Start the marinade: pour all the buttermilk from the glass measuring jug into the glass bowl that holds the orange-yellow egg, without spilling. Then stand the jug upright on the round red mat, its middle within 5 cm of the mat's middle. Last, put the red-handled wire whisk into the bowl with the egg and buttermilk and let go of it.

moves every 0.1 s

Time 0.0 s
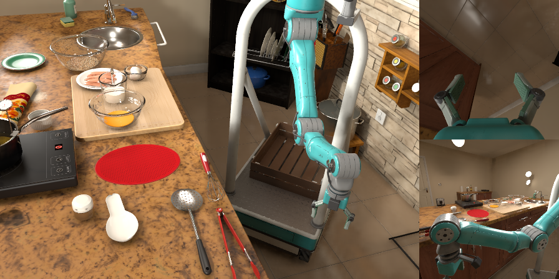C534 R607745497500600500590500455096

R500498501
R493494499499501500500
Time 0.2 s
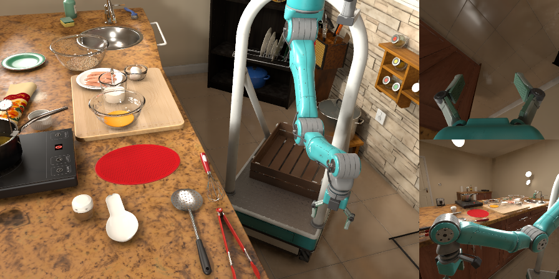C534 R607745497500600500590500455096

R482488495497502501492
R467480491496504503500
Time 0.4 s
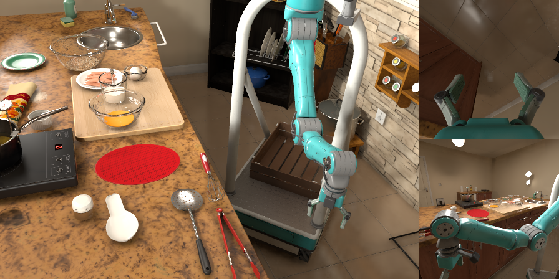C534 R601742495499600497588500453096

R453472488495505504484
R443468488493506504500
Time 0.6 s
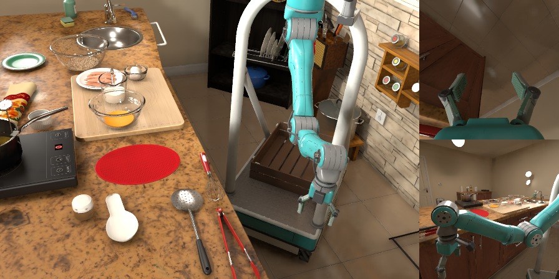C534 R589736493495600493586501450082

R441468490493507505483
R441468494494507505500
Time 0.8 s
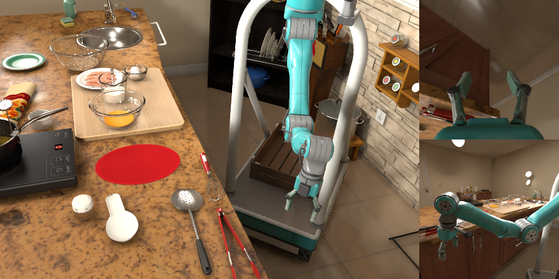C534 R576729491491599489583501445072

R440469497495506505491
R439469500495506505500
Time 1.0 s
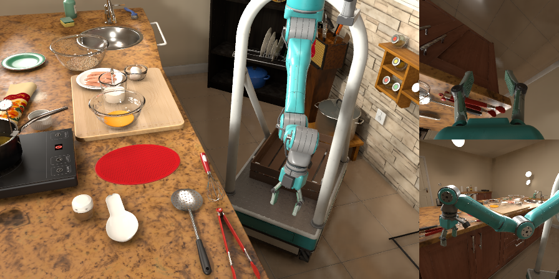C534 R563722491487598486581502441063

R439470503495507505491
R440472506496507505500
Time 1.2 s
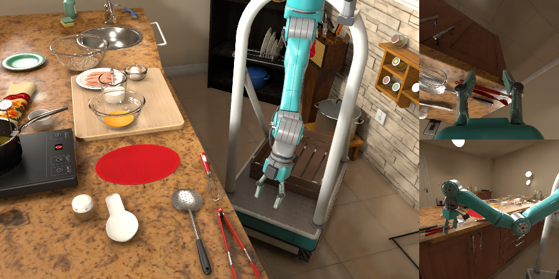C534 R552717491484597484578503438056

R439472509496507506492
R439474512497506506500
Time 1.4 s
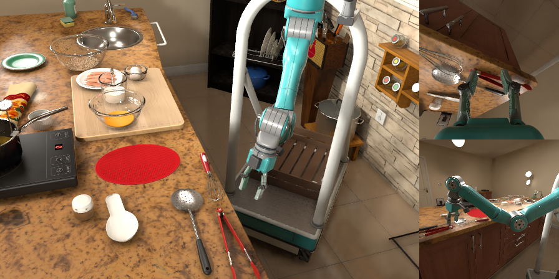C534 R535710494478596482574504433048

R439475515497506505492
R440476518498506505500
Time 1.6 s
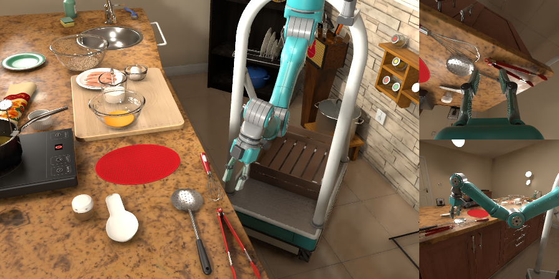C534 R525706497475595481571505430040

R440478521498506505491
R441479524498506505500
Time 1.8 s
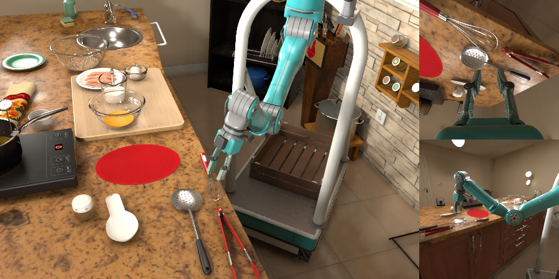C534 R508700504469593481567507426031

R441480527499506504491
R442483530500506504500
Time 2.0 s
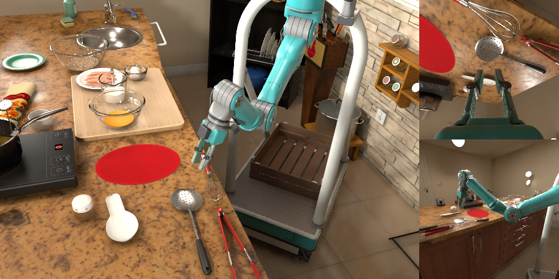C534 R498697508467593482564508424024

R443485533501506504492
R445486535501506503500
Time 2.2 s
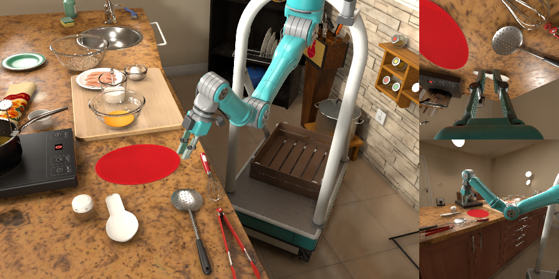C534 R483693518463592485560511420016

R446488537501505503493
R447490540501505503500
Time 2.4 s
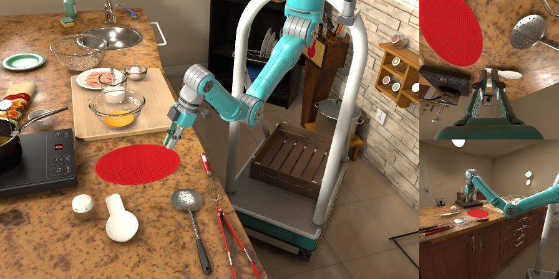C534 R471691527461591487556512418008

R449490542501506503491
R450490544501506503500
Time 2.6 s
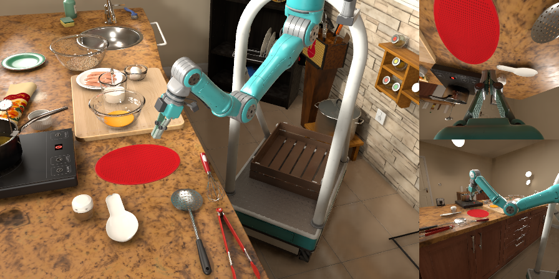C534 R459689537459590489552514416000

R452491546502505502500
R454493548502505502500
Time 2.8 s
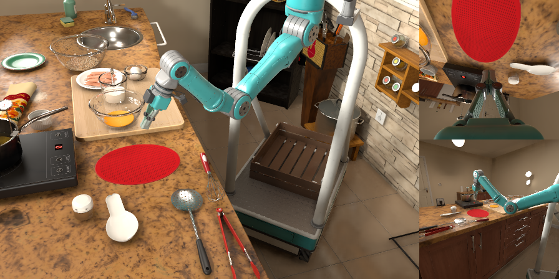C534 R449688547457590492549516414000

R456493550501505502500
R457493551501505502500
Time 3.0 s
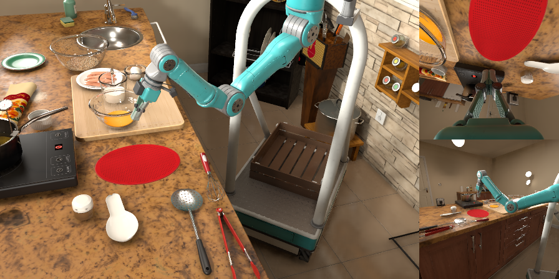C534 R439687559456590494545517412000

R459494553502506501500
R462495555502506501500
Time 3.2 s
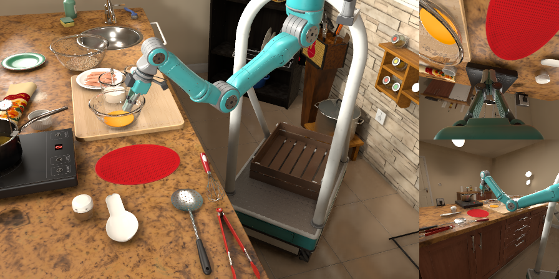C534 R430686571455589498541518411000

R464496556501505501500
R466497557501505501500
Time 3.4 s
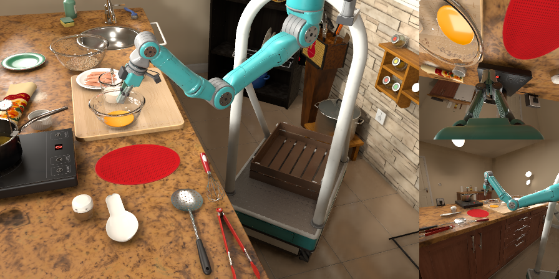C534 R423685584455589500538519409000

R468497559501506501500
R470498560501506501500
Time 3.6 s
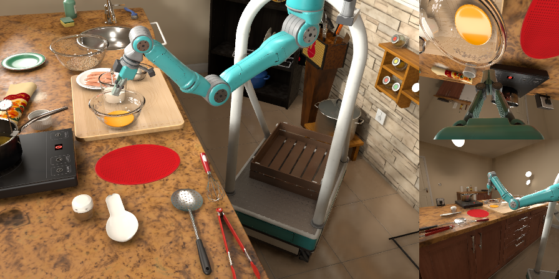C534 R416685597454589502534520408000

R472499561501505501500
R475500562501505500500
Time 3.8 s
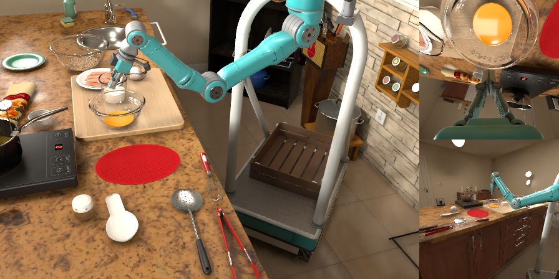C534 R410685611454589505530520407000

R477500562501505500500
R478501563501505501500
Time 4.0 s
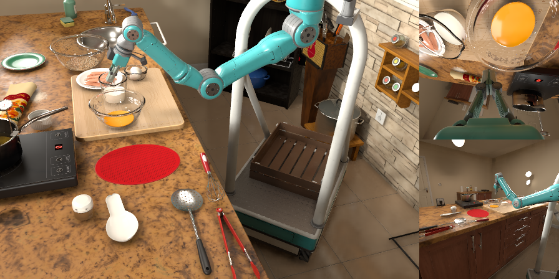C534 R405686625455589507527521406000

R478502563501505501500
R479504563501505500500
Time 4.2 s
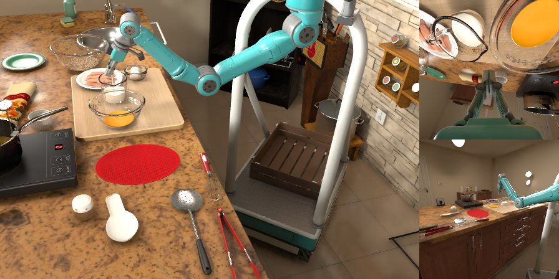C534 R401686636455589509524521405000

R479505563501504500500
R478506562500504501500
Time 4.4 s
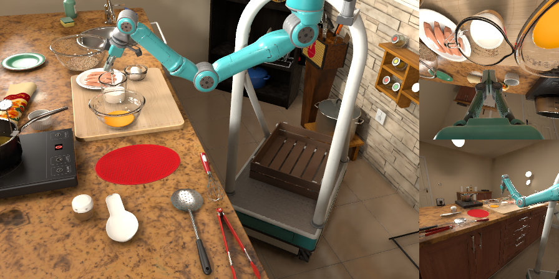C534 R396688654455589511520522405000

R477509560500504500500
R477511553501503500500
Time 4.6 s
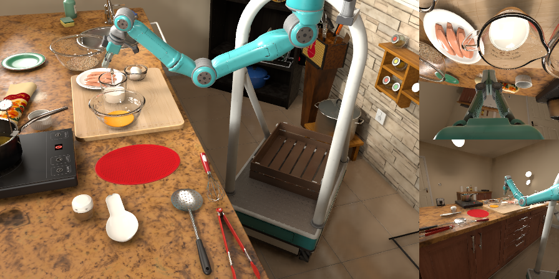C534 R391691667456589512517522404000

R478513545501502501500
R482512533500502501500
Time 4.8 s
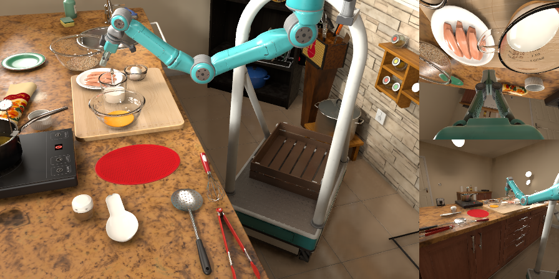C534 R386695677456589513516522404000

R487509521
R493504510
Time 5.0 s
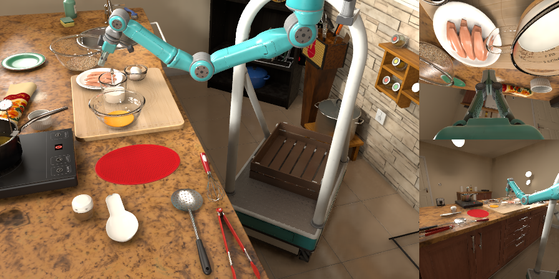C534 R383697680456589513515522404000

R498501503
hold
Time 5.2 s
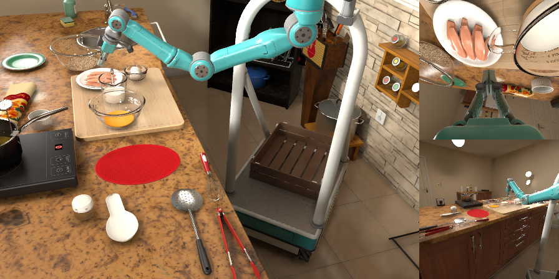C534 R383697681456589513515522404000

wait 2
R502498501
R502500501
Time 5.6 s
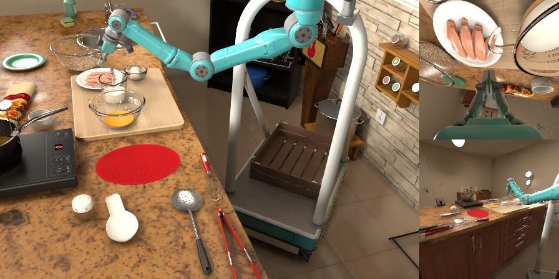C534 R383697681456589513515522404000

R502506500500501500500
R502513500
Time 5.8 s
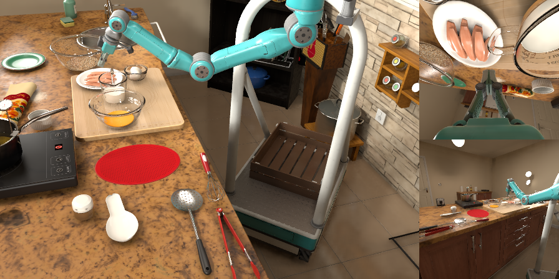C534 R383698681456589514515522404000

R504516500500502500500
R507514501
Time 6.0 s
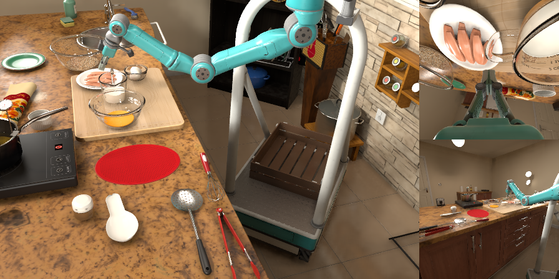C534 R383702681456589514513522403000

R509510502500501501500
R511506503500502501500
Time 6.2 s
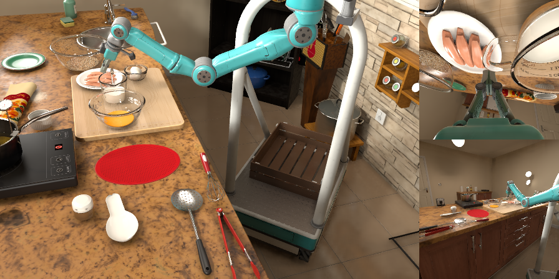C534 R385705681456589515513522403000

R512502504500505500500
R511499505500509500500
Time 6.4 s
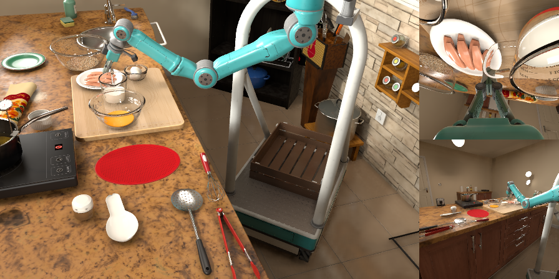C534 R388706681456588516509522403000

R512499505500512500500
R514499504500513499500
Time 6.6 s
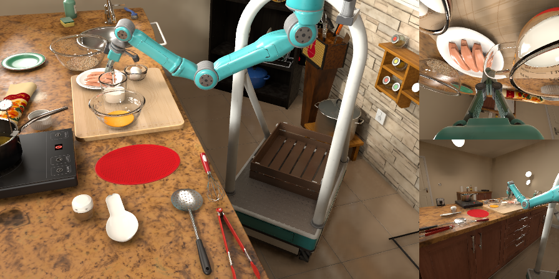C534 R389706682457588519503522403000

R514499504500514499500
R514499504500514500500
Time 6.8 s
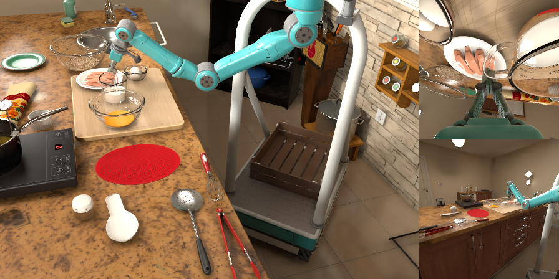C534 R392706683460589523493522403000

R514499503500513500500
R515498503500514500500
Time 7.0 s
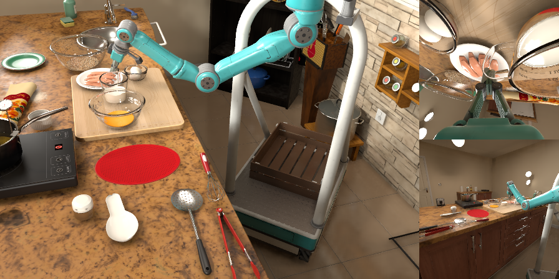C534 R395706684462589527482522404000

R515499502500514500500
R514499501500513500500
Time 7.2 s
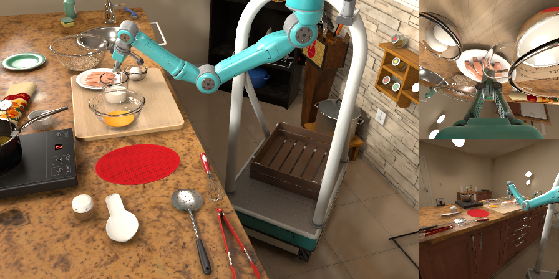C534 R399706684466589532470522407000

R511499500500510500500
R508497500500507500500
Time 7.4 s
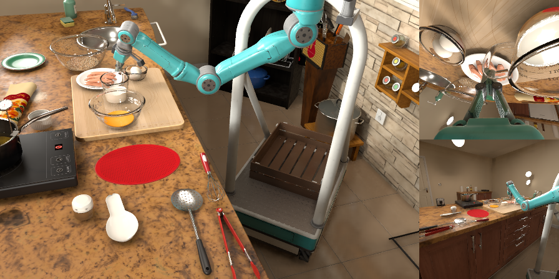C534 R401706684469588534462522410000

R504490500
R501481500
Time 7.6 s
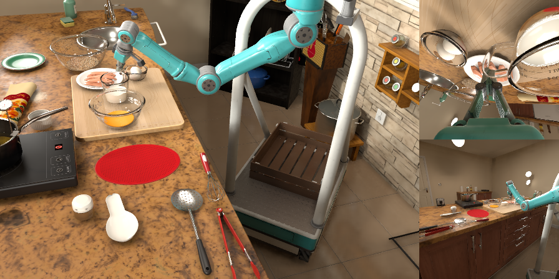C534 R402705684470589535459522411000

R501473500500500502500
R505471498500499504500
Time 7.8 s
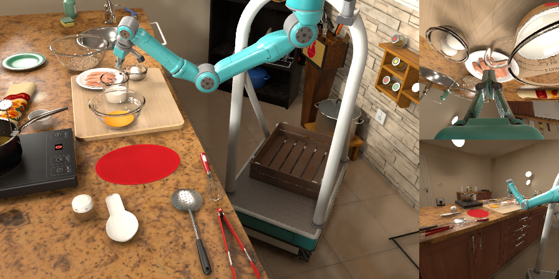C534 R402701684470588535459522411000

R513474496500497508500
R521482494499496512532
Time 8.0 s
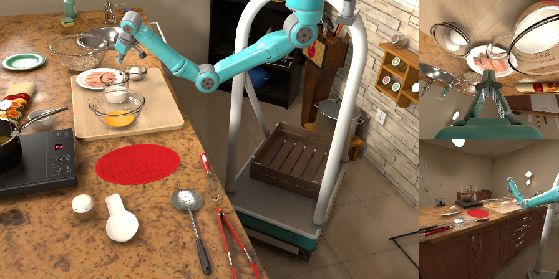C534 R404693683463586535460519410000

R526494494499495514500
R527503495499495514500
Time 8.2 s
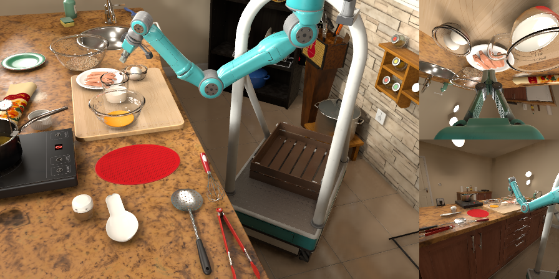C534 R409692681453582533462514409000

R524511497499495515500
R519516499499494516500
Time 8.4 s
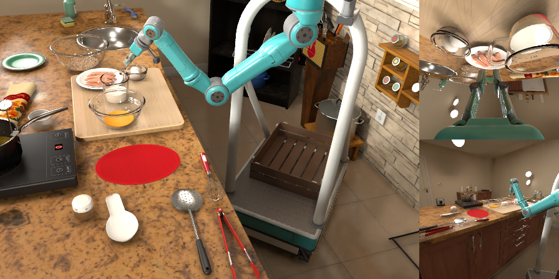C534 R415694680442576530464509407025

R514520500499494517500
R509522501499495516500
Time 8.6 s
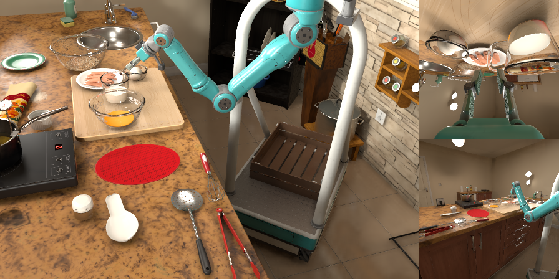C534 R418698680432568527467505406032

R503520502499496513500
R498515502500497509500
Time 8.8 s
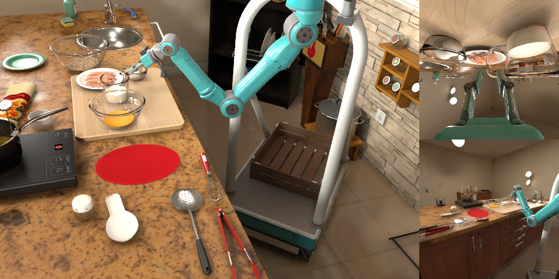C534 R418703680424561525470501405032

R498507501500498505500
R500502501
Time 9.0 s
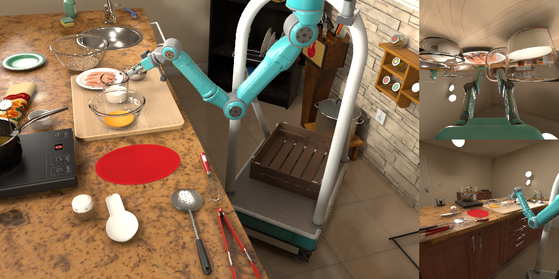C534 R417705680422557523472500404032

hold
hold
hold
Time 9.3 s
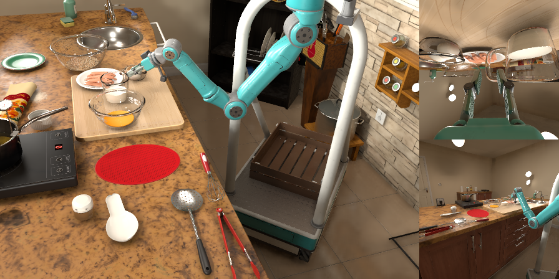C534 R418706680421557523472500404032

hold
R502498502
hold
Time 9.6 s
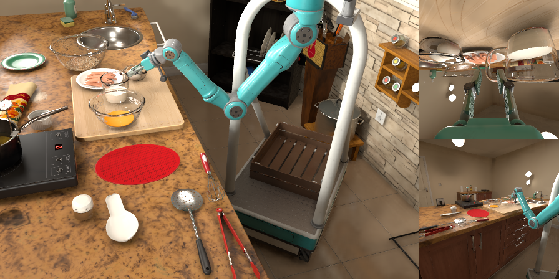C534 R418705680421557523472500404032

R501498501
hold
hold
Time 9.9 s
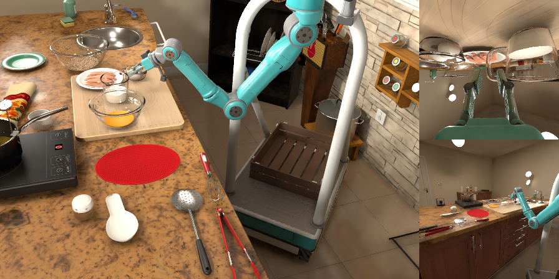C534 R418705680421557523472500404032

R500499501500499500500
R494502504500496500500
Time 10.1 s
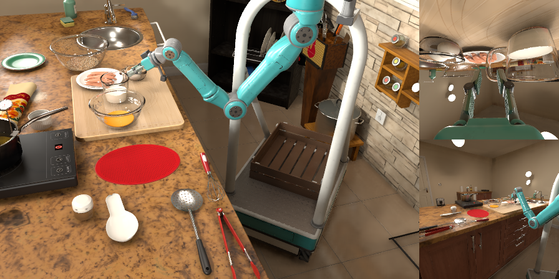C534 R417706681421557522473500404032

R488506508500493500500
R483510508499494500500
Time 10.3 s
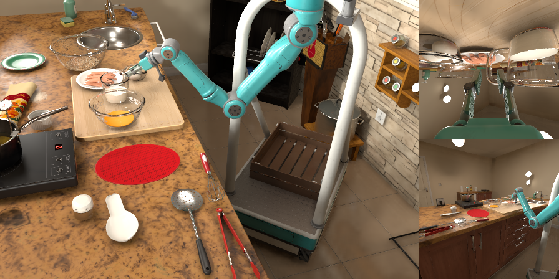C534 R414708683420558518478500402032

R481512508499496500500
R482511506
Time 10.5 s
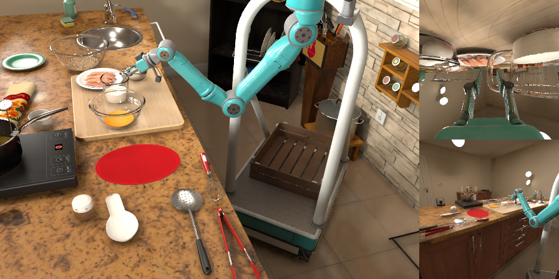C534 R410710684420558516480500402032

R484510504
R489507502
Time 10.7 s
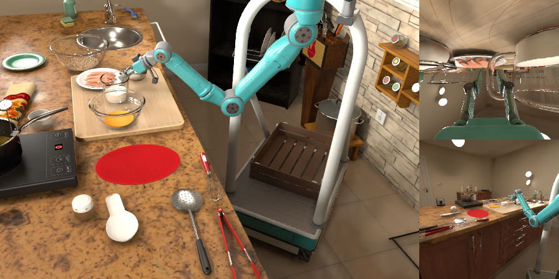C534 R406713685420558516481500402032

R493504502
R497502501
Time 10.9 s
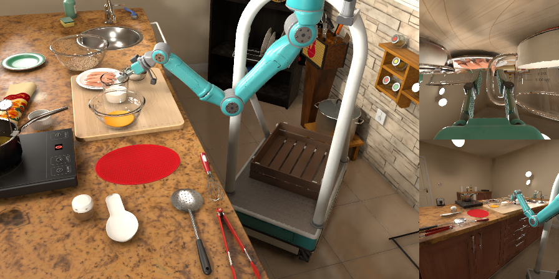C534 R404714685420558516481500402032

hold
hold
R501498501500500501468
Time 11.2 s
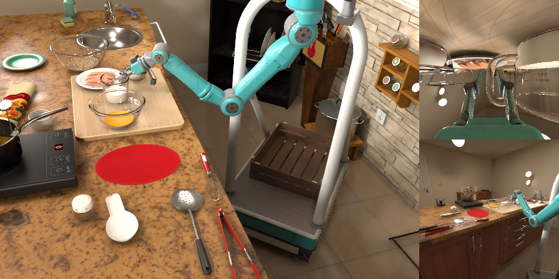C534 R404715685420558516481500402032

hold
hold
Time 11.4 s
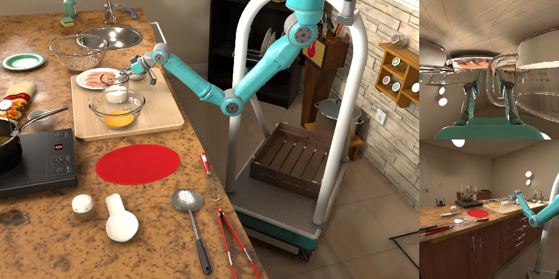C534 R404714685420557516481500402032

hold
hold
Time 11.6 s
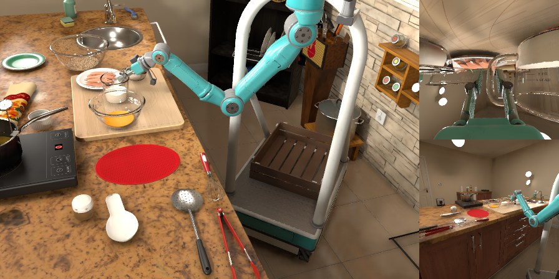C534 R404714685419557516481500402028

hold
hold
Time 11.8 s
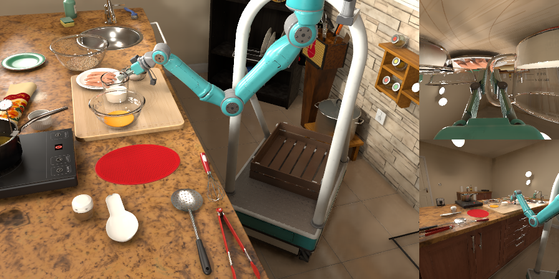C534 R404714685419557516481499402013

hold
R501498501
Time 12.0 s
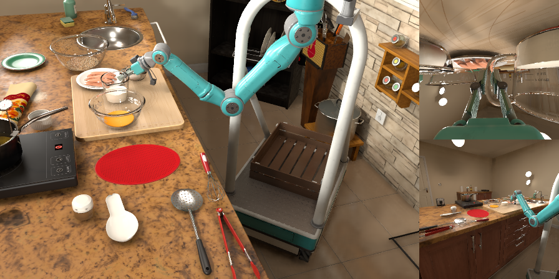C534 R404714685419557516481499402013

R501493501
R501487502501499500500
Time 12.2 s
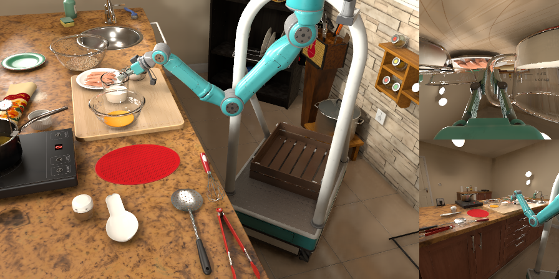C534 R404714685420557516481500402013

R501478501501498500500
R503471500500497500500
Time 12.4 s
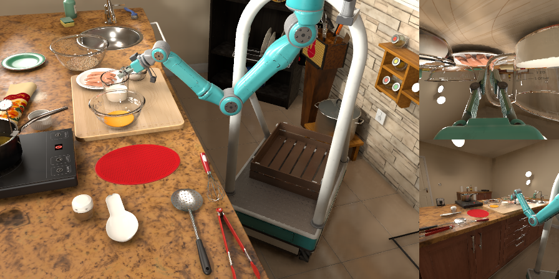C534 R404712686420557517482503402013

R506468499501497501500
R508467499503497501500
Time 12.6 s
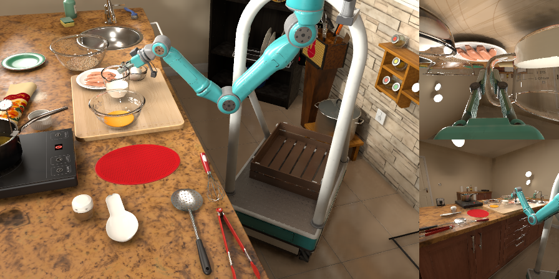C534 R405704685419557516485506401013

R510468498505496500500
R511470498506495500500
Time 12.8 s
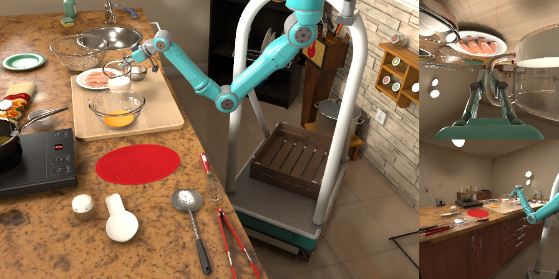C534 R406698685419557517488512401013

R512471497506496500500
R513473497506496499500
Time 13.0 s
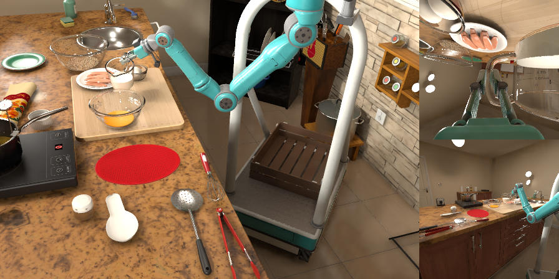C534 R409692684419556518492519402013

R513476498506496499500
R511481499505497500500
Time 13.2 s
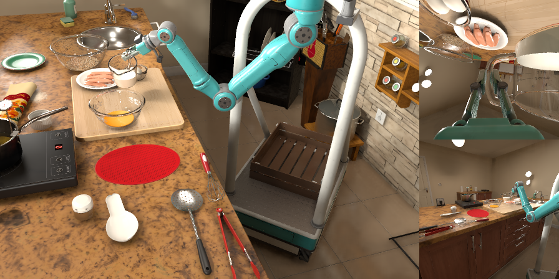C534 R411687683419556519495525403013

R507488499
hold
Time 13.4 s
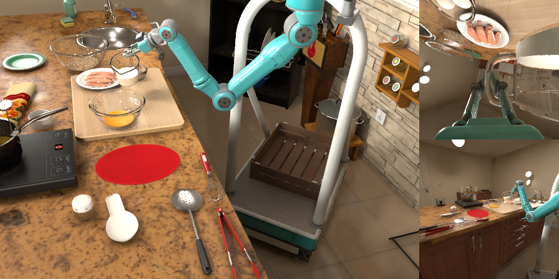C534 R413685683419555519496529404013

R502497500498500500500
hold
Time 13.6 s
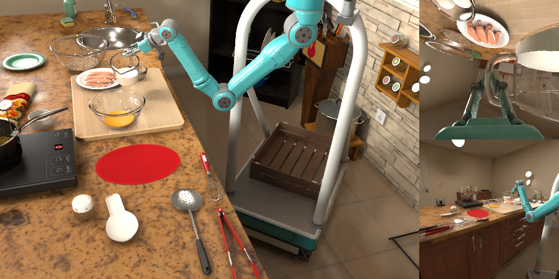C534 R413685683419555519496529404013

R502496500499500500500
R502489496503500500500
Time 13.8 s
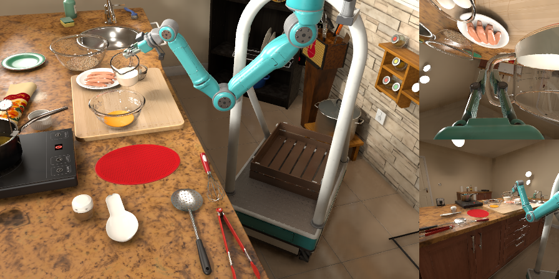C534 R413685683419555520497530405013

R502481491508500500500
R502475485512500500500
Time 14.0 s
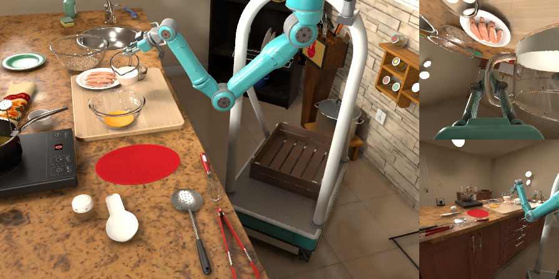C534 R413682681419554524497537407013

R501473481514500500500
R501475478514500501500
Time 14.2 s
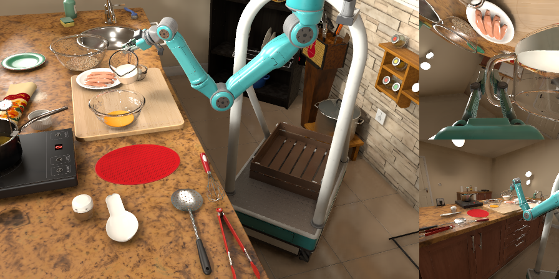C534 R412676677419551531497549413013

R502478477514500501500
R503481478513500500500
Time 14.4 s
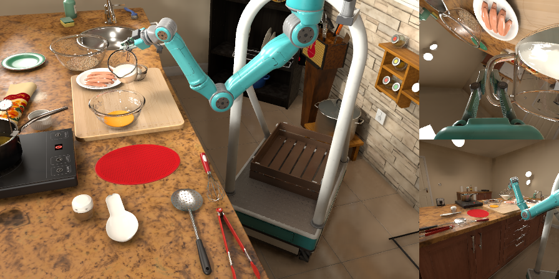C534 R412672672419546537497560420013

R502484480511500500500
R501487484510500500500
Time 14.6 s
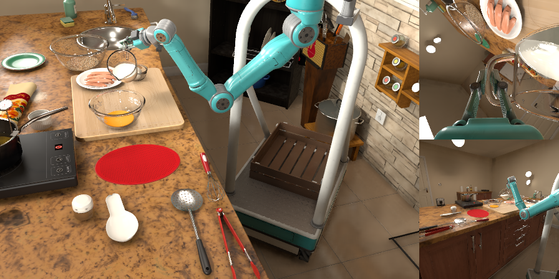C534 R412669667420543542498568426013

R502489486509500500500
R502490487508500501500
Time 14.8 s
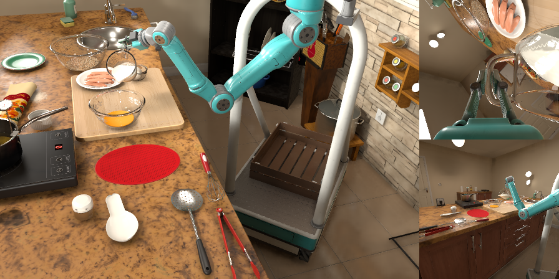C534 R412667664420539545498574432013

R502491488507500501500
R502492488508500500500
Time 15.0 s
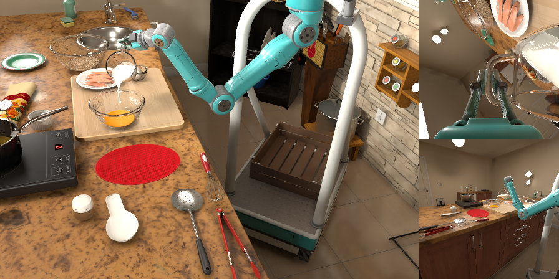C534 R412666662420537547498577436013

R502492489508500500500
R502492488508500500500
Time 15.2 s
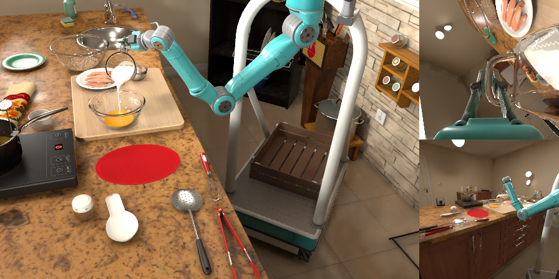C534 R412665658420533551498583444013

R502492487508500500500
R501493486508500500500
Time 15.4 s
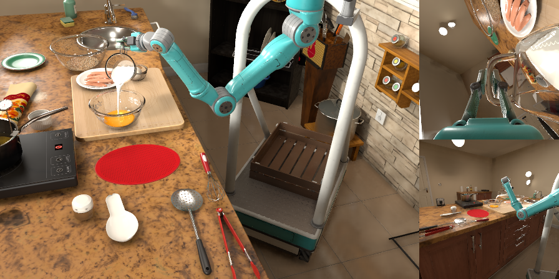C534 R412663655420529553498587450013

R501493487508500500500
R502493487509499500500
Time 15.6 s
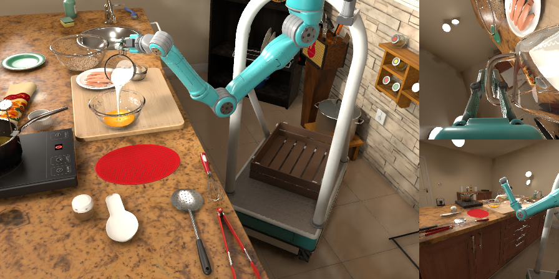C534 R411663652420525555498590456013

R502493486509499500500
R502494486509500500500
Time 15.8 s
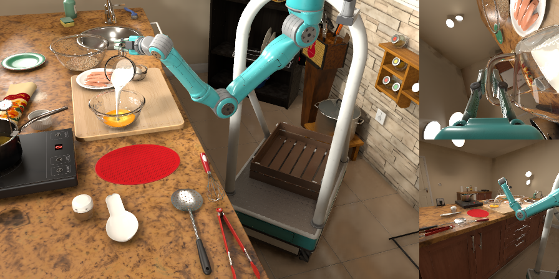C534 R411662649420521556499593463013

R502494486509500500500
R501494485509500501500
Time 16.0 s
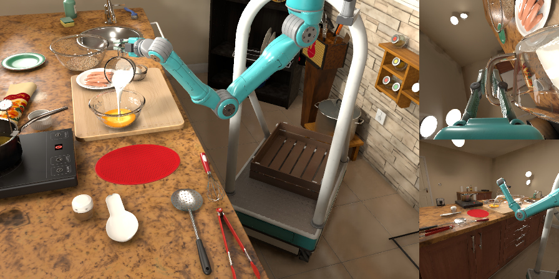C534 R411661646420517558499596471013

R501495485509500500500
R502496484509500500500
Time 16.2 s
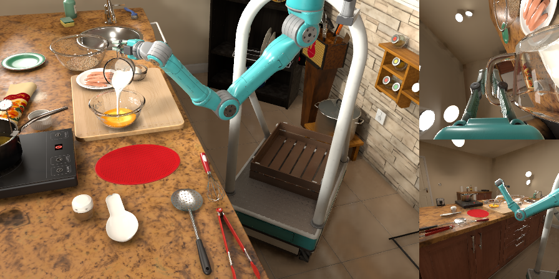C534 R411660642420513559499598478013

R502496484510500500500
R501496484510499500500
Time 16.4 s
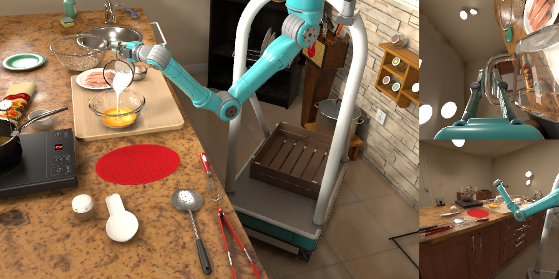C534 R411660639421508560500599486013

R501496483510499500500
R502497483511500500500
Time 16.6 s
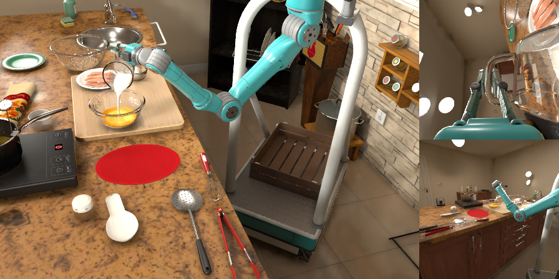C534 R411660635420504560500600493013

R502497481512500500500
R501497480513500500500
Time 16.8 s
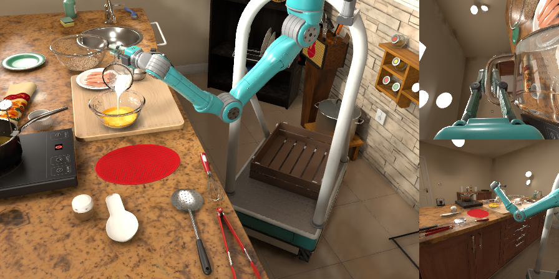C534 R411659630420499560500600503013

R501498479514500500500
R501499478514500500500
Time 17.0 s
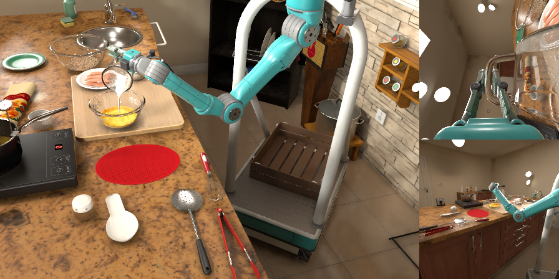C534 R410659625420492560501599514013

R501499479514500500500
R501499483512499500500
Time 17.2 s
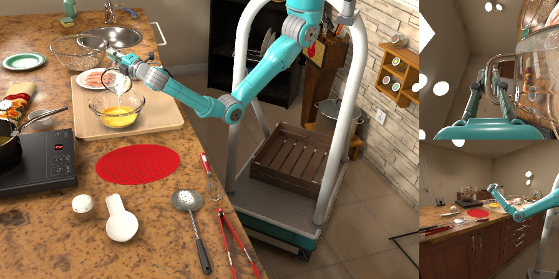C534 R410660621421486559501597524013

R502500487510499500500
R501499493
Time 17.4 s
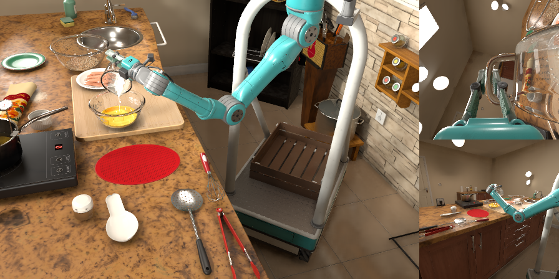C534 R410660617420482557501595531013

R501498498502500500500
R501497501
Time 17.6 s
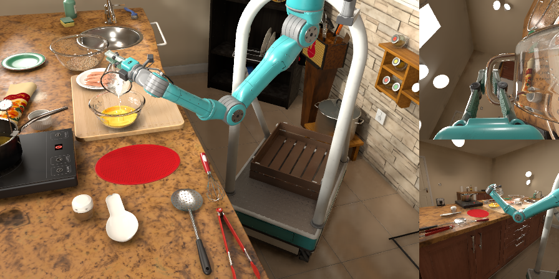C534 R410660616420482557501595532013

hold
hold
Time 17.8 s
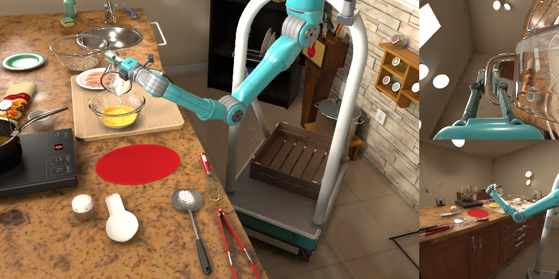C534 R410660616420482557501595532013

hold
hold
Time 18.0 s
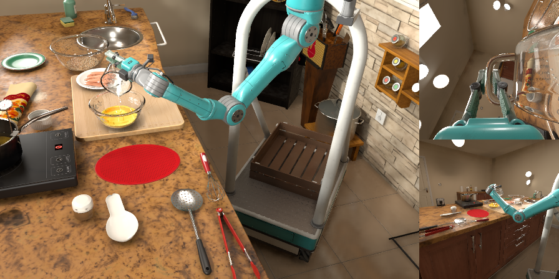C534 R410660616420482557501595532013

R501497502
hold
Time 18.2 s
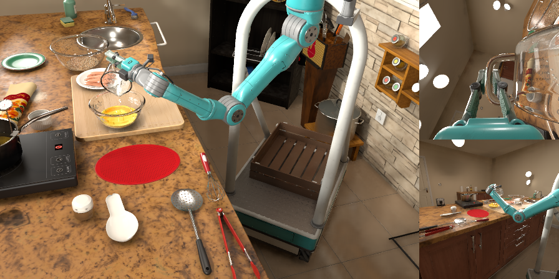C534 R410660617420482557501595532013

hold
R502497501502500500500
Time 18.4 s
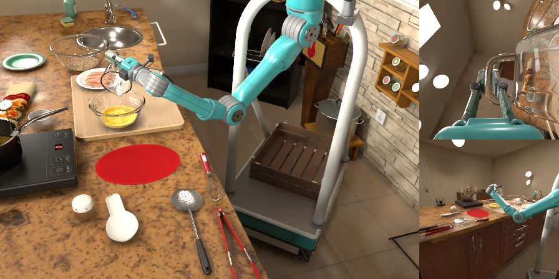C534 R410660617420482557501595532013

hold
hold
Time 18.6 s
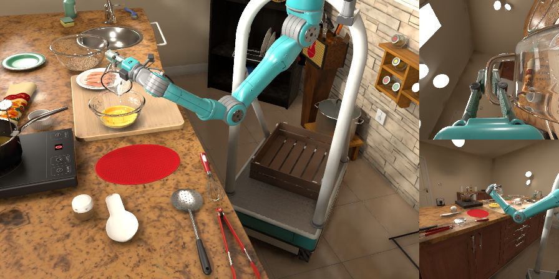C534 R410660617420481557501594533013

R500498506497500500500
R500497513493500500500
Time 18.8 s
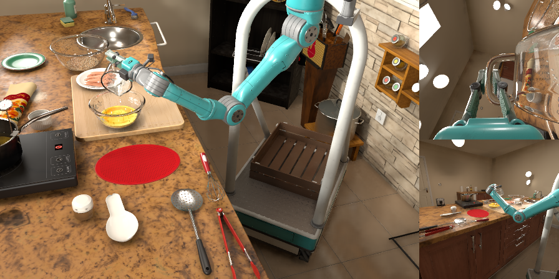C534 R410660618420483557501595530013

R500496521489501500500
R500497526485501500500
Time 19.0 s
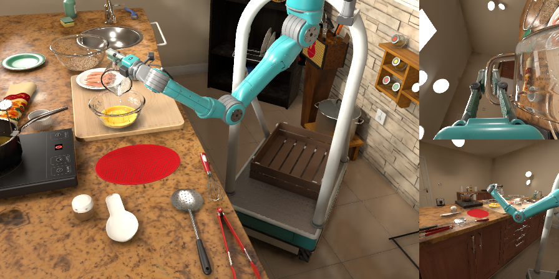C534 R410660622420488559501598522013

R500497526483500500500
R501497524483500501500
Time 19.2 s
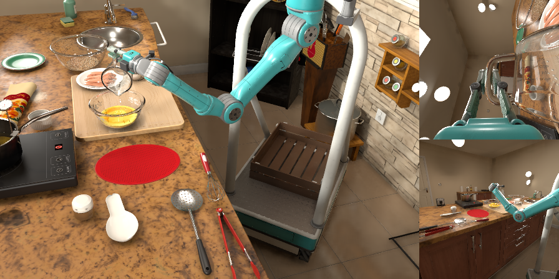C534 R410660628420496560500600508013

R501497520483500500500
R501498518483500500500
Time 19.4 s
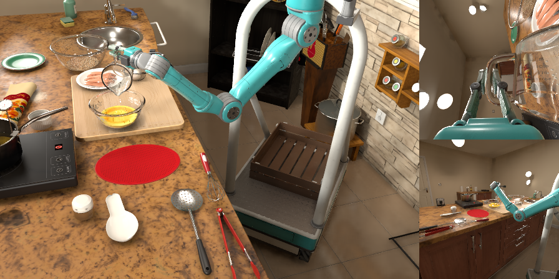C534 R410660632420503560500600494013

R502498516483500501500
R502499512483500500500
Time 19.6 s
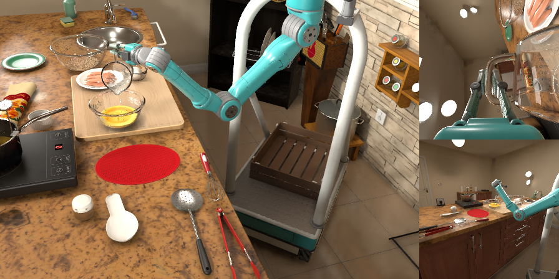C534 R410660636420510559499598481013

R501498509483500500500
R501498507482500500500
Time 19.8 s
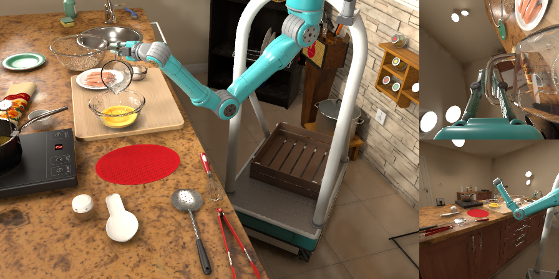C534 R410660638420518557498595467013

R502499502482500500500
R503500498482499500500
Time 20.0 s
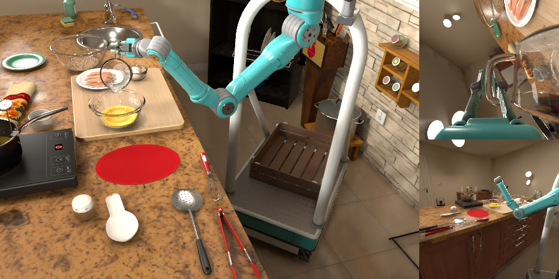C534 R410661638420526554498589454013

R504501493482499500500
R505502489482498500500
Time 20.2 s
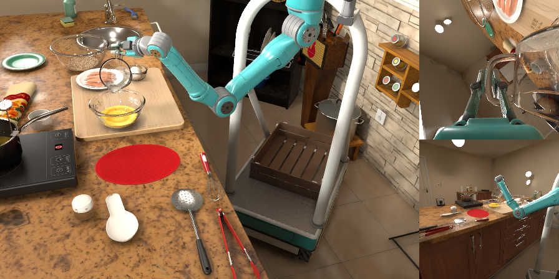C534 R411662636419532549498582442013

R506504484482498500500
R507505480482497500500
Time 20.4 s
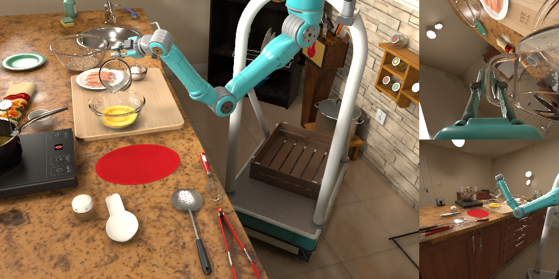C534 R412663633418538542498573431013

R509507475482497500500
R511509471482496500500
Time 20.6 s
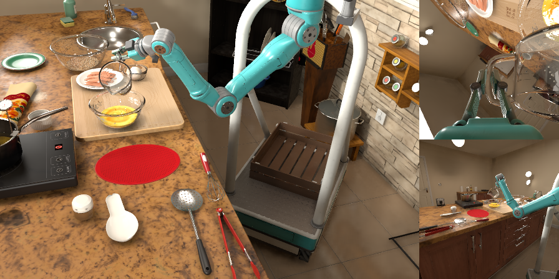C534 R413665627417543535500563422013

R513510467483496499500
R515511465482496498500
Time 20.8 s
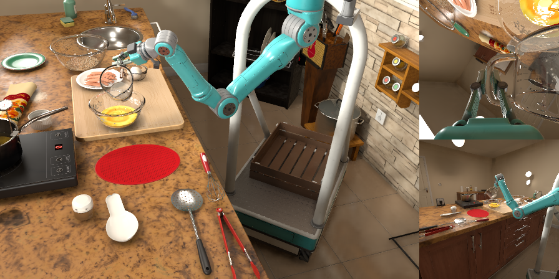C534 R415668620416547526502552415013

R518513462482495498500
R520514461482495498500
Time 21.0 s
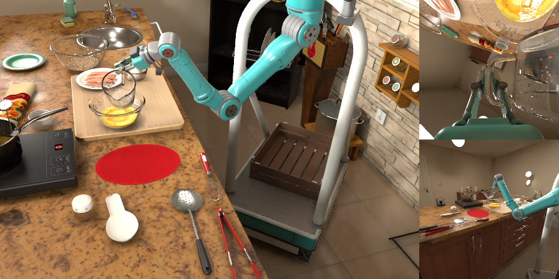C534 R419671611415551517506540409013

R521517460482496497500
R522519459482497496500
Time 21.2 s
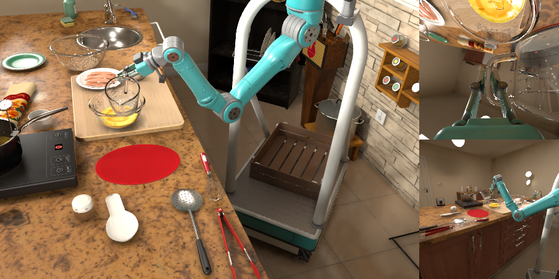C534 R423675602416554507509527404013

R523522460484497496500
R523525461485498497500
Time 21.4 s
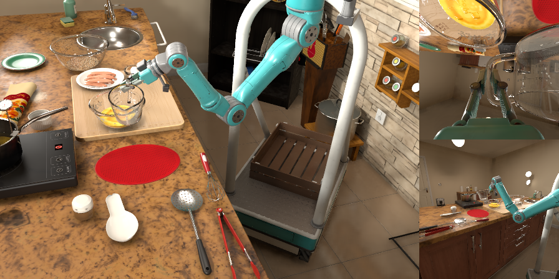C534 R427681592417556499511515402013

R522530464487499497500
R520533468489499498500
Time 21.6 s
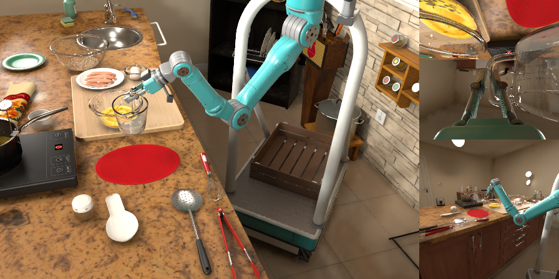C534 R432688584418557494512506401013

R517538475491499498500
R513543484493499498500
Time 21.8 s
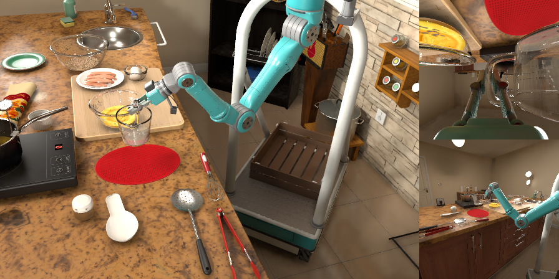C534 R435697578419557490512499401013

R507543492
R504537498
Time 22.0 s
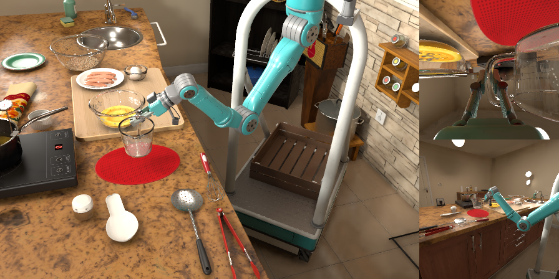C534 R436704576419558488512497401013

R502529500
R502521501
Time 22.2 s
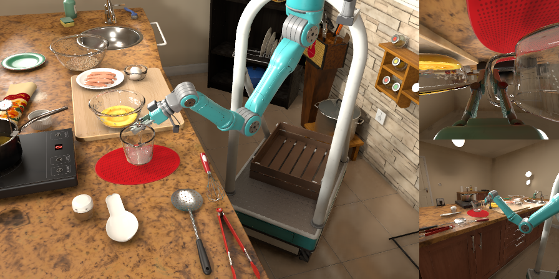C534 R437714575419557488513497401013

R502513501
R501506501498500500500
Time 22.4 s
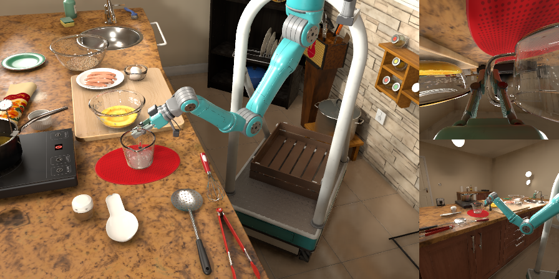C534 R437718575419557488513497401013

R501503501
hold
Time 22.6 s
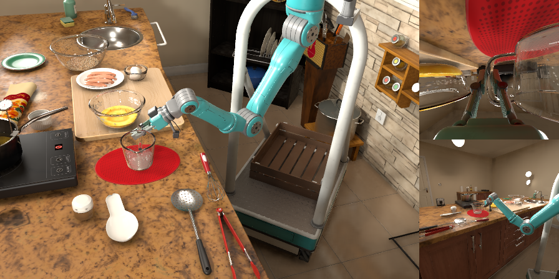C534 R437719575419557488513497401013

R502498501498500499500
hold
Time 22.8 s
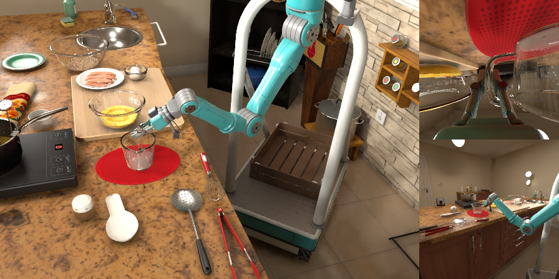C534 R437719575419557488512496401013

hold
hold
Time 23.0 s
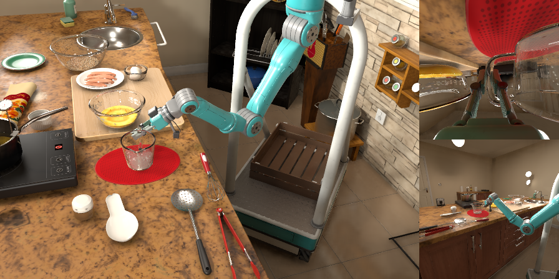C534 R437719575419558488512496401013

hold
R501498500498499500500
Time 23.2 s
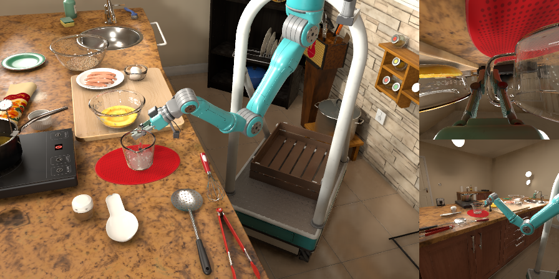C534 R437719575419558488512496401013

hold
R501498500498500499500
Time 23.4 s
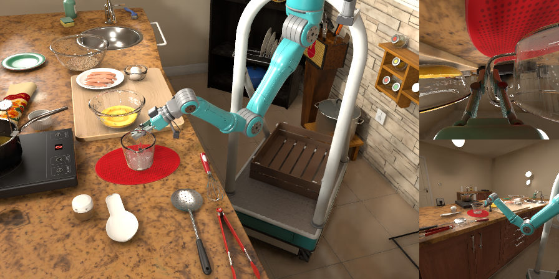C534 R437719575419557487513496401013

hold
hold
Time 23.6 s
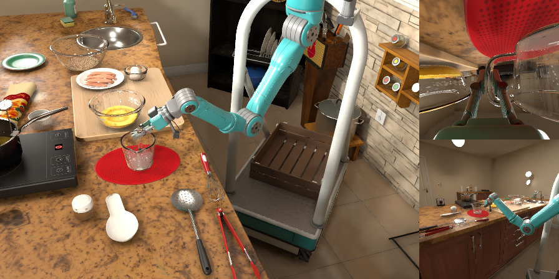C534 R437719575419558487513495401013

hold
R501498501499500500518
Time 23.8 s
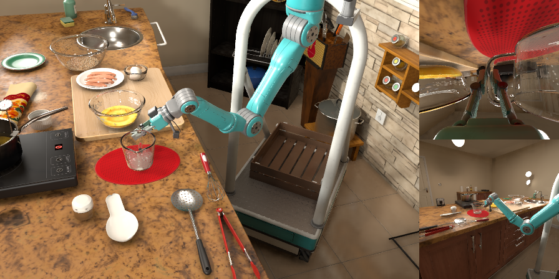C534 R437719575419558487513495401013

hold
R501498501499500500500
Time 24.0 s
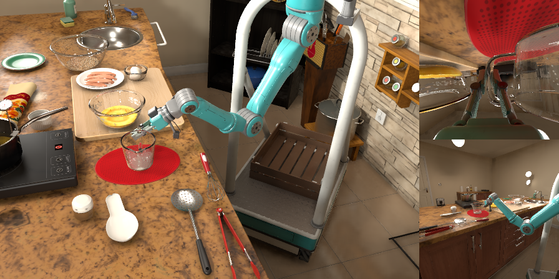C534 R437719575419557487513496401013

hold
hold
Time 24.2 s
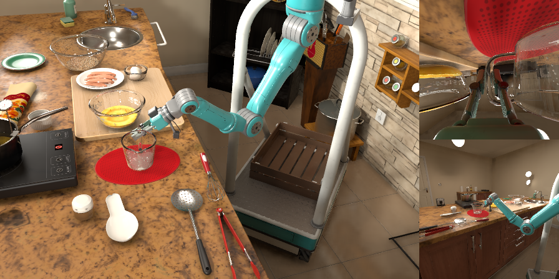C534 R437719575419557487513495401021

hold
hold
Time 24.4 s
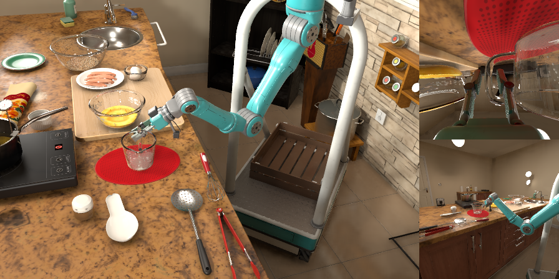C534 R437719575419557487513495401032

hold
R503497501
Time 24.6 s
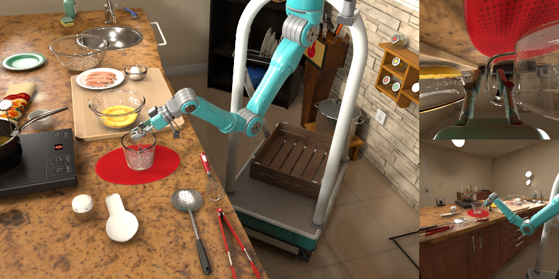C534 R437719575419557487513495401032

R509493502
R518486504499501500500
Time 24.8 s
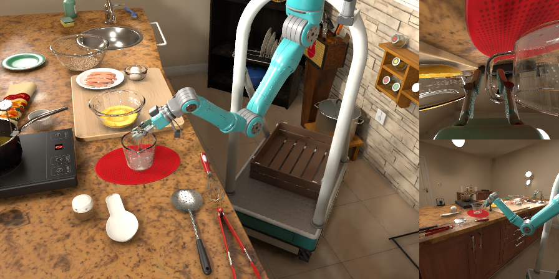C534 R439718575419557486513495401032

R526480505498502498500
R533475504495504494500
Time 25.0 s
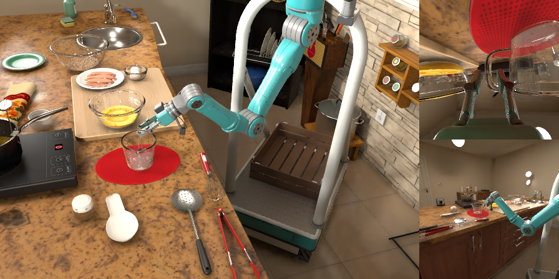C534 R444714576420558486512493401032

R538472501490507490500
R539473496486509487514
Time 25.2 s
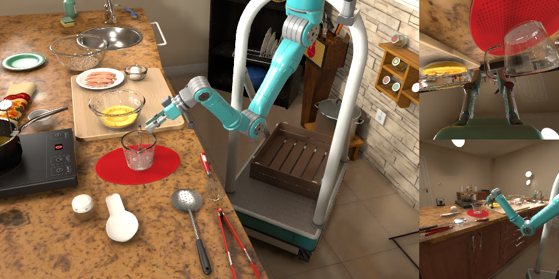C534 R453708576423562486506485401032

R535479491483510485500
R530485487482510485500
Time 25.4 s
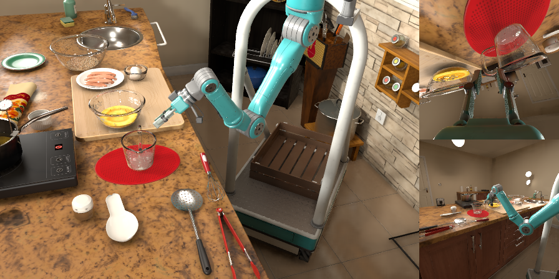C534 R460703574429568483496472404032

R524488484481510485500
R520491481481509484500
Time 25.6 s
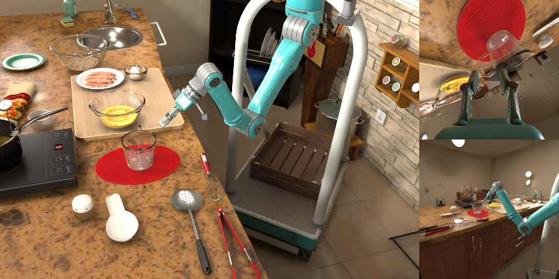C534 R466701570434572477486459410046

R517493479482509484500
R516495478482509484500
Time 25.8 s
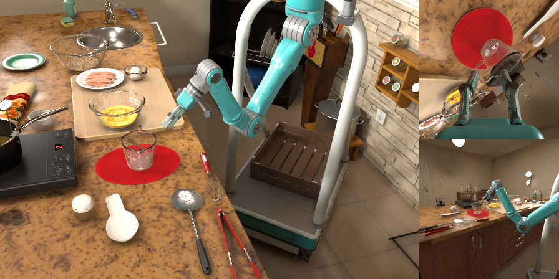C534 R469700565441575471474449418046

R515497478483509483500
R515499479484510482500
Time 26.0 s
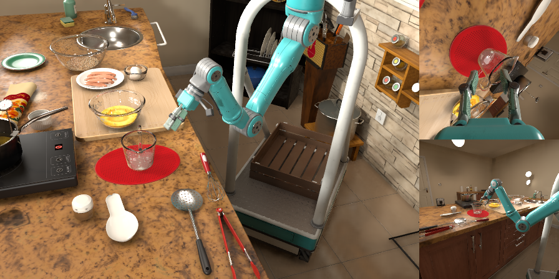C534 R472699561446577466465443425046

R517502480485510482500
R519505482486509481500
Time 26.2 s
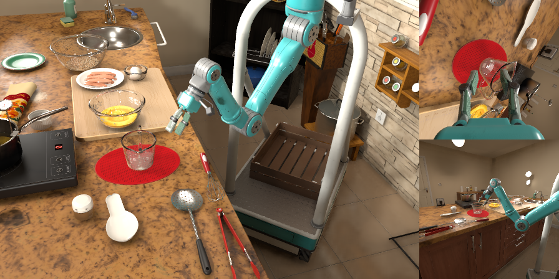C534 R476700555456580459449440439046

R521509484488509480500
R523512486489510479500
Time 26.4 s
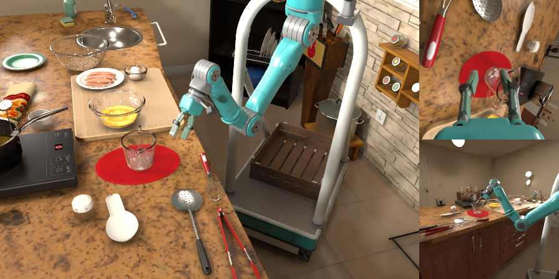C534 R479701552462581455439442446046

R526514488491510478500
R527516490492509478500
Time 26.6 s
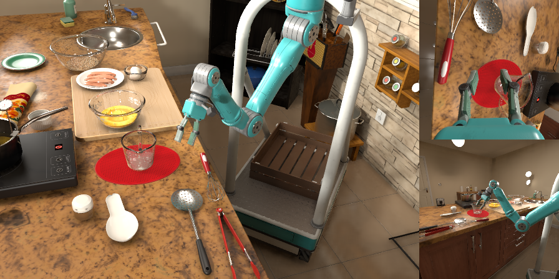C534 R484704548472582451426449456046

R529519492493509477500
R530522495495509477500
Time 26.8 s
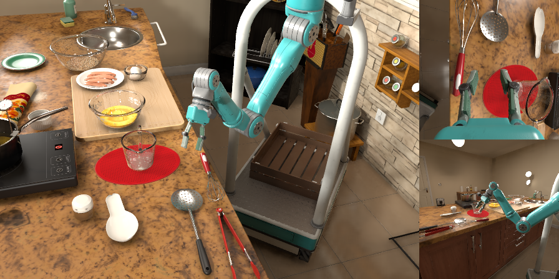C534 R492710545485583447413463467046

R531523497497509477500
R528520499498508479500
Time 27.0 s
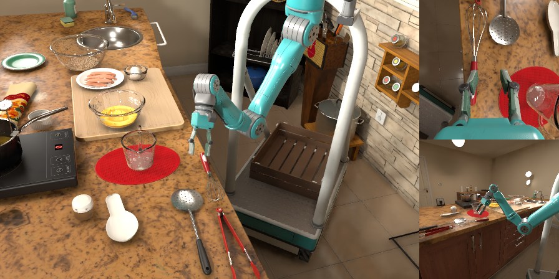C534 R499715544495584445406478475046

R521515500499506485500
R513509501500503491500
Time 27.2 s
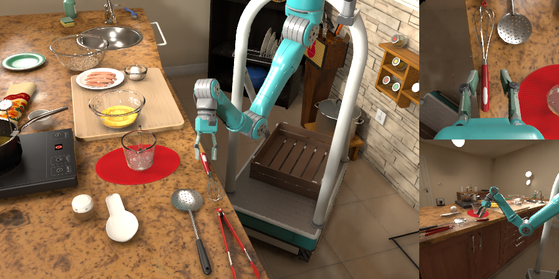C534 R504719544503583444403490480046

R506503501
R502500501500500499500
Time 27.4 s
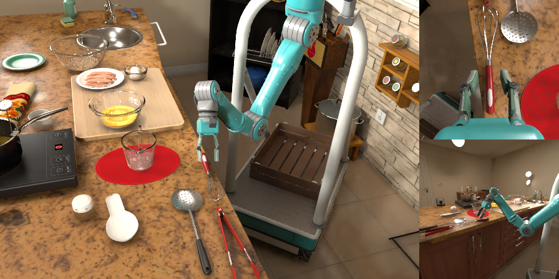C534 R505720544505583444402493481046

hold
hold
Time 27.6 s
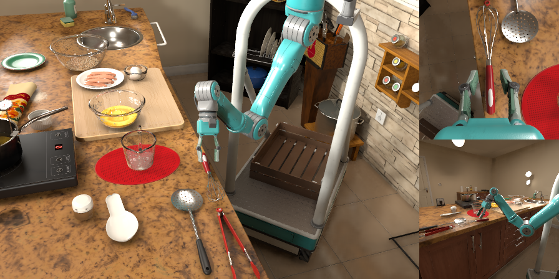C534 R505720544505583444402493481046

R500504498
R500510496
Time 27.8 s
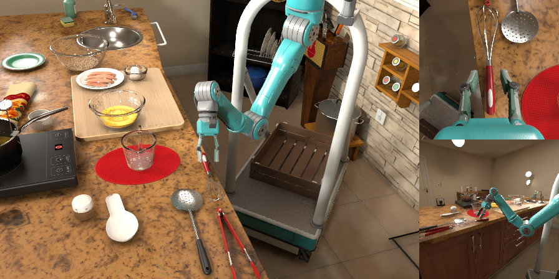C534 R505721543505583444402493480046

R501512495
R501511496
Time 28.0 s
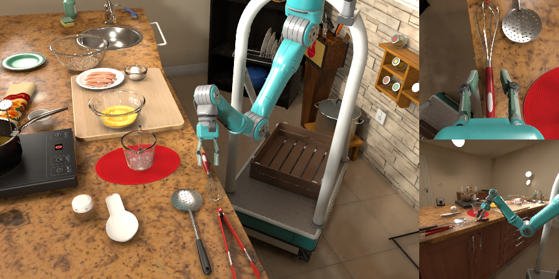C534 R505724542505583444402493480046

R501510497
R501508497
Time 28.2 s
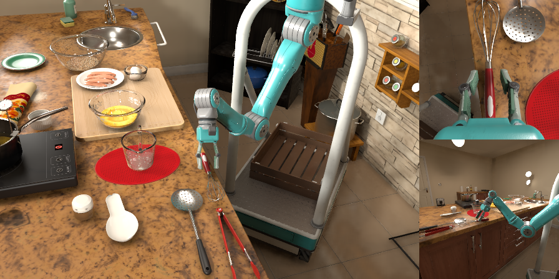C534 R505727541505583444402493480046

R500506498
R500504499
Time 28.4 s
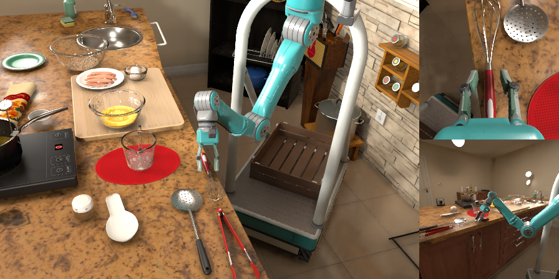C534 R505728540505583444402493480046

hold
hold
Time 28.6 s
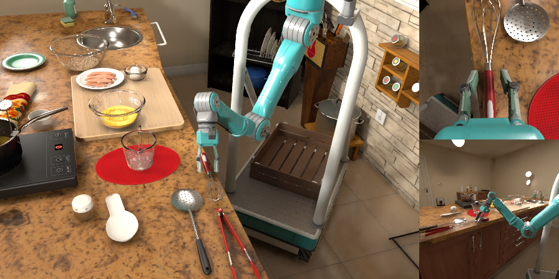C534 R505729540505583444402493480046

R501498501499499500460
R501499501500499500460
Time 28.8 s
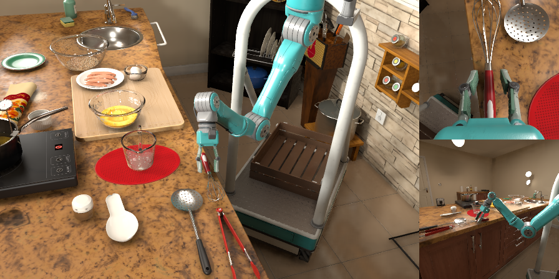C534 R505729540506583444402493480046

R500499501500500500460
hold
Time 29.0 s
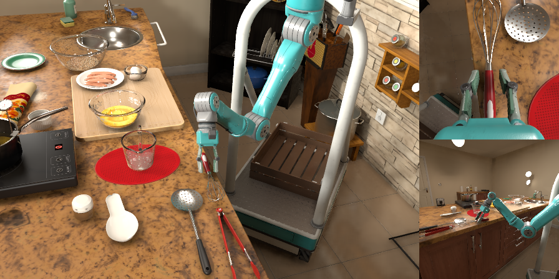C534 R505729540506583444402493480035

R501499501500500500465
R501499501
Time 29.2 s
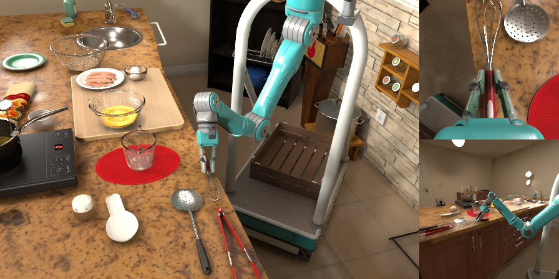C534 R505729540506583444402493480017

R500498501
R500493501497500499500
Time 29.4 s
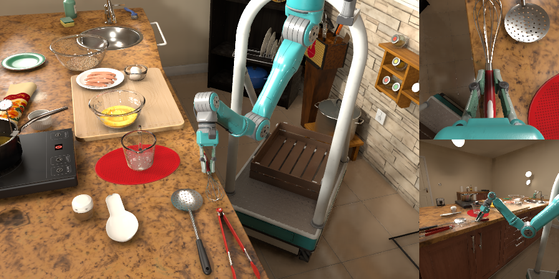C534 R505729540506583444402493480017

R501486501495500499500
R501479501492500498500
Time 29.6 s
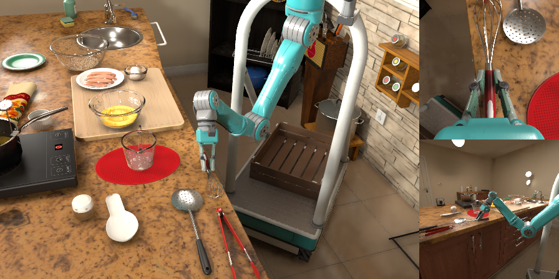C534 R505727540506581442402493480017

R500474501490500498500
R500474502489500497500
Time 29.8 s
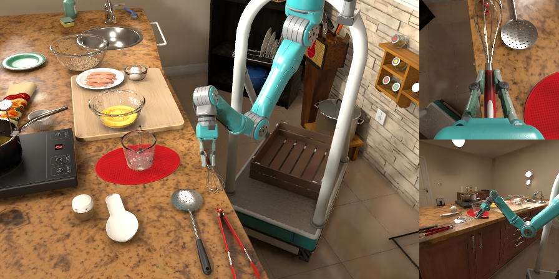C534 R505721540507576435402493481017

R500478502491500497500
R500487501494500499500
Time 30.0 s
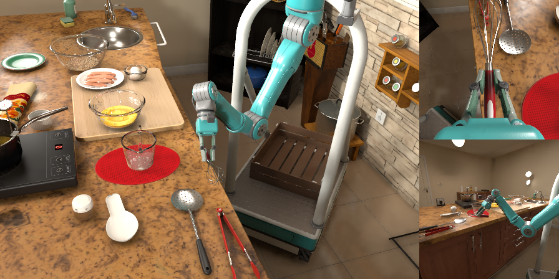C534 R505716540509571430402494481017

hold
R501498501
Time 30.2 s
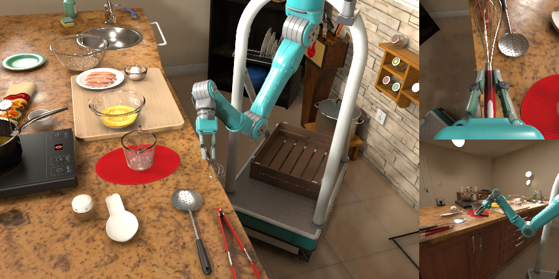C534 R505715540509569428402493481017

hold
R499498501
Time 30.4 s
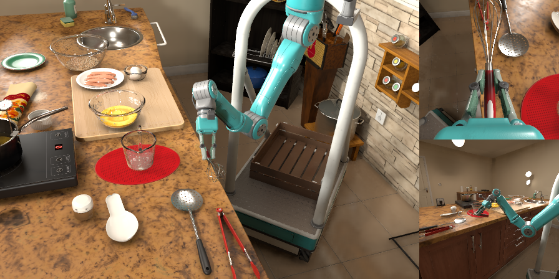C534 R505715540509569428402493481017

R490491505500500499500
R480483510499499498500
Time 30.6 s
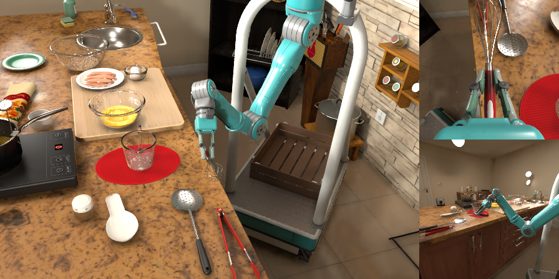C534 R504715541509569428402493481017

R471476514498499498500
R465472518497499498500
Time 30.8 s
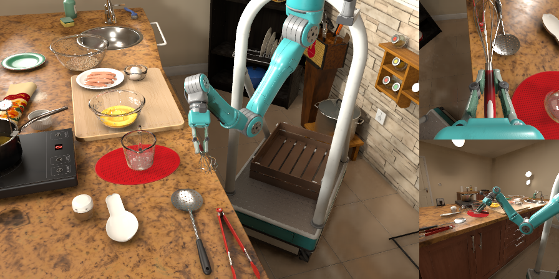C534 R497709544511568427402495481017

R462470521497498498500
R462471523498498498500
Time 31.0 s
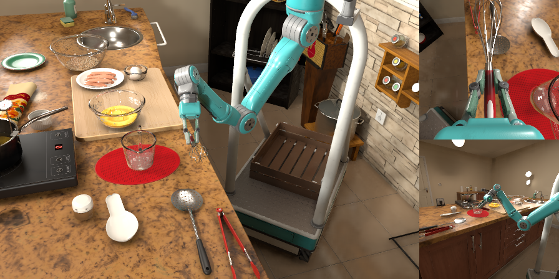C534 R489703549513566426402496479017

R462473525498499498500
R462475526497499498500
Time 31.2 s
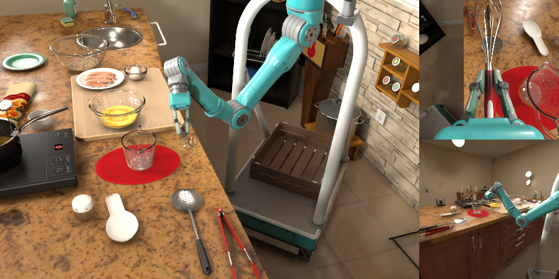C534 R480697555515564425402498478017

R462477527497498498500
R461480528497498499500
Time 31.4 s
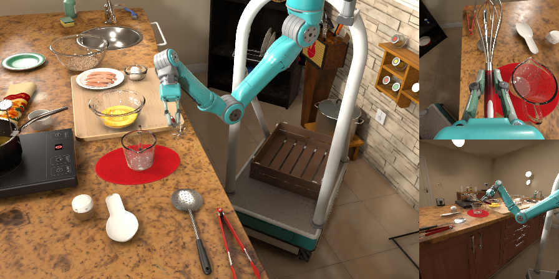C534 R472692561517562424403499477017

R459485527497498499500
R458490527497499498500
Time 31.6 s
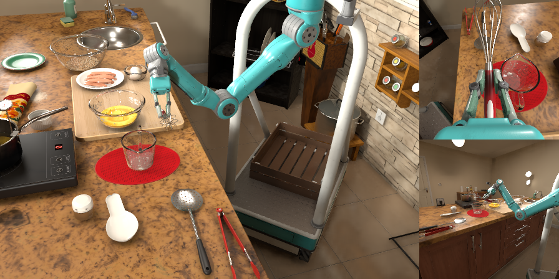C534 R462689567519560422403499475017

R457492527497499498500
R457493526497499499500
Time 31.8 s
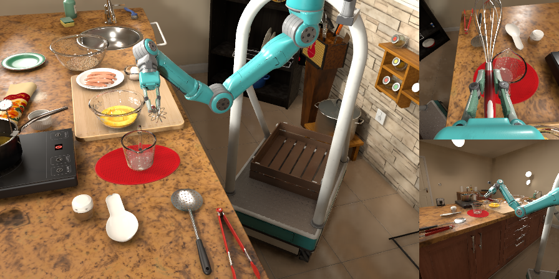C534 R453687574521558421403500474017

R457495526498500499500
R457497526498500499500
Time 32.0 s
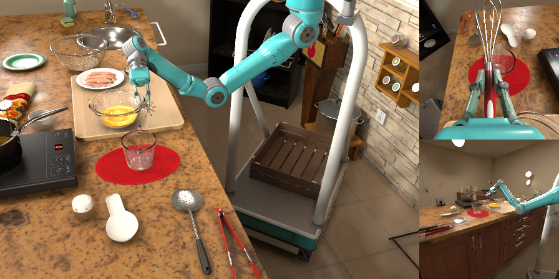C534 R443686580523556420404501473017

R457499527
R458500528499500500500
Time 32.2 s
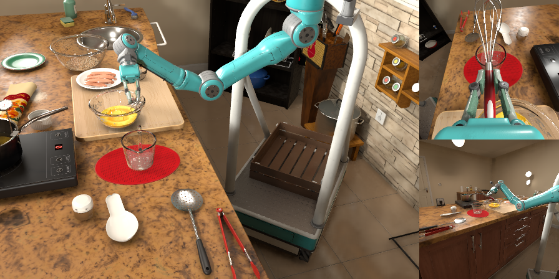C534 R433687586524554420404501473017

R460504531498500500500
R464511532498501500500
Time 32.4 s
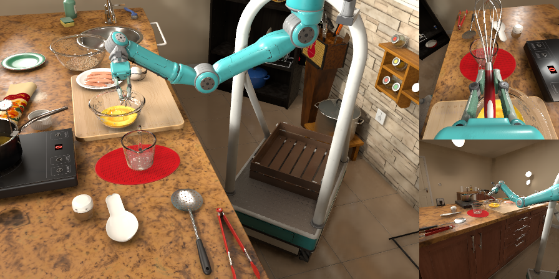C534 R424688593525553419404501472017

R474522528497501499500
R484531522496500499500
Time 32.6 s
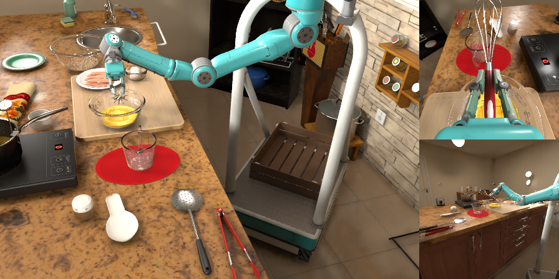C534 R418692600525551417404502472017

R492533515497500499500
R498529510498501500500
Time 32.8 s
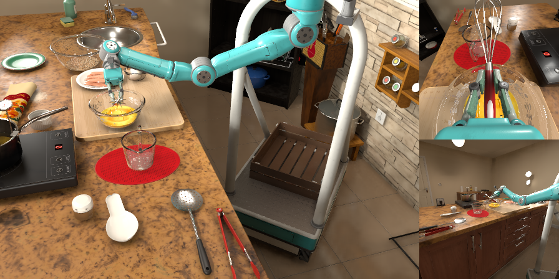C534 R415700603525548416404502472017

R501522506
R501517504
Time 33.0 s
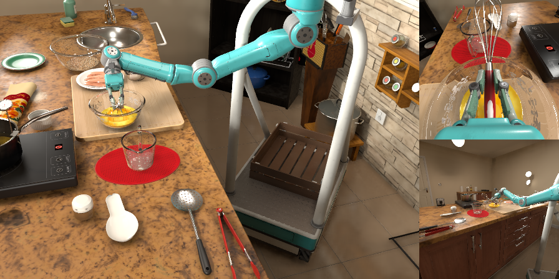C534 R415706605525547415404501473017

R501511503500500500500
R501507502
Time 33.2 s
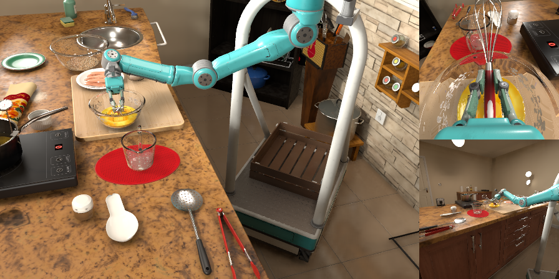C534 R415709605525547415404501473017

hold
R501500501
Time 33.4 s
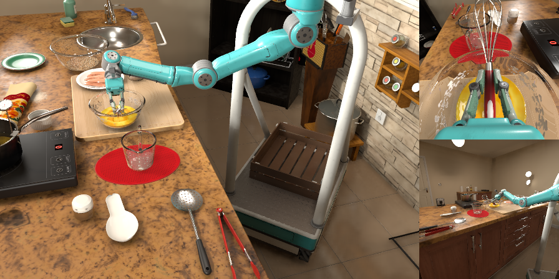C534 R415710605525547415404501473017

hold
hold
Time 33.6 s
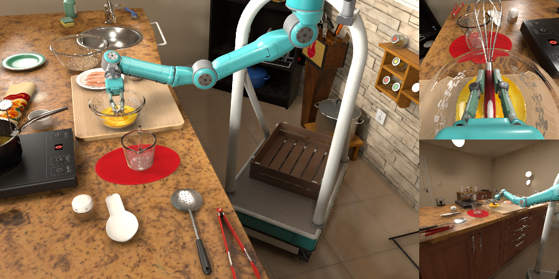C534 R415710605525547415404501473017

R502497501500500500529
hold
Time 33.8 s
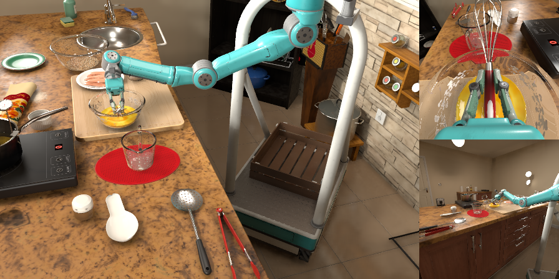C534 R415710605525547415404501473017

hold
R501499500
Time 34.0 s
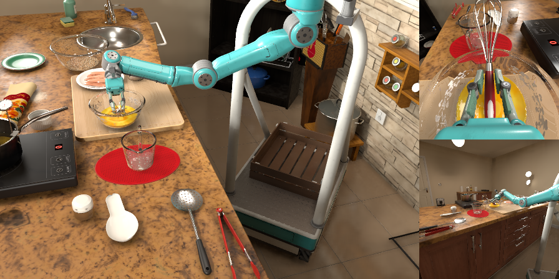C534 R415710605525547415404501473022

hold
hold
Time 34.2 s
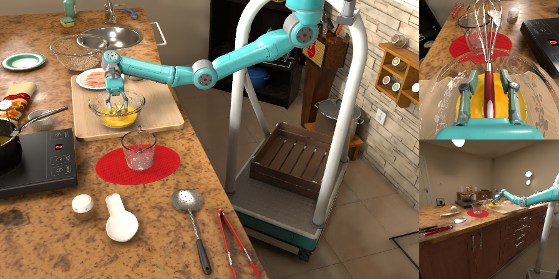C534 R415710605525547415404501473046

hold
R500492506
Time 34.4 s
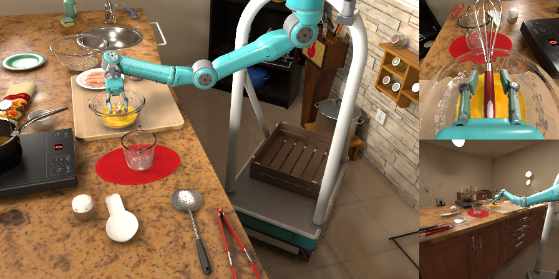C534 R415710605525547415404501473046

R499485513499500501500
R500474519498500503500
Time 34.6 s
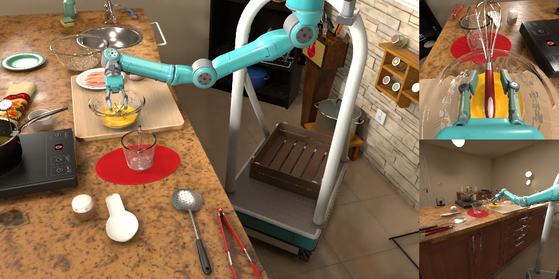C534 R415707608524547415404501473046

R504465524497500505500
R512461525496500508500
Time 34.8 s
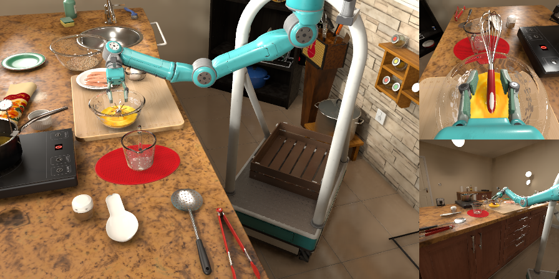C534 R415700613522546414404496473046

R520462523496500509500
R524469517496499509500
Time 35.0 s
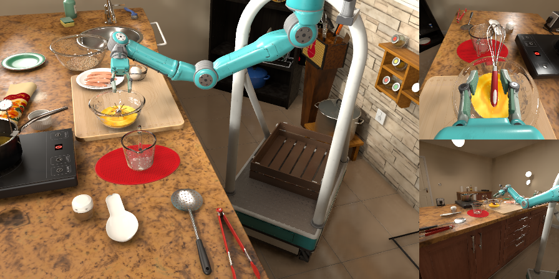C534 R418694617520546413404490473046

R523477512497499507500
R516486506498499504500
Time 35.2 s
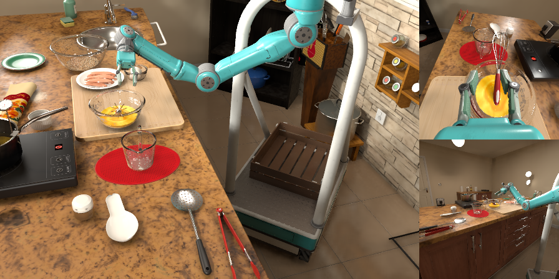C534 R424686621516545412405482474046

R507494503
hold
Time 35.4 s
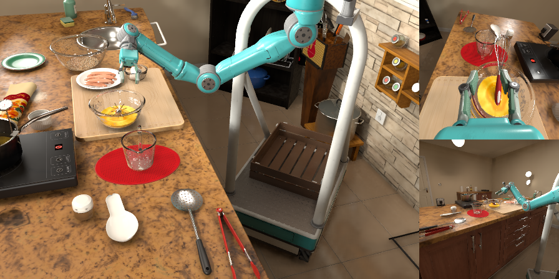C534 R426685621516545412406480473046

hold
R502499500
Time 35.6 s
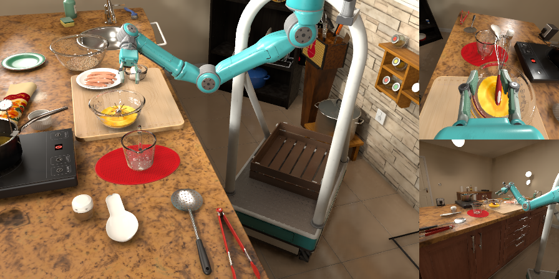C534 R426685621516544412406481473046

hold
hold
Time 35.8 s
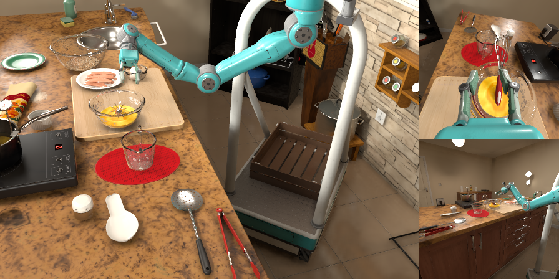C534 R426685621516544412406481473046

hold
hold
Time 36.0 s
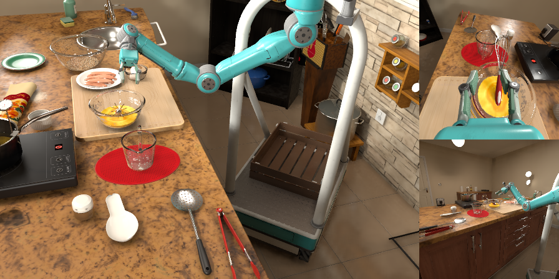C534 R426685621516544412406481473046

hold
hold
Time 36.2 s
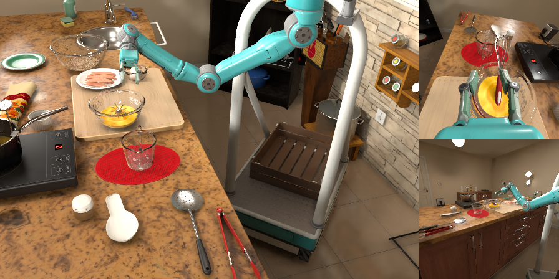C534 R426685621516544412406481473046

hold
hold
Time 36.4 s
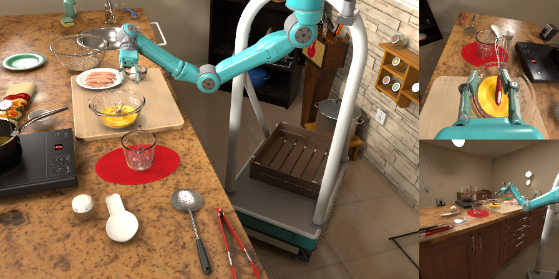C534 R426685621516544412406481473046

hold
hold
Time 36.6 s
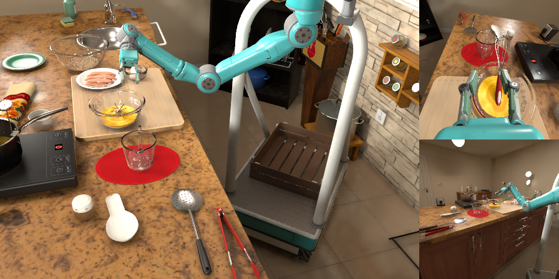C534 R426686621516544412406481473046

hold
hold
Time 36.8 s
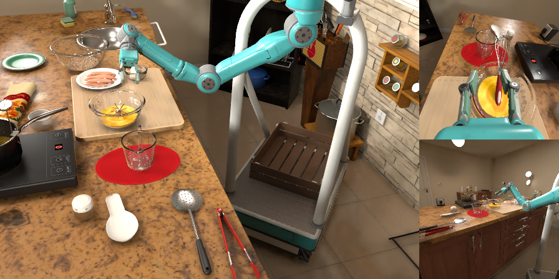C534 R426685621516544412406481473046

hold
hold
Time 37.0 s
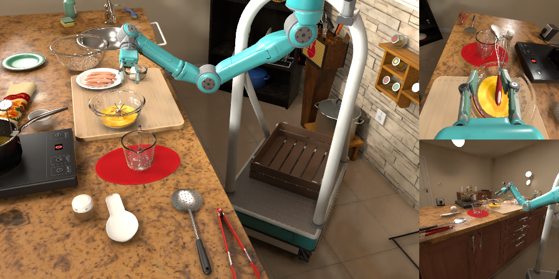C534 R426685621516544412406481473046

done
